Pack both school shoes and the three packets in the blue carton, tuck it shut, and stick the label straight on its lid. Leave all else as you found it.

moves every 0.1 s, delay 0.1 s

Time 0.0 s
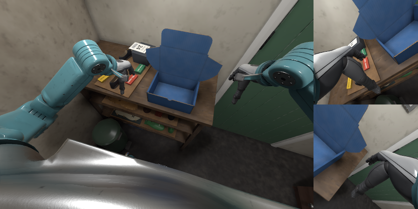C558 R575590324500600500527500596096t515488623i521606624m504606625e616571252 L468601343500600500474500404096t515512623i521394624m504394625e404587291

hold
R500498500 L500498500
R500493500e497498499 L500494500e501495499
R500487500e495494498 L500487500e502489497
R500482499e494487497 L500481499e502483496
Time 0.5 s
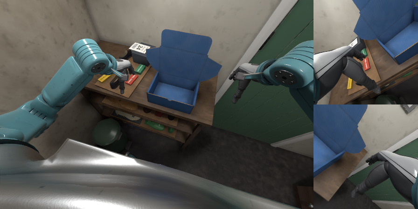C558 R575590324500600500527500596096t515488623i521606624m504606625e616573253 L468600343500600500474500404096t515512623i521394624m504394625e404588291

R500477499e494483498 L500477499e502480497
R500473500e494481500 L500474500e503478499
R500474500e495481500 L500474500e502478499
R500478500e496481498 L500477500e502479498
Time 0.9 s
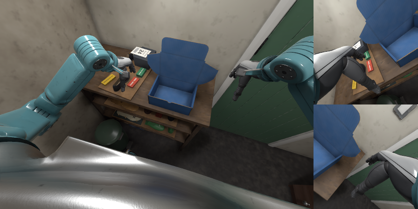C558 R576588327500600500527500596096t515488623i521606624m504606625e614575255 L469599346500600500474500404096t515512623i521394624m504394625e406589293

R500478500e496481498 L500477500e502479498
R500479500e496481498 L500479500e501479497
R500479500e496481498 L500480500e501479497
R500479500e497480498 L500480500e501479497
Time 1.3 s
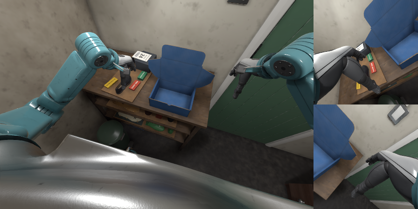C558 R576589329500600500527500596096t515488623i521606624m504606625e613576256 L469599348500600500474500404096t515512623i521394624m504394625e407589294

R500479500e497480498 L500478500e501479498
R500479500e496481499 L500478500e501479498
R499479501e496481499 L500479500e501479498
R500478501e496481499 L500479501e501479498
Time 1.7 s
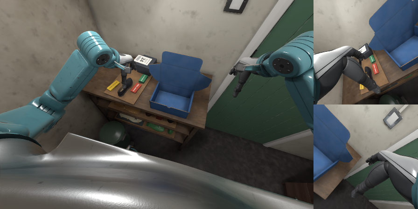C558 R577589330500600500527500596096t515488623i521606624m504606625e612577257 L470599349500600500474500404096t515512623i521394624m504394625e408589295

R500479500e497481498 L500479501e501479498
R500480500e497481498 L500480500e501480498
R500480500e496482499 L500480500e501480498
R500480500e496483499 L500480500e501480498
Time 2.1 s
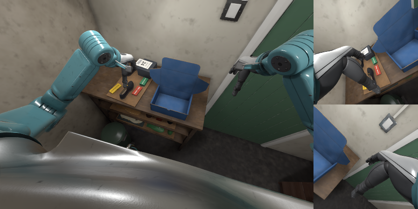C558 R577589332500600500527500596096t515488623i521606624m504606625e610578258 L470599351500600500474500404096t515512623i521394624m504394625e409589296

R500483500e496485497 L500483500e501482496
R500489500e495489497 L500489500e501486495
R500495500e496496498 L500495500e501493497
hold
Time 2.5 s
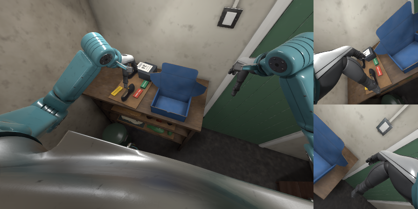C558 R577591333500600500527500596096t515488623i521606624m504606625e609579258 L470601352500600500474500404096t515512623i521394624m504394625e410590295

hold
hold
hold
L500499500
B504504494
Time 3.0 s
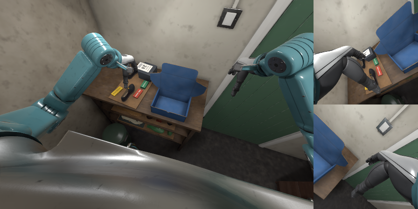C558 R577591333500600500527500596096t515488623i521606624m504606625e608579258 L470601352500600500474500404096t515512623i521394624m504394625e410589295

B512513483
B522524470
B530533458
B537539449
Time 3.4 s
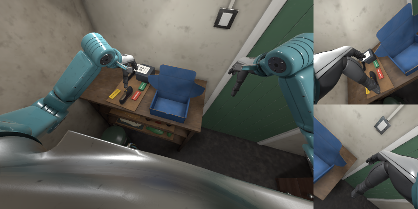C558 R577591333500600500527500596096t515488623i521606624m504606625e608579259 L470601352500600500474500404096t515512623i521394624m504394625e410589296

B541542444
B541542443
B539540446
B535536452
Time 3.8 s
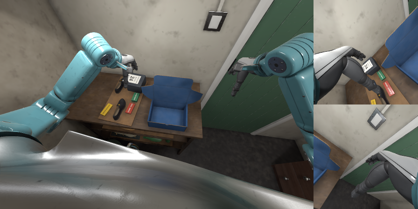C558 R577591333500600500527500596096t515488623i521606624m504606625e608579258 L471601352500600500474500404096t515512623i521394624m504394625e410589295

B528529461
B518520473
B508509487
hold
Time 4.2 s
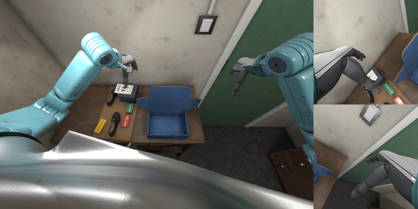C558 R578591332500600500527500596096t515488623i521606624m504606625e609579257 L471601351500600500474500404096t515512623i521394624m504394625e411589294

hold
hold
hold
hold
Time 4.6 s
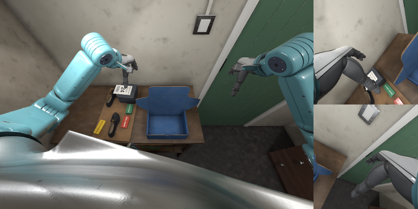C558 R577591333500600500527500596096t515488623i521606624m504606625e608579259 L470601352500600500474500404096t515512623i521394624m504394625e410589295

hold
hold
R499512493500494500500 L494510494501491499500t500497501i500503501m500504500
R497525487500488500500 L486522488503481499500t500491501i500509501m500509500
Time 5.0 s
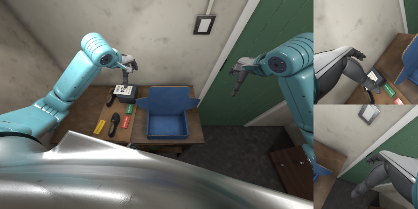C558 R577591333500600500527500596096t515488623i521606624m504606625e608579258 L470601352500600500474500404096t515512623i521394624m504394625e410589295

R495537479500483500500 L482529482504476499500t500489501i500511501m500512500
R494543474500479500500 L481530480504474498500t500489500i500512500m500512500
R494548472500476500500 L481531480504472498500t500489500i500511500m500512500
R494549473500476500500 L481532481504472499500t500488500i500511500m500512500
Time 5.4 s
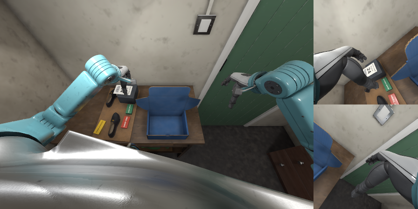C558 R576605325500600500504500600096t515488623i521606624m504606625e613584245 L464612346502600505505505400080t515501624i521406626m504405625e408596283

R494549474500477501500 L481532481504473499500t500494500i500503500m500502500
R495547474500478501500 L480532481504472499500t500483499i500510499m500505499
R496539478500481500500 L480532481504472498500t500497500i500503500m500503500
R497528484500486500500 L481532482504472498500t500491500i500507500m500505500e508510472
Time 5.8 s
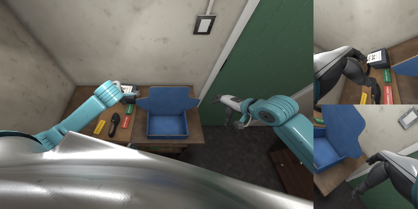C558 R573625314500600500470500595096t515488623i521606624m504606625e617585228 L455625338501599512545510411060t515490624i521416625m504414625e409602269

R498515492500493500500 L481532482504472499500t500504500i500499500
R499505498 L481532482503473499500m500501500
L481532481503473498500
L480532481504472498500
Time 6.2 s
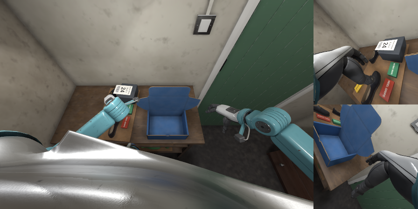C558 R572633309500600501458500591096t515488623i521606624m504606625e618584224 L447639330498599517576513437052t515486624i521419625m504418625e414606257

L480532481504472499500e516506481
L482531482504473499500e516505485
L484527484504476499500
L487522487503481499500
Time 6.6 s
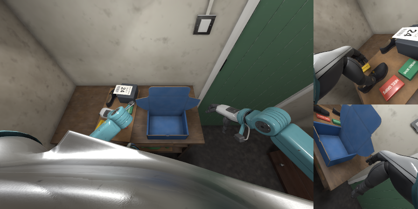C558 R572633309500600500458500591096t515488623i521606624m504606625e618584225 L439652322493598521595513473054t515488624i521419625m504418625e420609248

L492514492501489499500
L496506497500495500500
hold
hold
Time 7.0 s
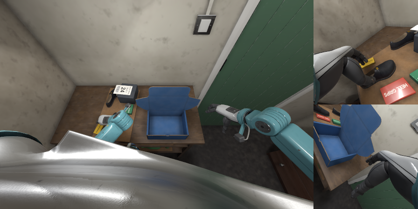C558 R572633309500600500458500591096t515488623i521606624m504606625e618584225 L435659319490597522599512491054t515488624i521419625m504418625e424610245

hold
L501509503
L501518505500499500500
L500521504
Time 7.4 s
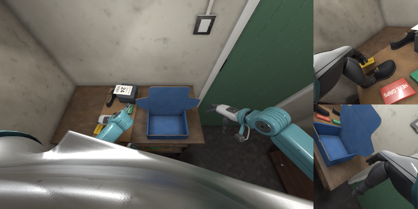C558 R572633309500600500458500591096t515488623i521606624m504606625e618584225 L435660319489597522599513492054t515488624i521419625m504418625e425610246

L499519503
L499518502
L500516501
L500510501
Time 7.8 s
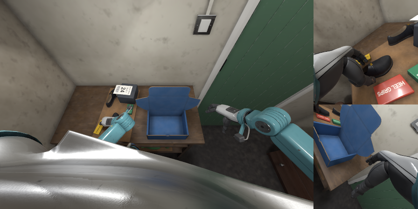C558 R572633309500600500458500591096t515488623i521606624m504606625e618584225 L435669321489597521599513493054t515488624i521419625m504418625e427611247

hold
hold
hold
Lt500494500i500506500m500505500
Lt500488500i500511500m500511500
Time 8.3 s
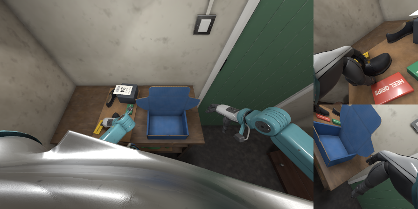C558 R572633309500600500458500591096t515488623i521606624m504606625e618584225 L435671321489597521599513493054t515488624i521419625m504418625e428611248

Lt500488500i500512500m500512500
Lt500489500i500512500m500512500
Lt500501500i500501500m500502500
Lt501492498i500504499m500500499
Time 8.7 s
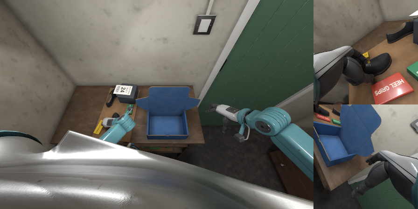C558 R572633309500600500458500591096t515488623i521606624m504606625e618584225 L435671321489597521599513493037t515480625i521428626m504429626e428611248

Lt501482495i500509497m500502498
Lt502476494i499513497m500505498
L501493499m500506498e495499500
L503480498501501500500t502478495i499516496m500509498
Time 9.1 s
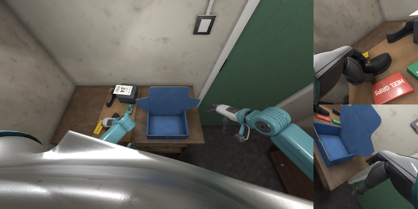C558 R572633309500600500458500591096t515488623i521606624m504606625e618584225 L435671321489597521599513493033t515477624i521429625m504428625e428611248

L510469495500506500500i500517496
L522464492500513500500
L533463490500520500500t502478494
L540465489500525500500e498498486
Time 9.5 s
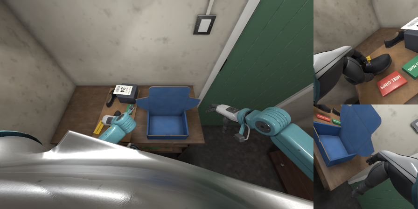C558 R572633309500600500458500591096t515488623i521606624m504606625e618584225 L441658318492597523597512480031t515477624i521430625m504430625e425610245

L544468491500527500500
L546473493500528500500
L548480497500528500500
L549488501500528500500
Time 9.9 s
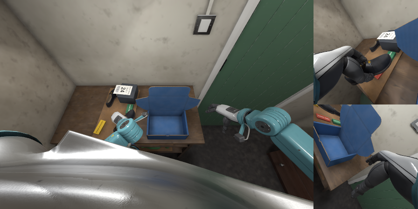C558 R572633309500600500458500591096t515488623i521606624m504606625e618584225 L460645315502597524582513444031t515477624i521431625m504430625e424610242

L551497506500528499500
L553504510500528499500e506503523
L554509513500528500500
L554511514500528500500
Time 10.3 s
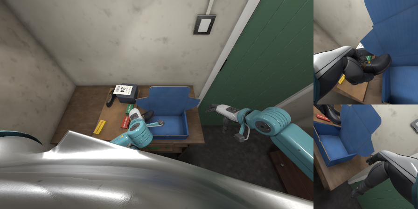C558 R572633309500600500458500591096t515488623i521606624m504606625e618584225 L482644317511597521553513416031t515477624i521431625m504430625e426611248

L554511514499528499500
L554511514499528499500e513499530
L547510513500524499500e512498529
L536508510500518499500
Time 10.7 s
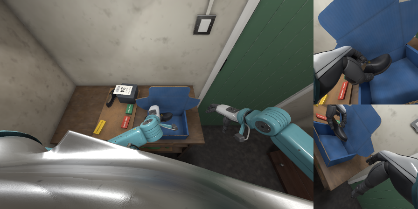C558 R572633309500600500458500591096t515488623i521606624m504606625e618584225 L505649323517597515515513402031t515477624i521431625m504430625e432611260

L523505507500512499500
L512502504500506499500
L504501501500502499500
hold
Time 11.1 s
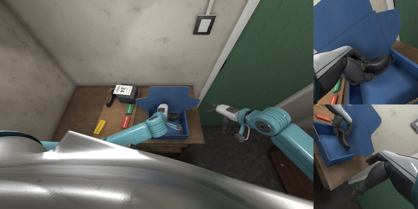C558 R572633309500600500458500591096t515488623i521606624m504606625e618584225 L514651325520597513500513401031t515477624i521431625m504430625e436611266

hold
hold
L500511501
L500523501
L500531501500501500500
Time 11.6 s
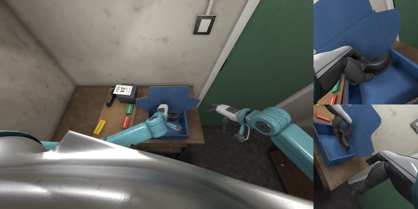C558 R572633309500600500458500591096t515488623i521606624m504606625e618584225 L514653325521597512500513401031t515477624i521431625m504430625e436611266

L500532501
L500530500
L500526500e503500502
L500521500
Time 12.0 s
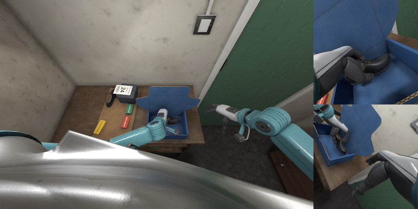C558 R572633309500600500458500591096t515488623i521606624m504606625e618584225 L514666325520597512499513401031t515477624i521431625m504430625e438611265

L499515501
L500508500
hold
hold
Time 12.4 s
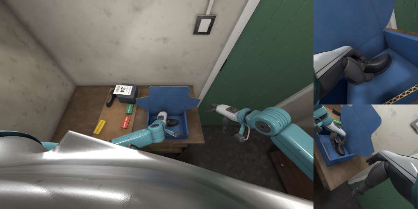C558 R572633309500600500458500591096t515488623i521606624m504606625e618584225 L514673325521597512499513401031t515477624i521431625m504430625e439611266

hold
Lt501489498i499507498m500503499
Lt499500500i500501500m500501500
L500499500t500501500i500499500m500499500
L499496500t500501500i500498500m500498500
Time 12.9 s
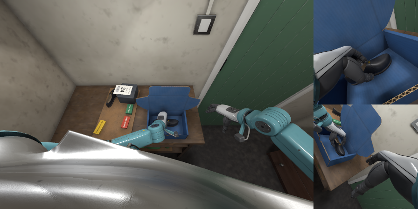C558 R572633309500600500458500591096t515488623i521606624m504606625e618584225 L514673325521597512499513401033t515478624i521430625m504430625e439611266

L498486499t500501500i500498500m500497500
L497475498t500501500i500498500m500497500
L495467497t500503500i500495500m500495500
L491464496499499500500i500496500
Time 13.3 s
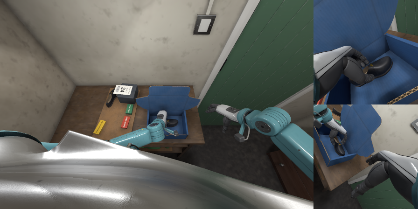C558 R572633309500600500458500591096t515488623i521606624m504606625e618584225 L513667325521597512499513401038t515481624i521428625m504427625e437611265

L480467492498494499500e481498494
L466471489498488498500
L455477487497484498500
L448483488496481498500
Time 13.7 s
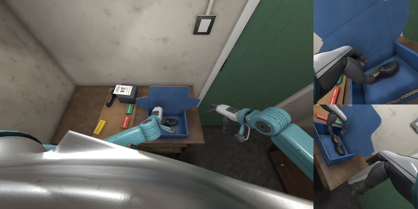C558 R572633309500600500458500591096t515488623i521606624m504606625e618584224 L505653322521597512508511401044t515483624i521424625m504423625e429610262

L444489496495479497500e472494481
L442493505496478497500e473492488
L443498514496479498500e477492494
L445501520496480498500e481492498
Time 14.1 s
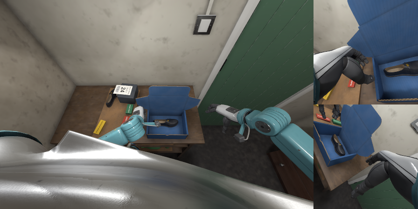C558 R572633309500600500458500591096t515488623i521606624m504606625e618584225 L482647320522597513536504407044t515483624i521424625m504423625e417608254

L446502524496480498500e484493501
L445503524496479498500e486493503
L446503525496479498500
L448504527496480498500
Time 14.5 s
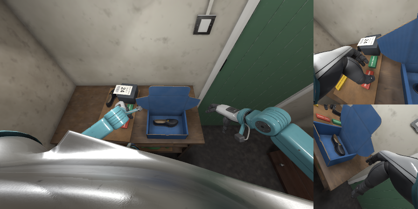C558 R572633309500600500458500591096t515488623i521606624m504606625e618584225 L459648329522597513562496422044t515483624i521424625m504423625e409605254

L451506531496480497500
L454507535496479497500e502499522
L458509539496479498500
L461511543496480498500
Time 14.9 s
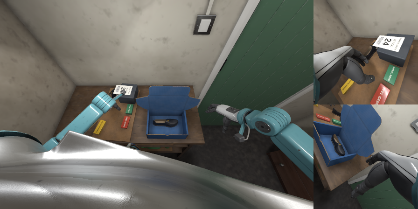C558 R572633309500600500458500591096t515488623i521606624m504606625e618584225 L438650342523596514582489444044t515483624i521424625m504423625e408604260

L465513545496480498500
L469512544497481498500
L475510537498485499500
L482508527498489499500
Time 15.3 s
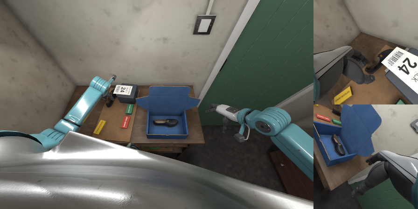C558 R572633309500600500458500591096t515488623i521606624m504606625e618584225 L423655361522597514594483471044t515483624i521424625m504423625e415603276

L490504515499494500500
L496501506
hold
hold
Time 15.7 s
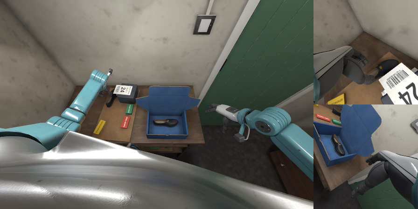C558 R572633309500600500458500591096t515488623i521606624m504606625e618584225 L418657368522597514596481481044t515483624i521424625m504423625e419601284

hold
L501510500500499500500t500503500i500497500m500497500
L502520501
L503522501i500497500
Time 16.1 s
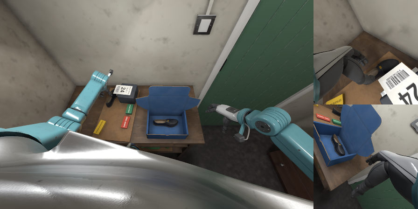C558 R572633309500600500458500591096t515488623i521606624m504606625e618584225 L418660368521597515597481482047t515484624i521422625m504422625e419601284

L503519501
L502517501
L502516501
L501510501
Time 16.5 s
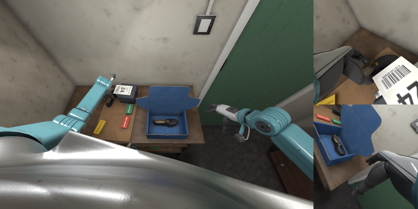C558 R572633309500600500458500591096t515488623i521606624m504606625e618584225 L419668369521597514597481482050t515486624i521421625m504420625e423601286

hold
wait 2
Lt501494500i500506500m500506500
Lt501488500i500511500m500511500
Lt500487500i500512500m500512500
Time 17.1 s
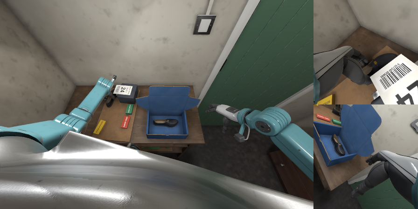C558 R572633309500600500458500591096t515488623i521606624m504606625e618584225 L419670369521597515597481482049t515485625i521421626m504421625e424601287

Lt500501500i500512500m500512500
Lt500496499i500502499m500500499
Lt501486496i499506497m500501498
Lt502473493i499508497m500501498
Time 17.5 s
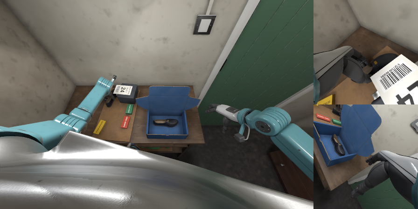C558 R572633309500600500458500591096t515488623i521606624m504606625e618584225 L419670369521597515597481482035t515482625i521432626m504432626e424601287

Lt502476494i499511497m501504498
L499494499t502478494i500515496m501508497
L495485498i500517495m501510497e490499496
L494476499e486498495
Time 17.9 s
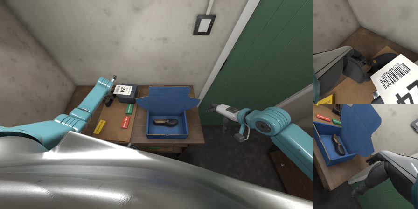C558 R572633309500600500458500591096t515488623i521606624m504606625e618584225 L419669369521597515597481482030t515475624i521429625m504429625e423601286

L495470499t502479494i499516496m500509498e487497496
L497465499e489497497
L498462499e490497499
L504464489500504501500e486500490
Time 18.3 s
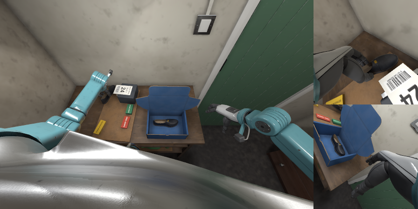C558 R572633309500600500458500591096t515488623i521606624m504606625e618584225 L417657368521597515597481482029t515475624i522431625m504431625e418600284

L513468472500511500500
L520472458500517500500
L524475451500519500500
L527480449499520500500
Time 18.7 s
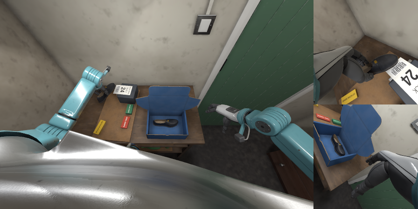C558 R572633309500600500458500591096t515488623i521606624m504606625e618584224 L421643358522597512593482469029t515475624i521431625m504431625e411601275

L530485449499520499500e480497463
L533492450499521499500e483495465
L536501451499521499500e488496467
L540508454500521500500e493498472
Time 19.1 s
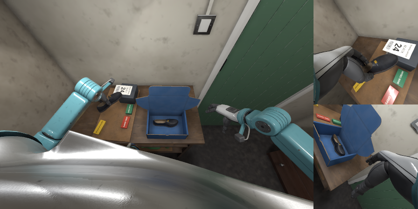C558 R572633309500600500458500591096t515488623i521606624m504606625e618584225 L434637337525597505581482444029t515476624i521432625m504431625e402600259

L544512459500521500500e499500479
L549513467499521499500e506504489
L554512476499521499500e515509499
L558511484500520499500e522513508
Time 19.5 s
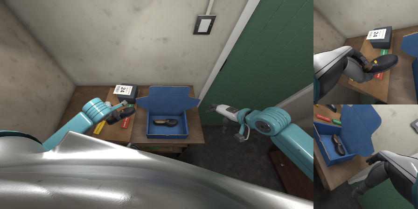C558 R572633309500600500458500591096t515488623i521606624m504606625e618584225 L452641319525597497560482422029t515476624i521432625m504431625e402600251

L561510491500520499500
L561509495500520499500
L561508497500520499500
L561508496499520500500
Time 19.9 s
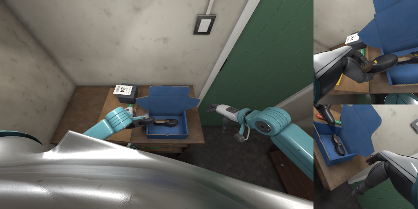C558 R572633309500600500458500591096t515488623i521606624m504606625e618584225 L477645314523597490534482408029t515476624i521432625m504431625e414607255

L561508496500520500500e537508521
L555507497500517499500e532505519
L543506498500514499500
L528504498500509499500
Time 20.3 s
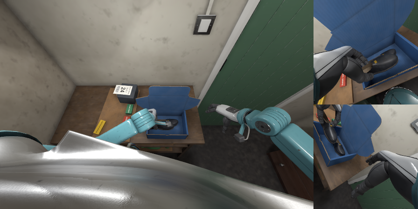C558 R572633309500600500458500591096t515488623i521606624m504606625e618584225 L502649312519597483508482402029t515476624i521432625m504431625e429610263

L512501499500504499500
hold
L499500500
hold
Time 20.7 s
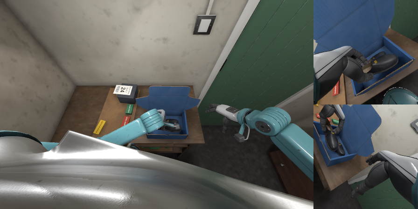C558 R572633309500600500458500591096t515488623i521606624m504606625e618584225 L509650311518597482499482402029t515476624i521432625m504431625e434611266

hold
L499511500
L499524501t503478494m500507498
L499531501500501500500
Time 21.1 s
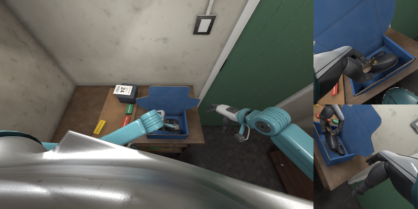C558 R572633309500600500458500591096t515488623i521606624m504606625e618584225 L509653311518597482499482402029t515476624i521432625m504431625e434611265

L499532502
L499531502
L500527501
L500521500
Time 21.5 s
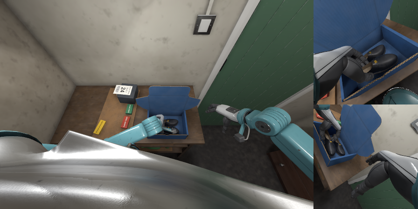C558 R572633309500600500458500591096t515488623i521606624m504606625e618584225 L509667312518597482498482402029t516475624i521431625m504431625e434611264

L500515499
L500509500
hold
hold
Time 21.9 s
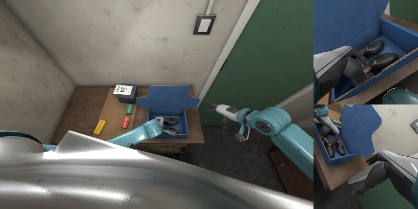C558 R572633309500600500458500591096t515488623i521606624m504606625e618584225 L509672312518597482498482402029t516476624i521431625m504431625e435611263

hold
L500500500t501489498i500508498m500503499
Lt500501500i500501500m500501500e498499504
L500499500i500499500m500499500
L500496500t500501500i500498500m500498500
L499486502t500501500i500498500m500497500
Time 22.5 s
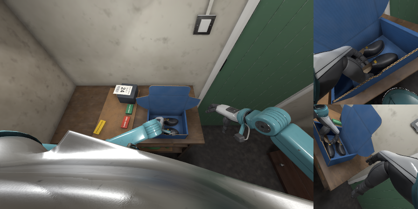C558 R572633309500600500458500591096t515488623i521606624m504606625e618584225 L509672312518597482498482402033t516478625i521430625m504431625e434611264

L497474503500501500500t500502500i500498500m500497500
L494466504500502500500t500504500i500496500m500496500
L490464505500504500500i500496500
L478468507502512500500m500498500
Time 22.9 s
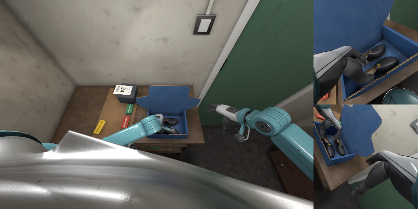C558 R572633309500600500458500591096t515488623i521606624m504606625e618584225 L507663313518597482497482402038t516480624i522427625m504427625e432611265

L465475507504521500500
L456482507505526500500e439474518
L454486507504528500500t499500500
L455489507504529500500
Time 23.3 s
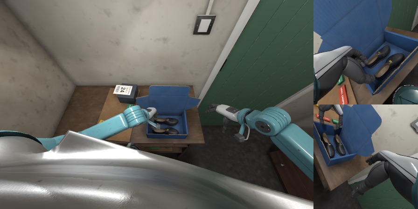C558 R572633309500600500458500591096t515488623i521606624m504606625e618584225 L494651316513598483472487405042t516482624i522425625m504425625e414604270

L456492508505529499500
L457498510505529499500
L459505513505529500500
L461512517504529500500
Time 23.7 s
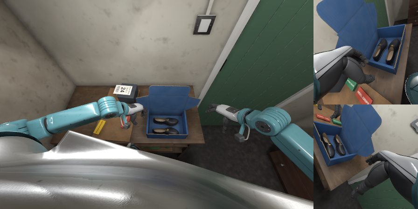C558 R572633309500600500458500591096t515488623i521606624m504606625e618584225 L475648320507599486434494425042t515482624i522425625m504425625e391586277

L465517520504528500500
L470518525505527500500
L476517527505527500500
L483513533505527500500
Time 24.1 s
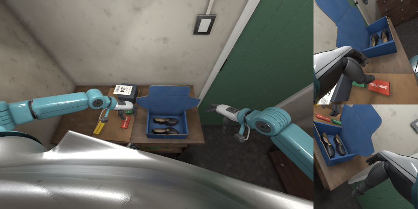C558 R572633309500600500458500591096t515488623i521606624m504606625e618584225 L460654328501600491410497457042t515482624i522425625m504425625e386574285

L491511537505528499500
L497507536505526499500
L500504532504522499500
L500502521503514500500
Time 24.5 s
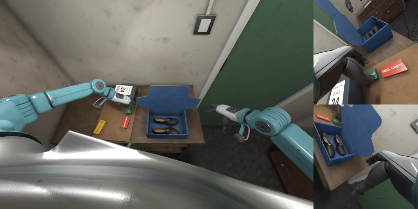C558 R572633309500600500458500591096t515488623i521606624m504606625e618584225 L455659343500600498400500494042t515482624i522425625m504425625e396579293

L500501509
L499501502501502501500
hold
hold
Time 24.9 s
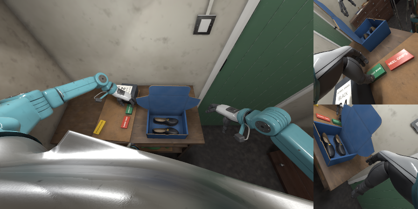C558 R572633309500600500458500591096t515488623i521606624m504606625e618584225 L455660349500600500400500507042t515482624i522425625m504425625e402580298

hold
L500510499500501500500t500504500i500496500m500495500
L500519499t500505500i500495500m500494500
L501522499500502500500
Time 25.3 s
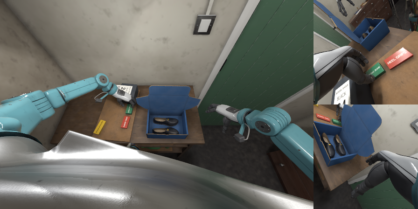C558 R572633309500600500458500591096t515488623i521606624m504606625e618584225 L455662349500600500400500508046t515484624i522423625m504423625e403581298

L500520499
L500519499
L500516500
L500509500
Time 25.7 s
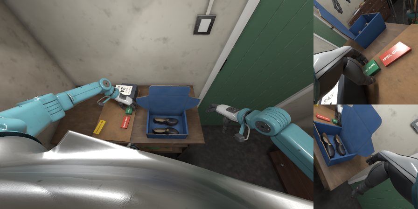C558 R572633309500600500458500591096t515488623i521606624m504606625e618584225 L455671348500600500400500509052t515487624i522420625m504419625e409586298

hold
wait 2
Lt500493500i500506500m500506500
Lt500487500i500511500m500511500
Lt500487500i500512500m500512500
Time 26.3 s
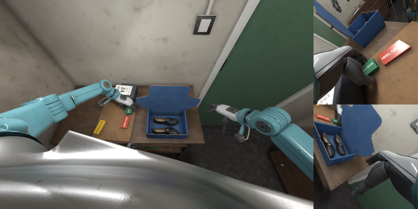C558 R572633309500600500458500591096t515488623i521606624m504606625e618584225 L455672348500600500400500509050t515486624i522421625m504420625e410587298

Lt501498500i499501500m500501500
Lt501496499i499502499m500500499
Lt501491498i499504499m500501499
L500493500t501490498i500506499e494494502
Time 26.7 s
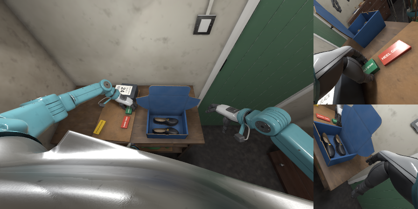C558 R572633309500600500458500591096t515488623i521606624m504606625e618584225 L455672348500600500400500509038t515479625i521427626m504426626e410587298

L501480498t500490498i500508499m500504499
L500470490500497502500m500505499
L500468476501492504500
L504468464502488505500
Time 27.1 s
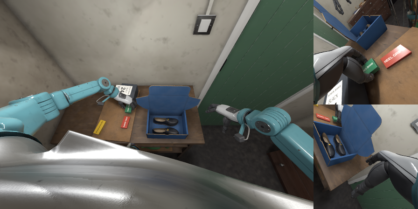C558 R572633309500600500458500591096t515488623i521606624m504606625e618584224 L455665347499600501400499508035t515478624i521428626m504427625e403582297

L514470456502485506500
L529475459502483506500e482492484
L545482470503483505500e505514492
L555488482503483506500
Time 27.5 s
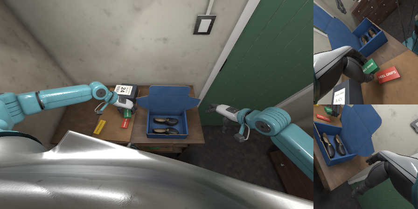C558 R572633309500600500458500591096t515488623i521606624m504606625e618584225 L460653331489599503401489487035t515478624i521428626m504428625e390574290

L559492490503483506500
L559495493503483506500
L559497494503483506500
L559498494504484506500
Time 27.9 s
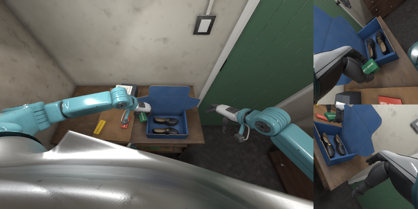C558 R572633309500600500458500591096t515488623i521606624m504606625e618584225 L484650325479598504409482463035t515478624i521428626m504428625e404588291

L560499495504484506500
L559500496503484507500
L559501495503485507500e573508505
L554500495503487506500e566500505
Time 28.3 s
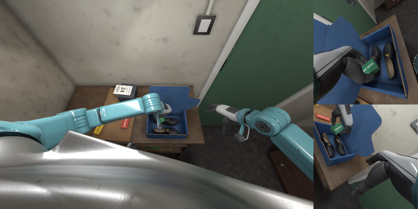C558 R572633309500600500458500591096t515488623i521606624m504606625e618584225 L508649323469595502422476442035t515478624i521428626m504428625e433599293

L543499497503489504500
L528499498502492502500
L513500499
hold
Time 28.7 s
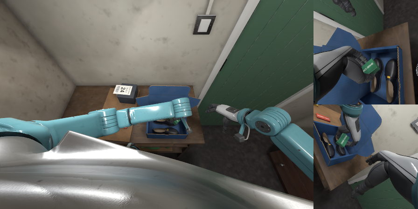C558 R572633309500600500458500591096t515488623i521606624m504606625e618584225 L526649321463593499435473429035t515478624i521428626m504428625e456599293

hold
hold
L498513496499511495500
L496525492498522491500
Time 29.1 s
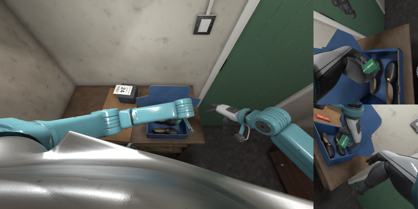C558 R572633309500600500458500591096t515488623i521606624m504606625e618584225 L527649321463593499435474428035t515478624i521428626m504428625e457599293

L494532491498526489500
L495531492499523489500
L497526496499514493500
L499520498499506497500
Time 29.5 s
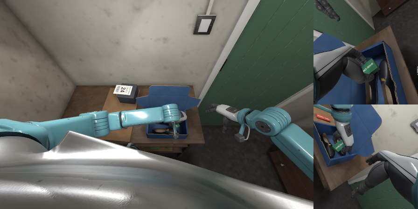C558 R572633309500600500458500591096t515488623i521606624m504606625e618584225 L526661318477597507413483454035t515478624i521428626m504428625e445601292

L500511499
hold
hold
hold
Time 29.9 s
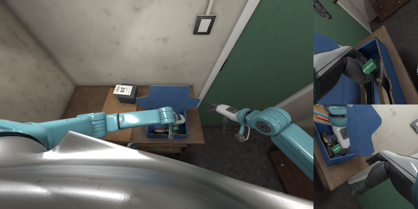C558 R572633309500600500458500591096t515488623i521606624m504606625e618584225 L526666317480598507410485459035t514478624i521428626m504427625e443601291

Lt500492499i500505499m500502499
L500500501t500497500i500502500m500501500
L500499501t500501500i500499500m500499500
L500496500t500501500m500499500
L501486499t500502500i500498500m500498500
L500474499500499500500t500502500i500498500m500497500
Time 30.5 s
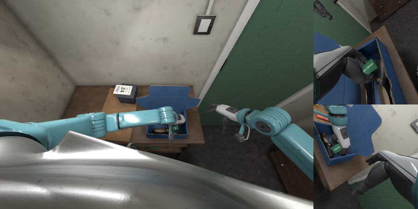C558 R572633309500600500458500591096t515488623i521606624m504606625e618584225 L526665317480598507410485459038t514480624i521427626m504426626e443601291

L486470498500494499500t500505500i500495500m500495500e482496504
L469472496500488497500t501504500m500497500e466499498
L453480495500483496500e453501488
L443486495501480496500e447500481
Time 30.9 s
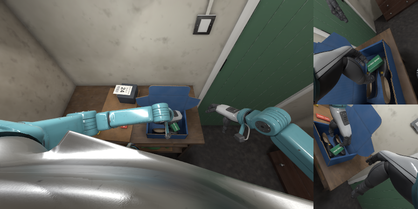C558 R572633309500600500458500591096t515488623i521606624m504606625e618584225 L518653316483598506415488448047t514484625i521422626m504422626e435600292

L439490496501478496500e445496477
L439492496500478496500e446491476
L440497500500478496500
L440503505501478496500
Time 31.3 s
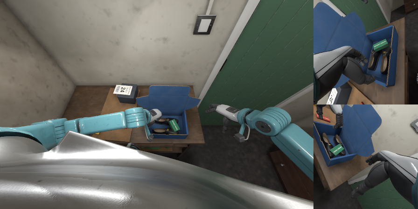C558 R572633309500600500458500591096t515488623i521606624m504606625e618584225 L493649315488599502435493425047t515484624i521422626m504422626e413599283

L442510512501478495500
L444515516501478495500
L446519519500479496500
L449520519501480496500e478483489
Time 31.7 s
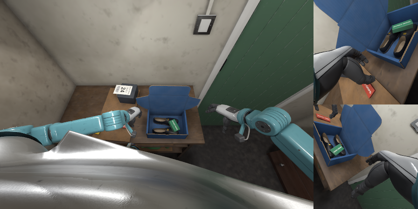C558 R572633309500600500458500591096t515488623i521606624m504606625e618584225 L469653320495600500462498408047t515484624i521422626m504422626e395591273

L458517516501484497500
L469512512501488498500
L483507506500493499500
L493503503
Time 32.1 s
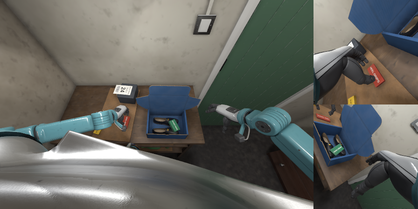C558 R572633309500600500458500591096t515488623i521606624m504606625e618584225 L453660326500600500482500402047t515484624i521422626m504422626e388585270

L499501501500499500500
L500500500
hold
hold
L501503500t500502500i500499500m500498500
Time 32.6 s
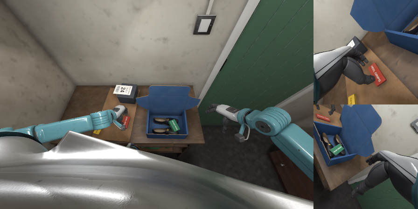C558 R572633309500600500458500591096t515488623i521606624m504606625e618584225 L452660326500600500484500401047t515484624i521422626m504422626e388585269

L501506500t500508500i500493500m500493500
L501508500t500513500i500487500m500487500
L500509500t500517500i500483500m500483500
L501509500t500516500i500486500m501484500
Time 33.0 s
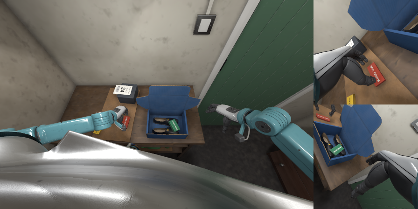C558 R572633309500600500458500591096t515488623i521606624m504606625e618584225 L452662326500600500484500401060t515491625i521415626m504416626e388586269

L501509500500499500500i500490500
L501511500
L500514500
L500516500
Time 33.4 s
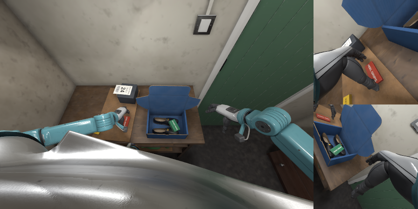C558 R572633309500600500458500591096t515488623i521606624m504606625e618584225 L453666326500600500484500401092t515507625i521399626m504400626e390589268

L500517499
L500511500
L500504500
hold
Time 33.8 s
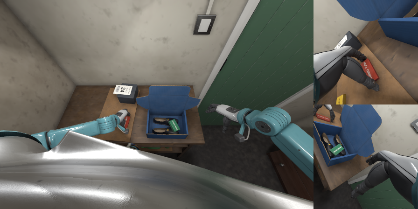C558 R572633309500600500458500591096t515488623i521606624m504606625e618584225 L453672326500600500484500401092t515507625i521399626m505400626e393591267

hold
L500500500t500496500i500502500m500505500
Lt500490500i500508500m500510500
Lt500490499i500509499m500511499
Lt500491499i500509499m500510499
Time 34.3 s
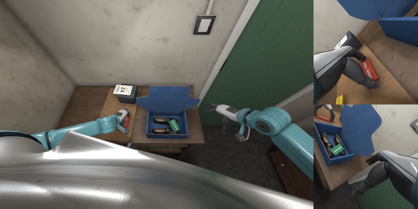C558 R572633309500600500458500591096t515488623i521606624m504606625e618584225 L453672326500600500484500401079t515500625i521405626m505406626e393592267

Lt500501500i500497500m499500500
Lt500495501i500498500m499500500
Lt500490501i500501501m500501500
Lt500488501i500506501m500503500
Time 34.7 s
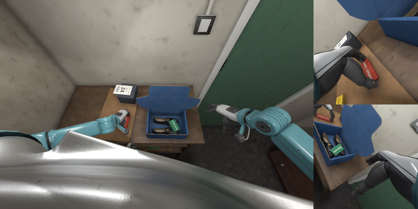C558 R572633309500600500458500591096t515488623i521606624m504606625e618584225 L453673326500600500484500401078t515499625i521406626m504407625e393592267

L501492500m501505500
L503478499t500490501i499507501m500507500
L513467494500499500500t500490500i499507500
L529465487500498500500m500507500e505504503
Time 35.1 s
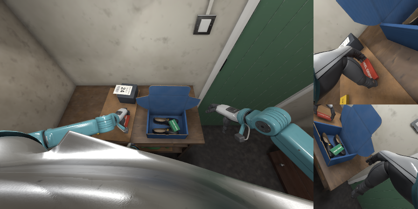C558 R572633309500600500458500591096t515488623i521606624m504606625e618584225 L454666326500600500485500401075t515497625i521407626m504407625e392590267

L543466482500497500500t500489500e518516502
L550468480500496500500e530525500
L553474482500496500500e541530499
L557481487500496500500e552531502
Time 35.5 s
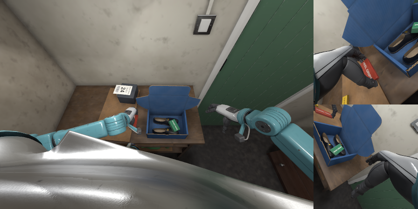C558 R572633309500600500458500591096t515488623i521606624m504606625e618584225 L472653318500600500490500401075t515498625i521408626m504408625e398596268

L560491496500496500500e560528506
L561502506500496500500e564523509
L555508510500497500500e558515510
L544509510500498500500
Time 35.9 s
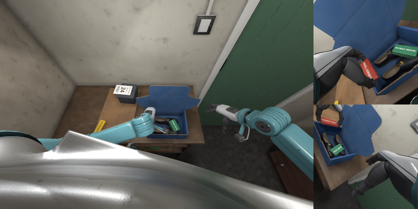C558 R572633309500600500458500591096t515488623i521606624m504606625e618584225 L497650318500600500495500400075t515498625i521408626m504408625e422607270

L528506506500498500500
L512503503
Lt499488501i500505501m501505500
L499500500
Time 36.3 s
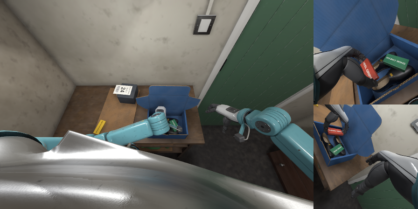C558 R572633309500600500458500591096t515488623i521606624m504606625e618584225 L507652320500600500498500400075t515498625i521408626m504408625e436609272

hold
hold
L500511500
L500521500
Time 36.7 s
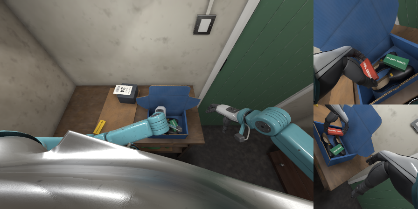C558 R572633309500600500458500591096t515488623i521606624m504606625e618584225 L507653320500600500498500400075t514498625i521408626m504408626e436609272

L500525500
L500522500
L500518500
L500514500
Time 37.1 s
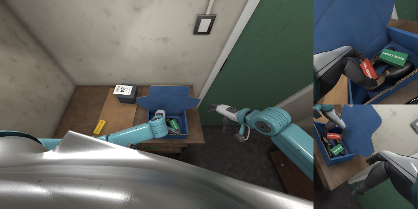C558 R572633309500600500458500591096t515488623i521606624m504606625e618584225 L507663320500600500498500400075t514497625i521408626m504408626e437610270

L500508500
hold
hold
L500499500t500492500i500504500m500504500
Lt500497500i500501500m500501500
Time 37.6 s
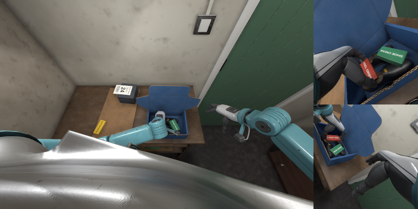C558 R572633309500600500458500591096t515488623i521606624m504606625e618584225 L507665320500600500498500400075t514498625i521408626m504408626e437610270

L500499500t500501500i500499500m500499500
L500496500t500501500i500498500m500499500
L499485500t500502500i500498500m500498500
L495473500500499500500t500502500i500498500m500497500e493498505
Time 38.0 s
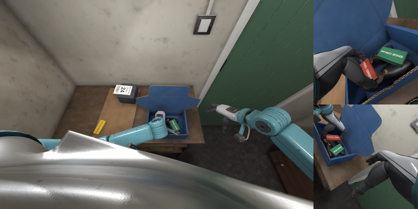C558 R572633309500600500458500591096t515488623i521606624m504606625e618584225 L507664320500600500498500400078t514500625i521406626m504406626e437610270

L481469499501492499500t500505500i500495500m500493500e484498500
L463472499502485497500t500505500
L449483498502480496500t501505500i500497500
L441493498503477496500i500499500
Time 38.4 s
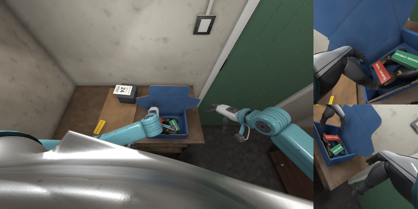C558 R572633309500600500458500591096t515488623i521606624m504606625e618584225 L496652320503600502512502401089t514505625i521401626m504400626e430609269

L438502498503475497500
L438506498503475497500i500499500e466491477
L439508497503475496500e466489479
L438507497503476496500
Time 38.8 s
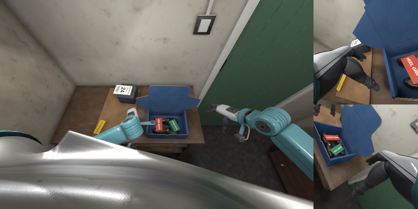C558 R572633309500600500458500591096t515488623i521606624m504606625e618584225 L470653319507599508546504411093t515507625i522399626m504399626e416607259

L438507497503476497500
L439507498503476497500
L440508498503475496500e478485482
L439508498503475496500e479484484
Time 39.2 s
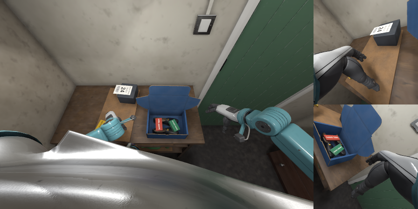C558 R572633309500600500458500591096t515488623i521606624m504606625e618584225 L445655318509598516574504433092t515507625i522399626m504399626e403601249

L439508497503476497500e482485484
L442507497503477497500e486487485
L453506498502481497500
L466504499502486498500
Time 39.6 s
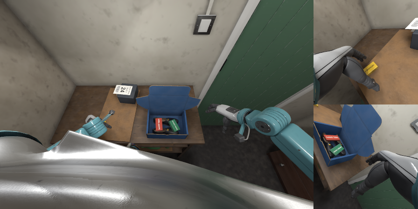C558 R572633309500600500458500591096t515488623i521606624m504606625e618584225 L420659318509597523593501462092t515507625i522399626m504399626e395595242

L481502499501492500500
L492501500
L498500500500499500500
hold
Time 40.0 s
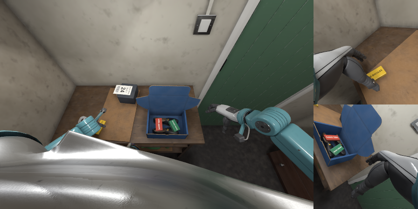C558 R572633309500600500458500591096t515488623i521606624m504606625e618584225 L412660318507597525596500472092t515507625i522399626m504399626e394593240

hold
hold
L501510501t500496500i500502500m500505500
L501519502t500490500i500508500m500510500
L502522503t500490500i500509500m500511500
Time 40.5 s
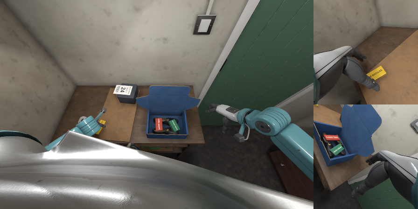C558 R572633309500600500458500591096t515488623i521606624m504606625e618584225 L413661318507597525596500472091t515506625i522400626m504400626e395594240

L502520503t500491499i500509499m500511499e507506506
L501518502t500491499i500509499m500512499e505505505
L500515502t500490500i500510500m500511500e505505504
L501510501t500495500i500505500m500505500
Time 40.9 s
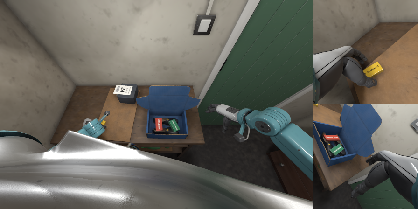C558 R572633309500600500458500591096t515488623i521606624m504606625e618584225 L413670319507597525596500472065t515494624i521412625m504414625e398597242

L500503500t500496500i500505500m500503500
Lt500497500i500504500m500501500
Lt500498500i500502500m500502500
Li500502500m500502500
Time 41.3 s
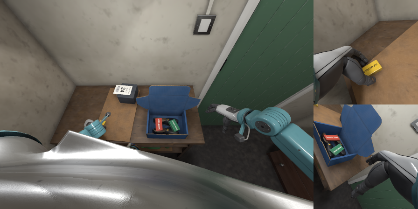C558 R572633309500600500458500591096t515488623i521606624m504606625e618584225 L413672319507597525596500472052t515487624i521419625m504420625e399598242

Lt500494500i500507500m500507500
Lt500489500i500512500m500512500
Lt500489500i500512500m500499500
Lt500489500i500506500
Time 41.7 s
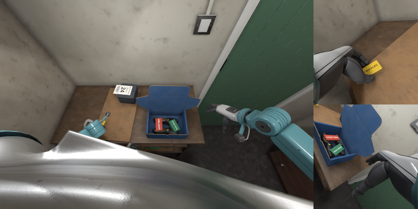C558 R572633309500600500458500591096t515488623i521606624m504606625e618584225 L413672319507597525596500472038t516480625i521428626m504425626e399598242

Lt500501500m500503499
Lt500498499i499505499m500506500
Lt500495498i499508498m500507499
L500498500t501491498
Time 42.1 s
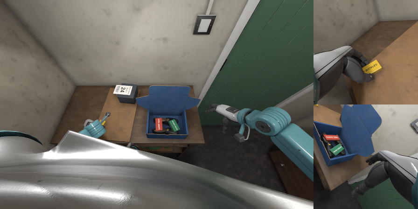C558 R572633309500600500458500591096t515488623i521606624m504606625e618584225 L413672319507597525596500472034t515478625i521430626m504427625e399598242

L502487499t501489498i500509498m500504499
L506475498500502500500i500508498
L523473498500506500500
L541478499500510500500e505504504
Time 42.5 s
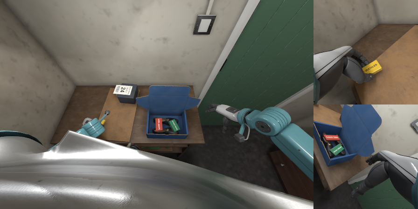C558 R572633309500600500458500591096t515488623i521606624m504606625e618584225 L415665318508597525595500470031t515477624i521431625m504430625e397596241

L554484501500513500500e513510509
L557487502500514500500e518514510
L558489502500515500500e522516511
L558489502500515500500e524515512
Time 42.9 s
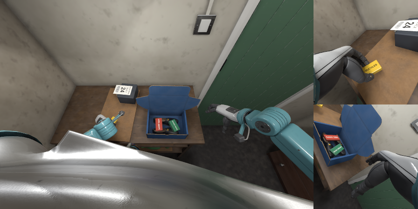C558 R572633309500600500458500591096t515488623i521606624m504606625e618584225 L438658319512597523588500453031t515477624i521431625m504430625e402600244

L559489502500514500500e526515513
L558489502500514500500e528514514
L558490502500515499500e529513515
L558490502500515499500e531511515
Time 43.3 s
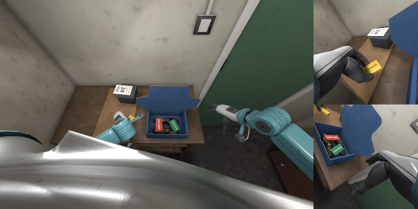C558 R572633309500600500458500591096t515488623i521606624m504606625e618584225 L463654319516597520576501435031t515477624i521431625m504430625e413606249

L558492502500514500500e533510516
L559494502500514500500e535508517
L559497502500514499500e535506516
L556501502500514499500e533504515
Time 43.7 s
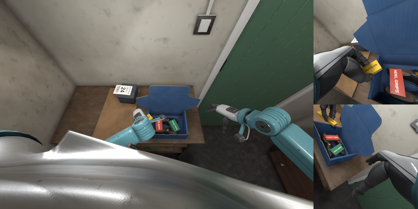C558 R572633309500600500458500591096t515488623i521606624m504606625e618584225 L488651320520597516561501421031t515477624i521431625m504430625e427611256

L547503501500512499500
L535504501500509500500
L520502500500505499500
hold
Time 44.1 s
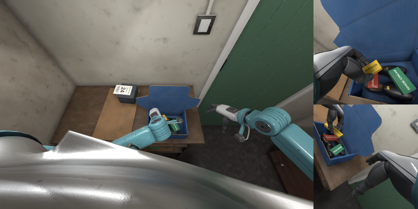C558 R572633309500600500458500591096t515488623i521606624m504606625e618584225 L506652320522597513548501412031t515477624i521431625m504430625e440612261

L500500500
hold
L500502500
L500513500
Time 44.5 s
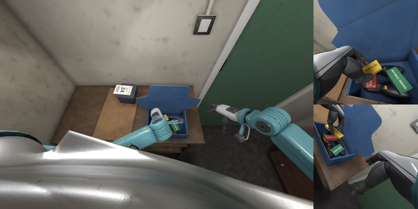C558 R572633309500600500458500591096t515488623i521606624m504606625e618584225 L507652320523596513548500412031t515477624i521431625m504430625e441612261

L500523500
L499524500
L500518500
L500510500
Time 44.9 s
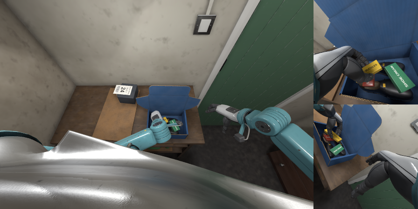C558 R572633309500600500458500591096t515488623i521606624m504606625e618584225 L506660320523597513548500412031t515477624i521431625m504430625e441612261

Lt503489498
hold
hold
R497493513506505502500 Lt500495499i500504499m500501500
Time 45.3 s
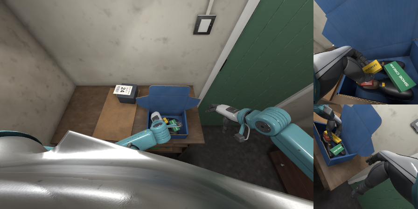C558 R572633309500600500458500591096t515488623i521606624m504606625e618584225 L506662320523596513548500412031t516477624i521431625m504430625e441612260

R494486526513510503500 L500499500t499500500i500501500m500499500
R490481537519514504500 Lt499501500i500499500
R488478543523517505500 L499497500t499502500i500498500m500498500
R487477545525518505500 L495487500t500502500i500498500m500497500e492499503
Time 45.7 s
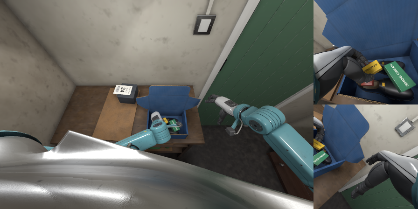C558 R569627322497598521473479594096t515488623i521606624m504606625e613589225 L506661320523596513548500412034t515479625i521430626m504429625e441612260

R485478545524518505500 L489477500501501498500t500503500i500497500m500497500
R476482540522516504500 L473475501502503494500t500504500i500494500m500496500
R464487533518513503500 L457478502504504490500t500503500m500497500
R452494521511508501500 L448480504505504488500m500497500e430483491
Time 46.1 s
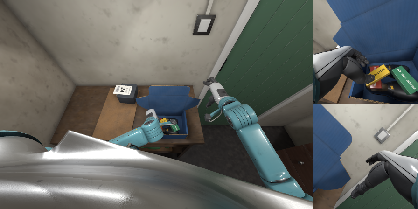C558 R561618341499586551497449586096t515488623i521606624m504606625e593604229 L498653321529595514545499411042t515482624i521425626m504425625e433611260

R445501511505504500500e454512513 L446483506506505487500e427473493
R444504505e473503516 L447486511506505487500e429465496
R446506502e481500518 L450488518506505486500e437459500
R453508503501500500500e479500513 L461486529506505486500e452462508
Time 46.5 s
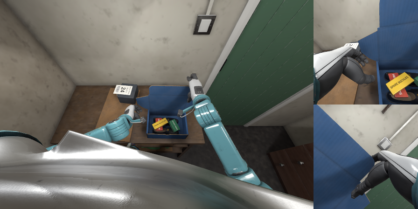C558 R539618346502582557502443582096t515488623i521606624m504606625e573610235 L477645324547586519539499408045t515483624i521423626m504423625e403601257

R463509504503500500500e477502506 L472483537506505487500
R478507499508500500500e486503495 L483483536505504489500
R491504493514500500500e498504485 L490486528503503492500
R498501490518500500500e505503482 L496492515502501496500
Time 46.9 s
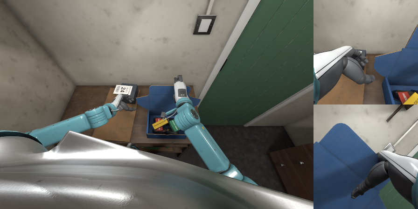C558 R526621346502577564503436577096t515488623i521606624m504606625e565610237 L467638338563575521532500405045t515483624i521423626m504423625e388588262

R499500489519500500500e507502484
R500501490519500499500e509501489
R500504490519500499500e512500496
R500509491519500499500
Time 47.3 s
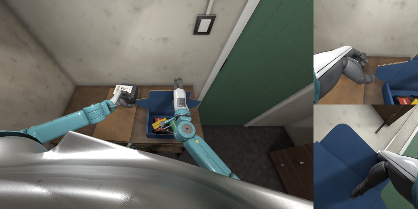C558 R525620343503557582502418557096t515487623i521606624m504606625e567611232 L466637341565573522532500405045t515483624i521423626m504423625e387586264

R500515491519500499500
R500525493516500499500
R500531496513499498500
R501528500509500498500
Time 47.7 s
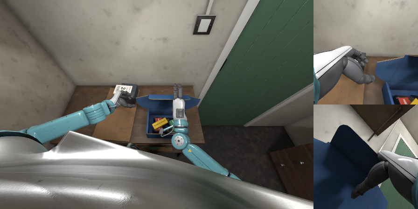C558 R524625339502537593502407537096t515487623i521606624m504606625e570611233 L466637341565573522532500405045t515483624i521423626m504423625e387586264

R501525501
R501516502i500499500
hold
hold
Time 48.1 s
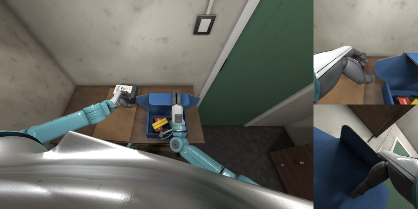C558 R524633339502531595501405531096t515488623i521605624m504606625e568610238 L466637341565573522532500405045t515483624i521423626m504423625e387586264

R501501501
R501499501t500503501i500496501m500497500 Lt500496500i500503500m500502500
R503488500499500500500t500508501m500492500 Lt500497500i500502500m500500501
R507475499496500501500t500511501m500488500 Lt500493499i500504499m500502500
R519468498491501501500t500511501m500488500 Lt500498500i500503500m500504500
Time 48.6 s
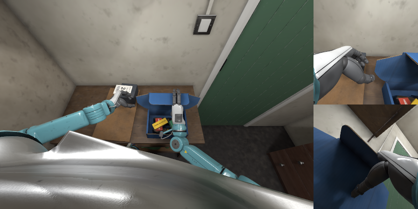C558 R525631339502532595501405532096t515490624i521602625m504603625e569610237 L466637341565573522532500405041t515481624i521425626m504424625e387586264

R531469497487500502500t500512500m500488500 Lt500497500i500503500m500502500
R535476498484499508500t500512500m500488500 Lt500501500i500501500m500502500
R533485500482498514500t500511500m500488500 Lm500501500
R532491501480497518500t500512500m500488500
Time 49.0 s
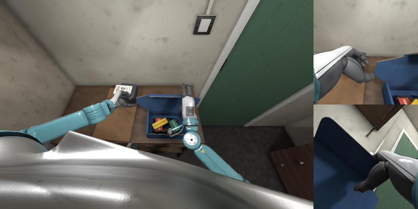C558 R535620338500549587506413549074t515505625i521601625m504588625e578610226 L466637341565573522532500405035t515478624i521428625m504426625e387586264

R531495501479497521500t500511500m500488500e538485504
R530497501478497522500t500510500m500495500
R531499502477497522500t500498500i500498501
R531500502476497522500t500507498i500490501m500497499
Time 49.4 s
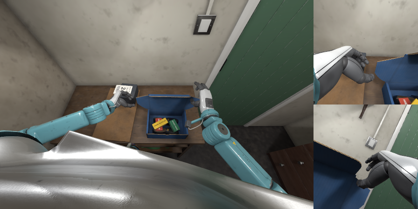C558 R548618337479569569525436572055t515518625i521601625m504574625e593604226 L466637341565573522532500405036t515479624i521428625m504427625e387586264

R530501502476497522500t500500499i500496500m500497500
R530504502477497522500t500502500i500493499
R530508502477497522500t500500501i500492499
R524518502481498519500i500489500
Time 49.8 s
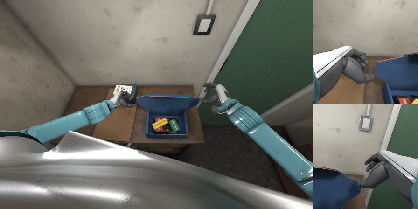C558 R560618337453578542536473589048t515520624i521594626m504572625e612589233 L466637341565573522532500405036t515479624i521428625m504427625e387586264

R515531503486499513500i500488500
R505536502492500507500i500488500
R499531501497500503500i500488500
R497522500t501511498i500495500m500496499
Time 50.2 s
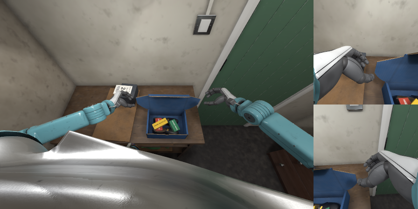C558 R566629338437574526537499593040t515521625i521580625m504572625e617582237 L466637341565573522532500405036t515479624i521428625m504427625e387586264

R498512500t500499500i500501500m500501500
R500505500t500499500i500498500m500501500
hold
Ri500497500
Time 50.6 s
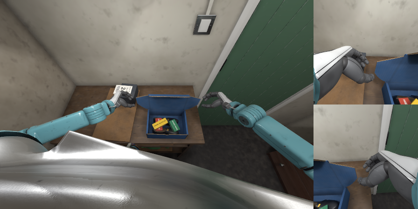C558 R566635338437573525537500593035t515523624i521575625m504572625e615585238 L466637341565573522532500405036t515479624i521428625m504427625e387586264

hold
R499500500t500501500i500499500m500499500 Lm500501500
R493500501t500505500i500495500m500495500 L507500500t500496500i500504500m500505500
R486500502e494505504 L515500501
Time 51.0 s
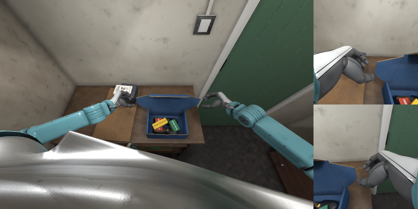C558 R565635338437573525537500593035t515522624i521572625m504572625e615585238 L467637341565573522532500405036t515479624i521428625m504428625e387586264

R483500502i500495500m500495500 L519500501i500504500m500505500
R484500501t500504500i500495500m500495500 L517501500t500497500i500504500m500505500
R487500500t500504500i500495500m500495500 L512500500t500497500i500504500m500505500
R492500500t500504500i500495500m500495500 L508500500t500497500i500504500m500505500
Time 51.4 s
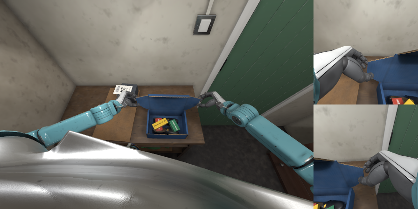C558 R559635338437573525537500593023t515528624i521565625m504565625e612588239 L474637341565573522532500405026t515475624i521433625m504434625e392591265

R495500500t500504500i500495500m500495500 L505500500t500497500i500504500m500505500
R497501500t500504500i500495500m500495500 L503500500t500496500i500504500m500505500
R498500500t500504500i500494500m500495500 Li500504500m500505500
Rt500504500i500494500m500495500 L501500499t500496500i500504500m500505500
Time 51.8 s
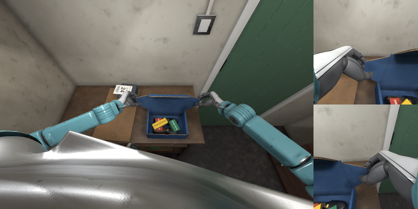C558 R557635339437573525537500593012t516532624i521559626m504559625e610589239 L476637341565573522532500405016t516471624i521438625m504440625e394593265

R499500500t499504500i500494500m500495500 L501500499t499496500i500504500m500505500
R498500500t499504500i500494500m500495500 L502500500t499496500i500504500m500505500
Rt500505500m500494500 Lt500496500i500504500m500506499
R498500500t501506498i500495498m500497498 L501500500t500496500i500505500
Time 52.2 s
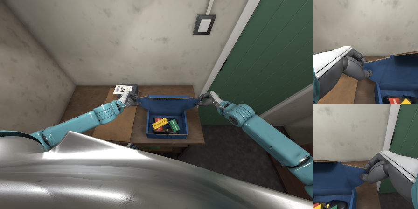C558 R556635339437573525537500593003t515536625i521553626m504555626e610589239 L476637341565573522532500405007t515466624i521443625m504446626e394593265

R497501497500505500500t502515494i499491495m500495496 L502501497500495500500t500500501i500505500m500500499
R496501494500513500500t503524489i499486492m501492494 L502501493500487500500t500501500i500505500
R496500490500520500500m501491495 L503500489500480500500t501493498i499503499m500503499e527525475
R496500487500525500500t504522490i497486493m501489495 L503500487500475500500t502483494i499508496m500508497e536527471
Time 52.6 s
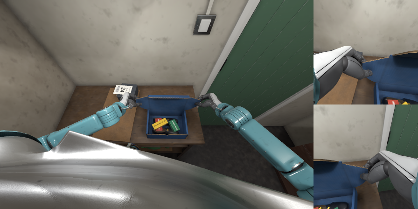C558 R555636337440573532547500588000t514539623i524549624m504555625e607593236 L477638339561573529543500410004t515466625i521448626m504446625e397596261

R494499485500527500500i494488495 L505500485500474500500t503475490i499512493m500511495e543527470
R492499484501526500500m500488494 L508500484500474500500t504476490i499512494m501513494e547523471
R489499484501522500500t506522490i493489494m499487493 L511500483500479500500m501514493
R486500485500516500500 L514499483500485500500
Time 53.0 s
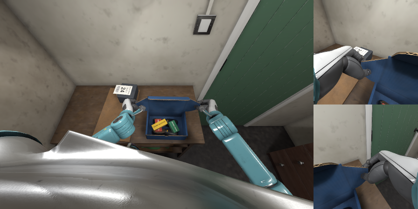C558 R554636332456573551576500565000t513540623i526548624m505556626e591606226 L478638334547573549572500431000t513461623i521451624m504445626e413607250

R482500486500510501500t507521491i494486493e475510491 L517500485500490500500i499512494
R480500488500505501500 L519500487
R478501491 L520500491500498500500i500513493m503509495
R477501495500500500500t506521491i495482491m502492496 L521500494e515503504
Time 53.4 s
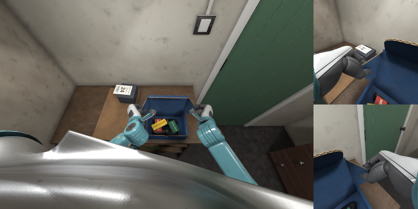C558 R548635326462573557584500555000t515540623i525552626m503552624e579610221 L484637328540573555580501440000t515462624i518449624m502451624e426610244

R479501496t505522490i494481490m502495498 L520501495i501516493m502504498e510502510
R481503496t503524490m501499500 L519503495t500478491i501515494e506502509
R484507493500499501500 L516506492501502498500e504501503
R485512488501498502500t500523490i497478490 L515510488501503497500t496480491i498517492e503500492
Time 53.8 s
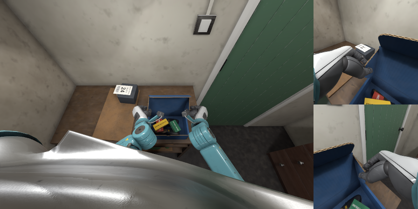C558 R542635325465573558585499553000t520539624i523557627m504549623e574611220 L489638326538573556582502443000t521461623i522445626m504451624e431611246

R487517485503497504500 L513514486503504495500t498479490m501507496e500498485
R491520484504496505500t498521491 L511518485504504494500e494497486
R496521485504496505500 L507520486504505494500
R498522487504495506500t497519491i502477490m501494497 L504521488504506494500
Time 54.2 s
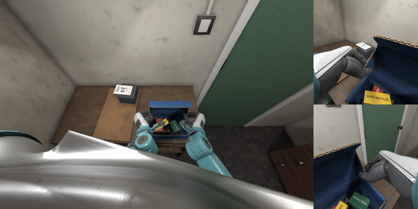C558 R540640319462568563585498553000t520541623i517558627m504553624e573611214 L491642321540568561582503443000t520459623i521442626m505447625e431611241

R501521489504494506500 L501521490503507494500
R504519492503494505500t496519492i501476490 L498520492501508495500
R503514495501494504500 L498516495500507496500
R502510498t496520491m500496498 L498513497
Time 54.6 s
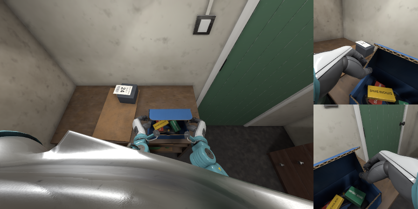C558 R542647315456562566582498557001t519539623i523558627m505551624e575610206 L489648318546561564579503439001t521460622i521443626m505446626e425609238

R499508500 L497510498
L498508499
hold
hold
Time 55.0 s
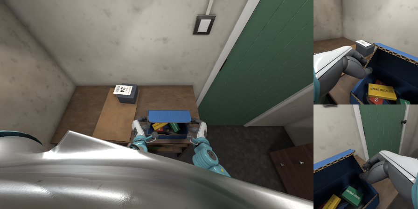C558 R543648314455561565582499558001t517538623i524556627m505551624e577609205 L488649317547561564579503439001t521460622i521443626m505446626e424609238

Rt499523490i495477489m500497499
hold
Rt499512496i497488496m500499500 Lt496485494i499516494m500510495
R497504500t501500500i501500500m501500500 Lt496489497i500513496m500509496
R497503499t500499500i501501500m500501500 Lt496491498i500511497m500508497
R497502498t500498500i501502500m500502500 Lt496493498i500510497m500507497
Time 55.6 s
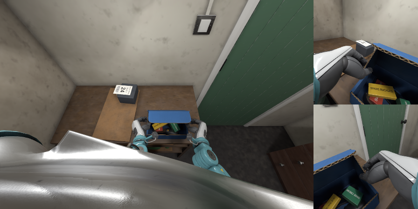C558 R543648314454561565581499558002t516537624i523557627m505551624e577609205 L488649317547561564579503439002t520461623i521442626m505446626e424609238

R499500491t500498500i501502500m500503500e507497494 Lt497492498i499508497m500506497
R502497480t500498500i501502500m500503500e510494484 Lt497493498
R512491479500499499500t499491500i500511499m500511501e519489481 Li499507498m500505498
R528484487500497499500t499484500i499517498m499515501 Lt499495499i499506499
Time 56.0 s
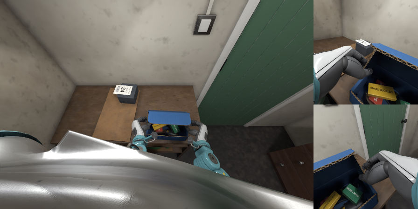C558 R543648309453562563581500559009t517534624i525560627m505554624e580607201 L488649317548561563579502438002t518462623i521443626m505447626e423609238

R535476498499490496500t499478499i498518498m499518501 Lt499496499i500504499m500502499
R526469508498479491500t499477498i497513499m499517501
R512467513497470486500t500490500m500513501
R503467514497467485500t500501500
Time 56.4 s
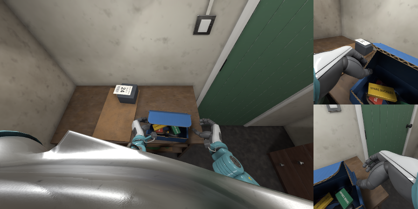C558 R553639307448566555570496571049t515512624i523578625m504573625e599599202 L489650317549561562578501437001t518463624i521444626m505448625e422608238

R497468514497467485500m500503500 Lt500495499
R493469513496467485500
R483472512497470486500t500502500
R467477511497476489500e505484549
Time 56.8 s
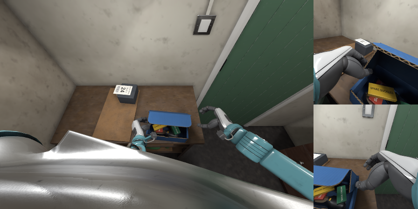C558 R552626311445580526528489595053t515512624i521580625m504580626e620581221 L489650317550561562578501437001t518463624i522444626m505448625e422608238

R453485508498484493500e488504546
R447493504e476520537
R447500502
R450505500500500500500
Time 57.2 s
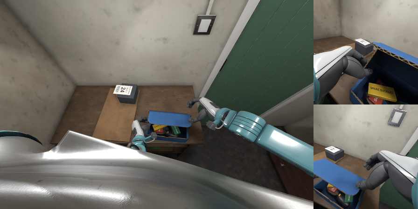C558 R536619314451586511503490599053t515513624i521580625m504580625e617581239 L489650317549561562578501437002t518463624i522444626m505448625e422608238

R459510500
R471515499
R484515498 Lm500501500
R492510498t500500501
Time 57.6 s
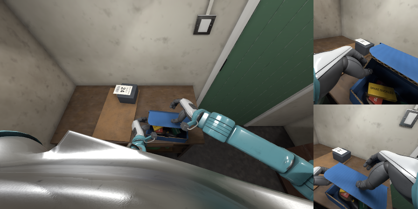C558 R518623314451586510503490599052t515513624i521580625m504580625e604592246 L489650317549561562578501437002t518463624i522444626m505448625e422608238

R497505500
hold
Rt499500500
hold
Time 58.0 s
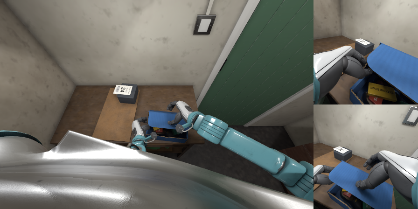C558 R516625313451586510503490599052t515513625i521580625m504580625e602593246 L489650317549561562578501437002t518463624i522443626m505448626e422608238

R500501500t499501500
R500504496500502500500 Lt500498499i499502499m500501500
R500511489500507500500 L500501499t499500500i500501500m500501500
R499513487500509500500 L500501498t500501500i500499500m500499500
R499511493 L500500497t500501500i500498500m500498500
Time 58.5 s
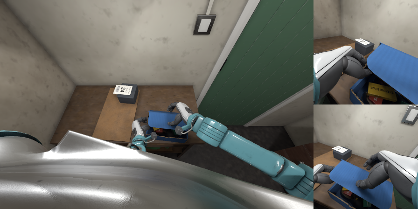C558 R516627311451586512507490599051t516514625i521580625m504580625e601595243 L489650316549561561577501437003t518464624i521443626m505448626e422608238

R500509499 L498498492t501502500i500498500m500497500
R501509502 L496495483t501502500i500497500m500496500
R501510503t499500499 L487492481t499509500i500492500m500488500
R501512504 L473488488t498514499i500488499m500484499e471487493
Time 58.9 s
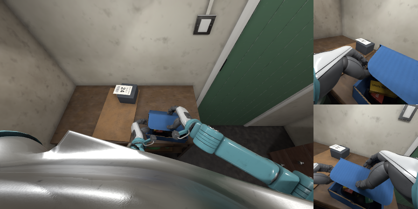C558 R516630310452586515512490599054t516512625i521580625m504582625e599598240 L488649312550561561577501436009t519467625i522440626m504445626e421607235

R501515506501500500500t498502499 L463487503497499498500t497512499e464485503
R501517508t499504500i500498501 L460489520494497496500t497508500e466486511
R501517507505500500500t500508500i500496500m500498500 L463493533490496495500t498501500m500497500e472489520
R501518503510501499500 L467496542487495493500t499498500e478492529
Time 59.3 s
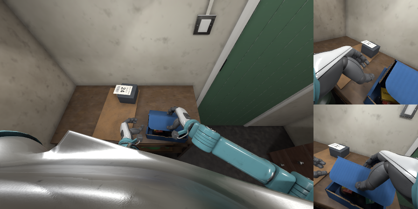C558 R516636312451586515511489599056t516510624i521580625m504582625e598598240 L475645313551563559578496438035t516480624i522429625m504429625e408602236

R500519496515501498500 L469498546486494492500t500497500e482494535
R499520490519501498500t499502500 L469499547485493491500e484493538
R499521488520500498500i500501500e483515458 L469499547485493491500e485491539
R499521488520500497500t498500500i500502500m500499500e477514458 L469499547485494492500e487488539
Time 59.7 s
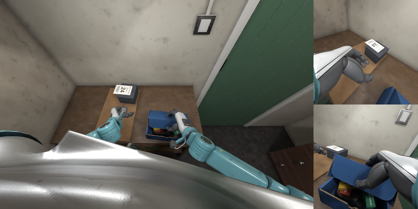C558 R516642312453582532512469594050t517514624i521577625m504581625e594603229 L461644331554568551581475447034t515478624i522428625m504429625e399598249

R499520490518500497500t498500500e473512461 L473499541486494493500e491489534
R499519492515500498500t498500500e474509469 L479499532489495494500e494491527
R499514494510500499500m500499500e482506482 L487500520493497496500
Rt499500500i500501500e491502493 L494500509497499498500
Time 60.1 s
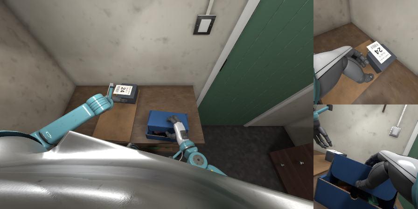C558 R516649308456573552510446584053t516513624i521579625m504582625e585608214 L450643348557570542581457461034t515478624i522428625m504429625e395594263

R500503500t499502500
Rt499504500i500498500m500497499 L500501500
Rt499505500
R501501501496500500500t500502500i500499500m500498500 L498500504499499499500t500505500i500495500m500495500
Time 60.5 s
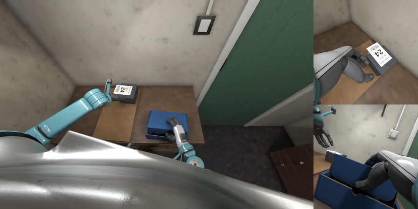C558 R516651307456571555510443581054t516512624i521579625m504582625e583608212 L448643350558570541581455463034t515478624i522428625m504429625e394593265

R501500499489501501500t500499500i500501500m500500501 L493500512496498498500
R501499498483501502500t500498500i500502500m500501501e516496514 L488500518494498497500
R501502498478501503500 L482500528491497495500
R500506498475500503500 L475500538488495494500
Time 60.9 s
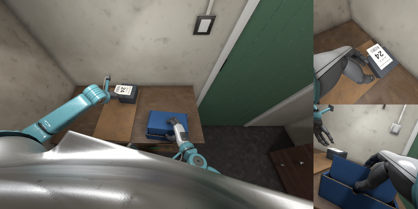C558 R516650307455577546512454588059t516509624i521580625m505585626e585608214 L446643354559571539580451466043t515482624i522424625m504424625e395592269

R500509498475500503500t499504500i500499500m499498499 L471499544487494493500
R500508499478500503500t499502500i500502500m499497499 L471499544486494492500
R500507499482499502500m499496499e510492527 L476499537488495493500
R500506499487499501500m499494500e507493522 L482499527491496495500
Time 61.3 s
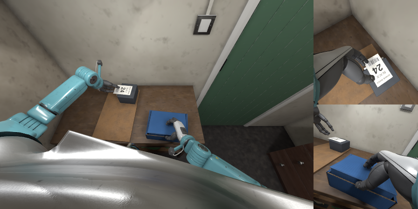C558 R516653305452586519514486598057t515511624i521580625m505586625e592605226 L435643371564571530577438483044t515483624i522424625m504424625e398589283

R501504500492500501500m499494500 L489500515495497498500
R500503500495500501500m499495500
Rm499496500
hold
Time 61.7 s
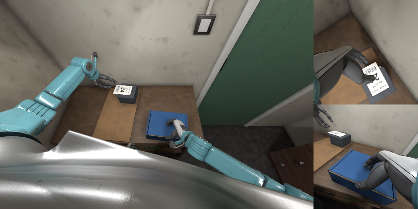C558 R516654304450587507513499599056t515511624i522582625m504583625e594602233 L430643378566570526574433492044t515483624i522424625m504424625e403587292

Rm499497500
hold
R500500499t500502500i500498500m499496500 L500501500t500497500i499502500m500501500
R502490499500499499500t500507500i500493500m500493500 L501508501t500494500i499505500m500504500
R506478499500496497500t500512500i500488500m500488500 L502519501500501499500
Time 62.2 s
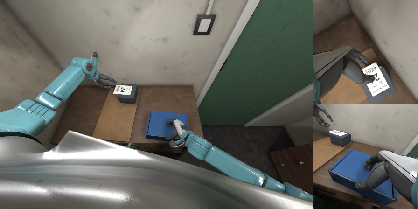C558 R516654304451587507513500599055t515511624i522582625m504580625e595602233 L430643378566570527574433492043t515482624i521424625m504424625e403587291

R518475499502488492500t500512500i500488500m501488500 L502525501t500495500i500505500m500504500
R532481497504480487500t500511500i500490500m500495500 L502526500500500500500t500496500i500505500m500504500
R540487495505475484500t500503500i500496500m500496500 L504520499t500497500i500505500m500504500
R541491494505473482500t500503500i500497500 L507513499t500496500i500505500m500504500
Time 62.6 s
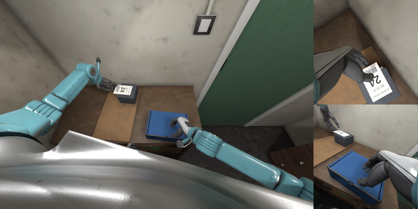C558 R524646303460592502496496600030t515524625i521569625m504568625e605595237 L430652379567570526574433491032t515476624i521430625m504429625e406589292

R541492494504472482500t500501499e534456513 L508507499t500496500i500505500m500504500
R540492494504473482500t500501500i499500500e530456511 L508503499t500496500i500505500m500504500
R537492494504475484500t500502500i499500500 L505501500t500496500i500505500m500504500
R532494494504479486500t500505499i500498499m500498499 L501500500t500496500i500505500m500504500
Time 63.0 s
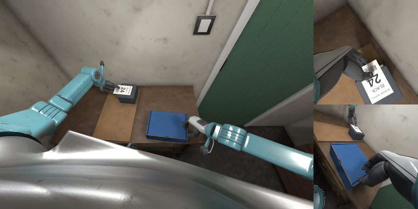C558 R542643300486599498457496590025t515526624i521566625m504566625e619578241 L434656378567570526574433491022t515472624i521436625m504433625e409591292

R521496497502486491500t500501500i501500500m500499500 L499499500t500496500i500505500m500504500
R508499499501494496500 L498499500t500496500i500505500m500504500
R501500500500499499500i500501501m500501501 L497499500t500496500i500505500m500504500
L497499500t500496500i500506500m500504500
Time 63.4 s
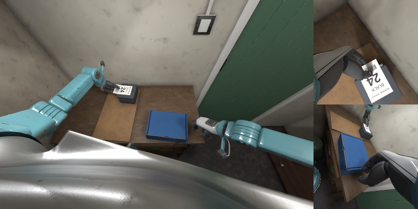C558 R552641299500600500439500579022t515528624i522566625m504565625e624569242 L434656378567570526574433491012t515467624i521442626m505438625e409591292

L498499500t500496500i500506500m500504500
L498499500t500496500m500504500
L498499501t499500500m500505500
L499499501m500505500
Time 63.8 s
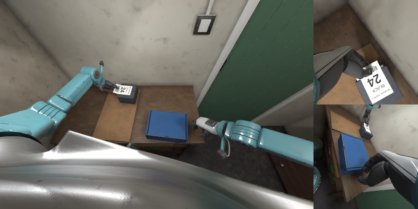C558 R551641299500600500439500579023t515528624i521566626m504566626e624569242 L433655378567570526574433491004t515464625i521448626m505443625e408590292

L499498500m500505500
L500497500t501495499i500503499m500499500
L502491500t501491498i500506498m500499499
L505484499t501488496i500508497m500500498
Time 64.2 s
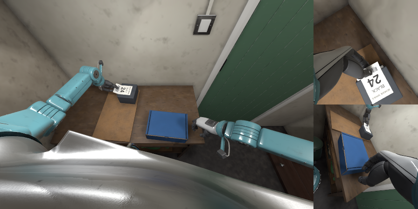C558 R551641299500600500439500579023t515528624i521566626m504566626e624569242 L432654379566570526574433491001t515465625i521449626m505448625e408590292

L506479499t501489496
L507477499i499508497
L508473500m500501500e491493501
L509469499m500502500
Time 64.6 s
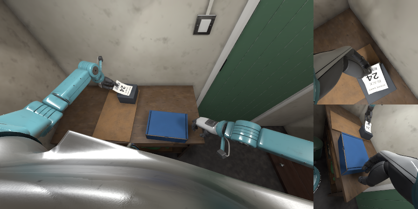C558 R551641299500600500439500579023t515528624i521566626m504566626e624569242 L435646378566570527574433491000t515461624i522451625m505447624e406589292

L509463497
L510459495m500503499
L521467484
L537479472500500499500
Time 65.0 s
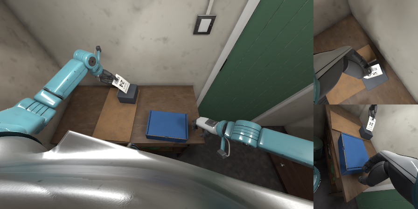C558 R551641299500600500439500579023t515528624i521566626m504566626e624569242 L439631377566570527574433491000t515461624i521451625m504447624e402585292

L546487464
L548488463500501498500
L548489463e511511495
L548490462e515511498
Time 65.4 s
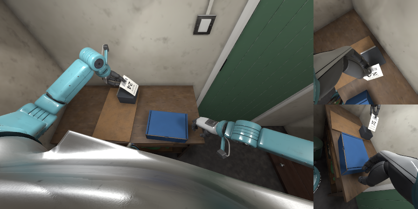C558 R551641299500600500439500579023t515528624i521566626m504566626e624569242 L456623363567569527573433491000t515461624i521451625m504447624e403589289

L548492462499500499500e519513499
L548495462499500498500
L548499463
L548503463
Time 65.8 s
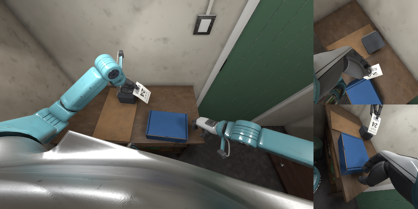C558 R551641299500600500439500579023t515528624i521566626m504566626e624569242 L476620347568568527572431491000t515461624i521451625m504447624e411595288

L548508463499501499500
L548512463e531515491
L547514463500501498500e531514490
L546514464t502491498m500503498e534515485
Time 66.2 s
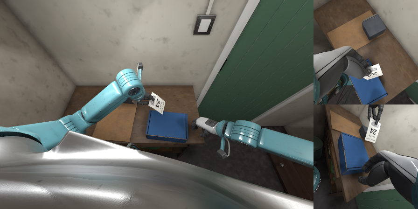C558 R551641299500600500439500579023t515528624i521566626m504566626e624569242 L496623331569568526571431491000t515461624i521451625m504447624e425602285

L538512469e534515479
L528508477e527510482
L516506487
L508503494
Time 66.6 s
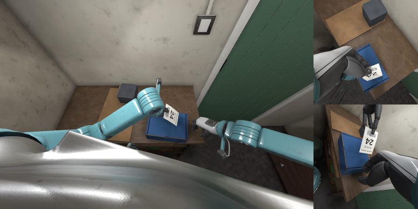C558 R551641299500600500439500579023t515528624i521566626m504566626e624569242 L512628319570567526571430491000t515461624i521451625m504448624e438608278

L503501498
hold
hold
hold
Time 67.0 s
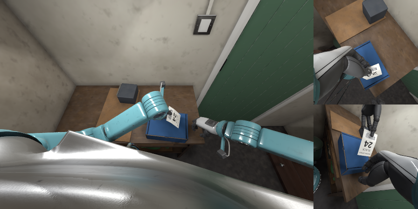C558 R551641299500600500439500579023t515528624i521566626m504566626e624569242 L515629317570567526570430491000t515461624i521451625m504448624e440608277

R491503508500509500500 L498510500495494500500
R480506516501519500500 L497521499490489500500
R473507521501526500500 L495526499490489500500
R471508523501529500500 L492526500493492499500
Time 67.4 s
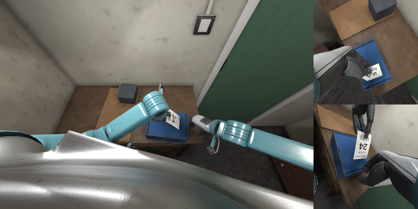C558 R546643303500600500454500589023t515528624i521566626m504566626e620575244 L514634317567569526571429504000t515461624i521451625m504448624e441609275

R470508524502530500500e457536520 L490524501496496498500e487501492
R470509524502530500500 L488522501498499497500e483501493
R471511523502527500500 L489520501e488502487
R473515519501523500500 L491519501500500499500e495503483
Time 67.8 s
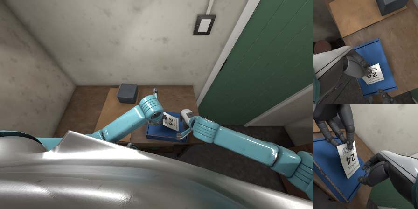C558 R534647313500600502495498600023t515528624i521566626m504566626e603590252 L510644317568568526568428511000t515461624i521451625m504448624e437610271

R481516511501514500500 L494516500500500499500e497502487
R489516505501506500500 L495513500
R495512501 L496509501
R497506501 L498506500
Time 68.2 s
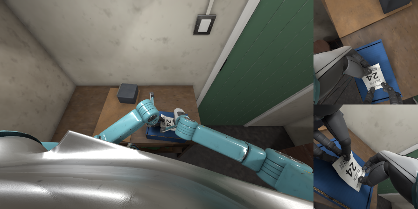C558 R527653317500600503513497599023t515528624i521566626m504566626e588597255 L507651317569568526567427511000t515461624i521451625m504448624e435611266

R499502500
L500501500
Lm500504498
hold
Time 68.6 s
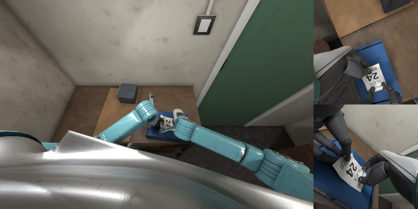C558 R526654317500600503512497599023t515528624i521566626m504566626e587598255 L507652317569568526567427511000t515461624i521451625m504448624e434611265

hold
L499499501500501500500
L498498502500502500500
L497499503500503500500
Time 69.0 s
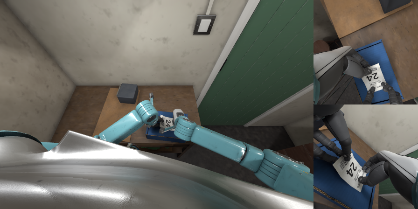C558 R526654317500600503512497599023t515528624i521566626m504566626e587598255 L506652317569568525567427511000t515461624i521451625m504448624e434611265

L497501503500503500500e500501498
hold
hold
R500500500
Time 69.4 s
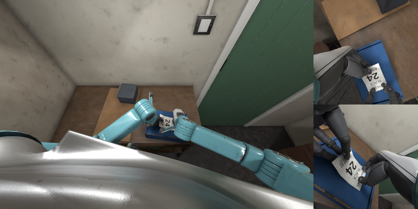C558 R526654317500600503512497599023t515528624i521566626m504566626e587598255 L506652318570568523568427509000t515461624i521451625m504448624e434611265

hold
R499501500 Lt501494498i499505498m500503499
R500504501500499500500 Lt500498499i500502499m500501499
R501506502500498500500 Lt500501500i500499500m500499500
R501504502 Lt500501500i500498500m500498500
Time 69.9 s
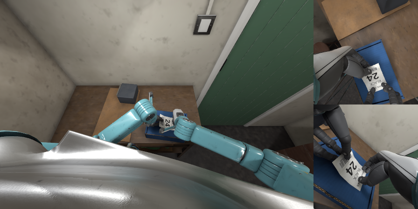C558 R526655318500600503512497599023t515528624i521566626m504566626e587598255 L506652318570568523568427509000t515462624i521451625m504448624e434611265

Lt500502500i500498500m500498500
Lt500503500i500497500m500498500
Rt500501500 Lt500506500i500492500m500494500
Li500486500m500492501
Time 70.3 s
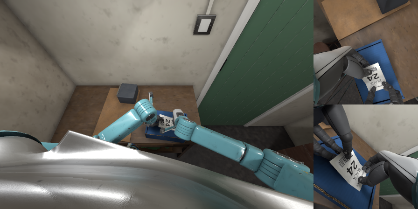C558 R527656318500600503510497599024t515527624i521566626m504566626e587597255 L506652318570568523568427509001t515464624i521449625m504446624e434611265

Li500486500m500493501
Rt499501500 Li500488499m500495501
R500502500 Li500494500m500497501
Lt501500500i500502500
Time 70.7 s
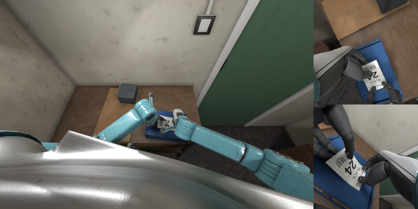C558 R527656318500600503511497599023t516528624i521566626m504566626e587598255 L506652318570568523568427509017t514469624i521434625m504438625e434611265

R500503500 L499500500i500505501
hold
hold
hold
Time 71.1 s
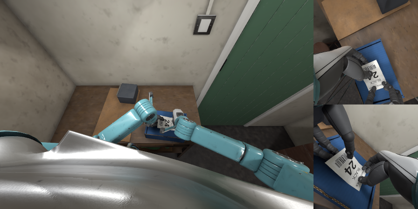C558 R526656318500600503511497599023t515528624i521566625m504566625e587598255 L506652318570568523568427509017t515469624i521436625m504436626e434611265

Li500501500m500501500
R501503500 Lm500502500
L497500500500501502500
Rm500500499 L491499501501501505500
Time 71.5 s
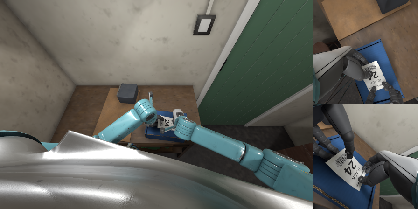C558 R527656318500600503510497599023t515528624i521566625m504566625e587598255 L505652318570568523568427509017t515469624i521438625m504436626e434611265

Rt499500500 L486496502501500507500
L483493502501500508500e502500497
Rm500500501 L482487503500500507500e502501495
Rt499501500m500500501 L482476502e498500500
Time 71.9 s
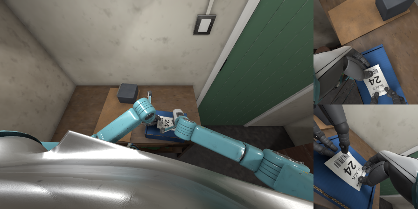C558 R527656318500600503510497599023t515528624i521566625m504566625e587598255 L500650319564573524574433507016t515469624i521438625m504437626e433611265

L478471503e488498503
L467476505e477496502
L459483506e470494498
L455486506e467492496
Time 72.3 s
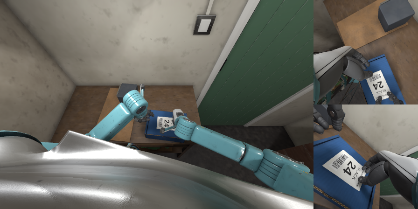C558 R526656318500600503510497599023t515528625i521566625m504566625e587598255 L489640320561575524576436508016t515469624i521438625m504437626e428610266

L459488506e469491496
L466491505e472490498
L477494504e478491501
L489496503e488495502
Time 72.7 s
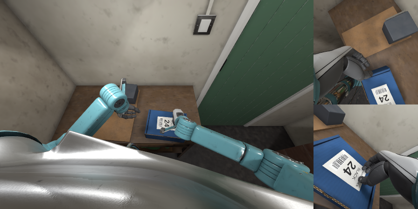C558 R527656318500600503510497599023t515528625i521566625m504566625e587598255 L472635322562575523576436508016t515469624i521438625m504437626e416606264

L498499501e497499501
Rm500501500
hold
Ri500500499
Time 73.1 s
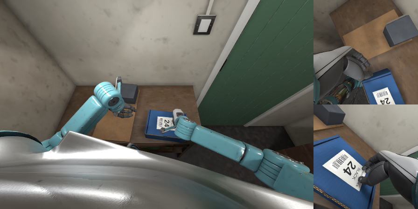C558 R526656318500600503510497599023t515528625i521566625m504566625e587598255 L470634323561575523576436508016t515469624i521438625m504437626e413605265

R500504500
R494504501
R487503502i500500501m500499500
R482503503
R481503502
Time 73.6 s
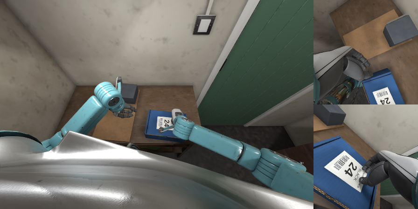C558 R524656319500600503511497599023t512528624i521566625m504566625e585598256 L470634323561575523576436508016t515469624i521438625m504437626e412605265

R481503501t504501500
R480503500
R480503501t504500500i500502500
R480503501
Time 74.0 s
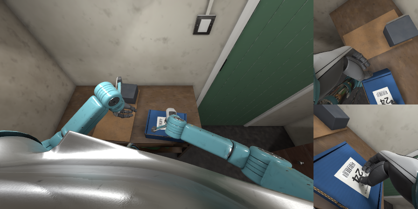C558 R517656320500600503511497599021t513529624i521565625m504565625e578599258 L470634323561575523576436508016t515469624i521438625m504437626e413605265

R481503501t503499500
R481503500m500501500
R481503500t502498500i501501500
R481503500t502498500
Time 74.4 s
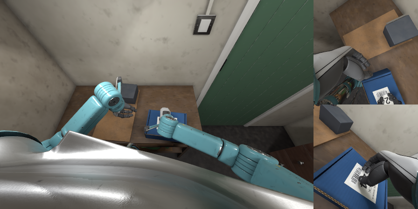C558 R509656321500600503511497599021t515529624i521566625m504565625e571600259 L470634323561575523576436508016t515469624i521438625m504437626e413605265

R485503495
R492503490t501498500i500502500
R499503487t499503500i500498500m500499500
R506503488t499507499i499495499m500497499
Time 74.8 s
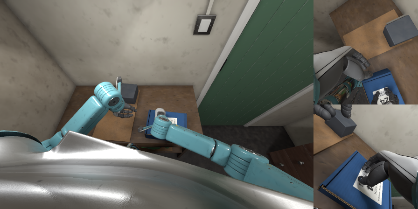C558 R504656319500600503511497599024t517528624i522567625m504566625e566601259 L470634323561575523576436508016t515469624i521438625m504437626e413605265

R513503492t499509498i499493499m500496499
R519503496
R521503498t499502500i500498500m500499500
R522503498t499492502i500505501m500503501
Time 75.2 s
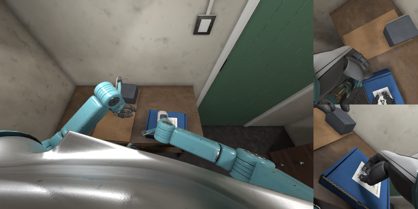C558 R508656316500600503510497599011t516536622i521561624m504563624e571602256 L470634323561575523576436508016t515469624i521438625m504437626e413605265

R522503497i501507502m500505502
R522504497t499491502i500508502
R522504498t498492501m500504501
R523505498t498494501i500504501
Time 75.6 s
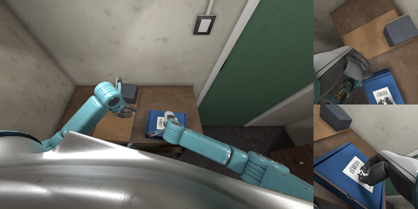C558 R516656315499600504510496599020t516530624i521565625m504565625e579601254 L470634323561575523576436508016t515469624i521438625m504437626e413605265

R524505497i500503501
R523504497
R518499497
R512493499t498500501i500501500
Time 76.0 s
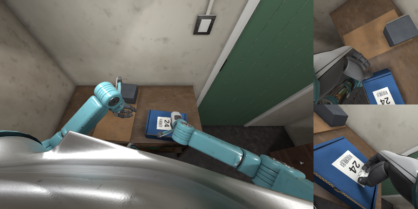C558 R525656315499600504510496599028t516525625i521568626m504567625e586600251 L470634323561575523576436508016t515469624i521438625m504437626e413605265

R506481504t500502500i500499499m500499500
R503471508t501503500i500497499m500498500
R501478507t501503499
R501491503
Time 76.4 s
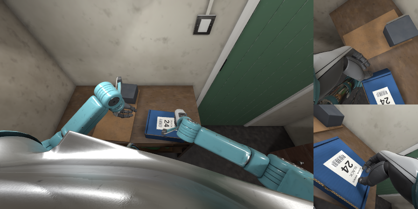C558 R528649316500600503510497599026t514526625i521568626m504567626e589598252 L470634323561575523576436508016t515469624i521438625m504437626e413605265

hold
hold
R510495492499491500500t500497500i500502500m500502500 Lt500502500i500498500m500498500
R522489484499482500500t500492500i500508500m500508500 Lt500508500i500492500m500493500
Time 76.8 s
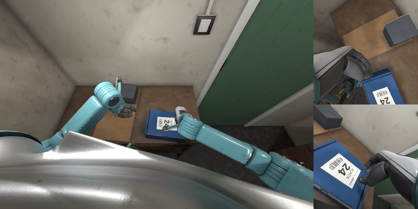C558 R528647316500600503510497599023t515528624i521566625m504566626e589598253 L470634323561575523576436508016t515469624i521438625m504437626e413605265

R533484478499475500500t500486500i500513500m500513500e554470485 Lt500513500i500487500m500487500
R537482474499471500500t500483500i500517500m500517500e558460481 Lt500517500i500483500m500484500
R539480473499469500500t500483500i500516500m500517500 Lt500518500i500482500m500483500
R537481473498469499500i500511500 Lt500516500i500485500m500485500
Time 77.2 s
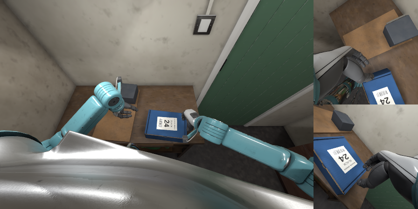C558 R540641308500600502478498597047t515516624i521578625m504578626e609587246 L470634323561575523576436508039t515480625i521426626m504426626e412605265

R532483477498474500500
R525487483498481500500
R514492491499489500500
R506497496500495500500
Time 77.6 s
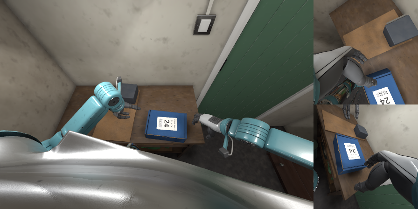C558 R554634298500600500443500582070t515505624i521589626m504589626e625569237 L470634323561575523576436508069t515495625i521411626m504411626e413605265

hold
hold
hold
hold
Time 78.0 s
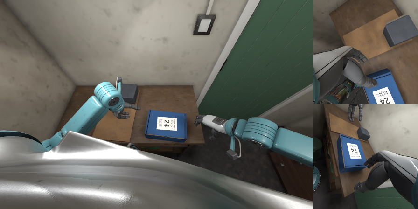C558 R555633297500600500440500580070t515504624i521589626m504590626e627567236 L470634323561575523576436508070t515496625i521411626m504411626e413605265

hold
hold
hold
hold
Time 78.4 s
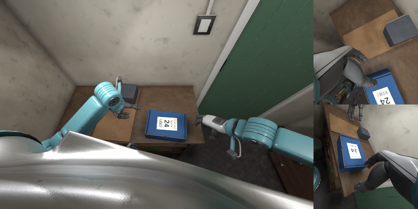C558 R555633297500600500440500580070t515504624i521589626m504590626e627567236 L470634323561575523576436508070t515496625i521411626m504411626e413605265

hold
hold
hold
hold
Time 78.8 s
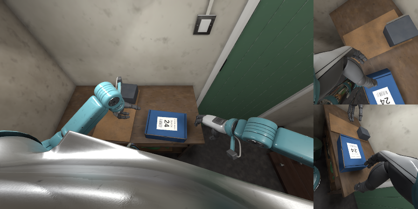C558 R555633297500600500440500580070t515504624i521589626m504590626e627567236 L470634323561575523576436508070t515496625i521411626m504411626e413605265

done
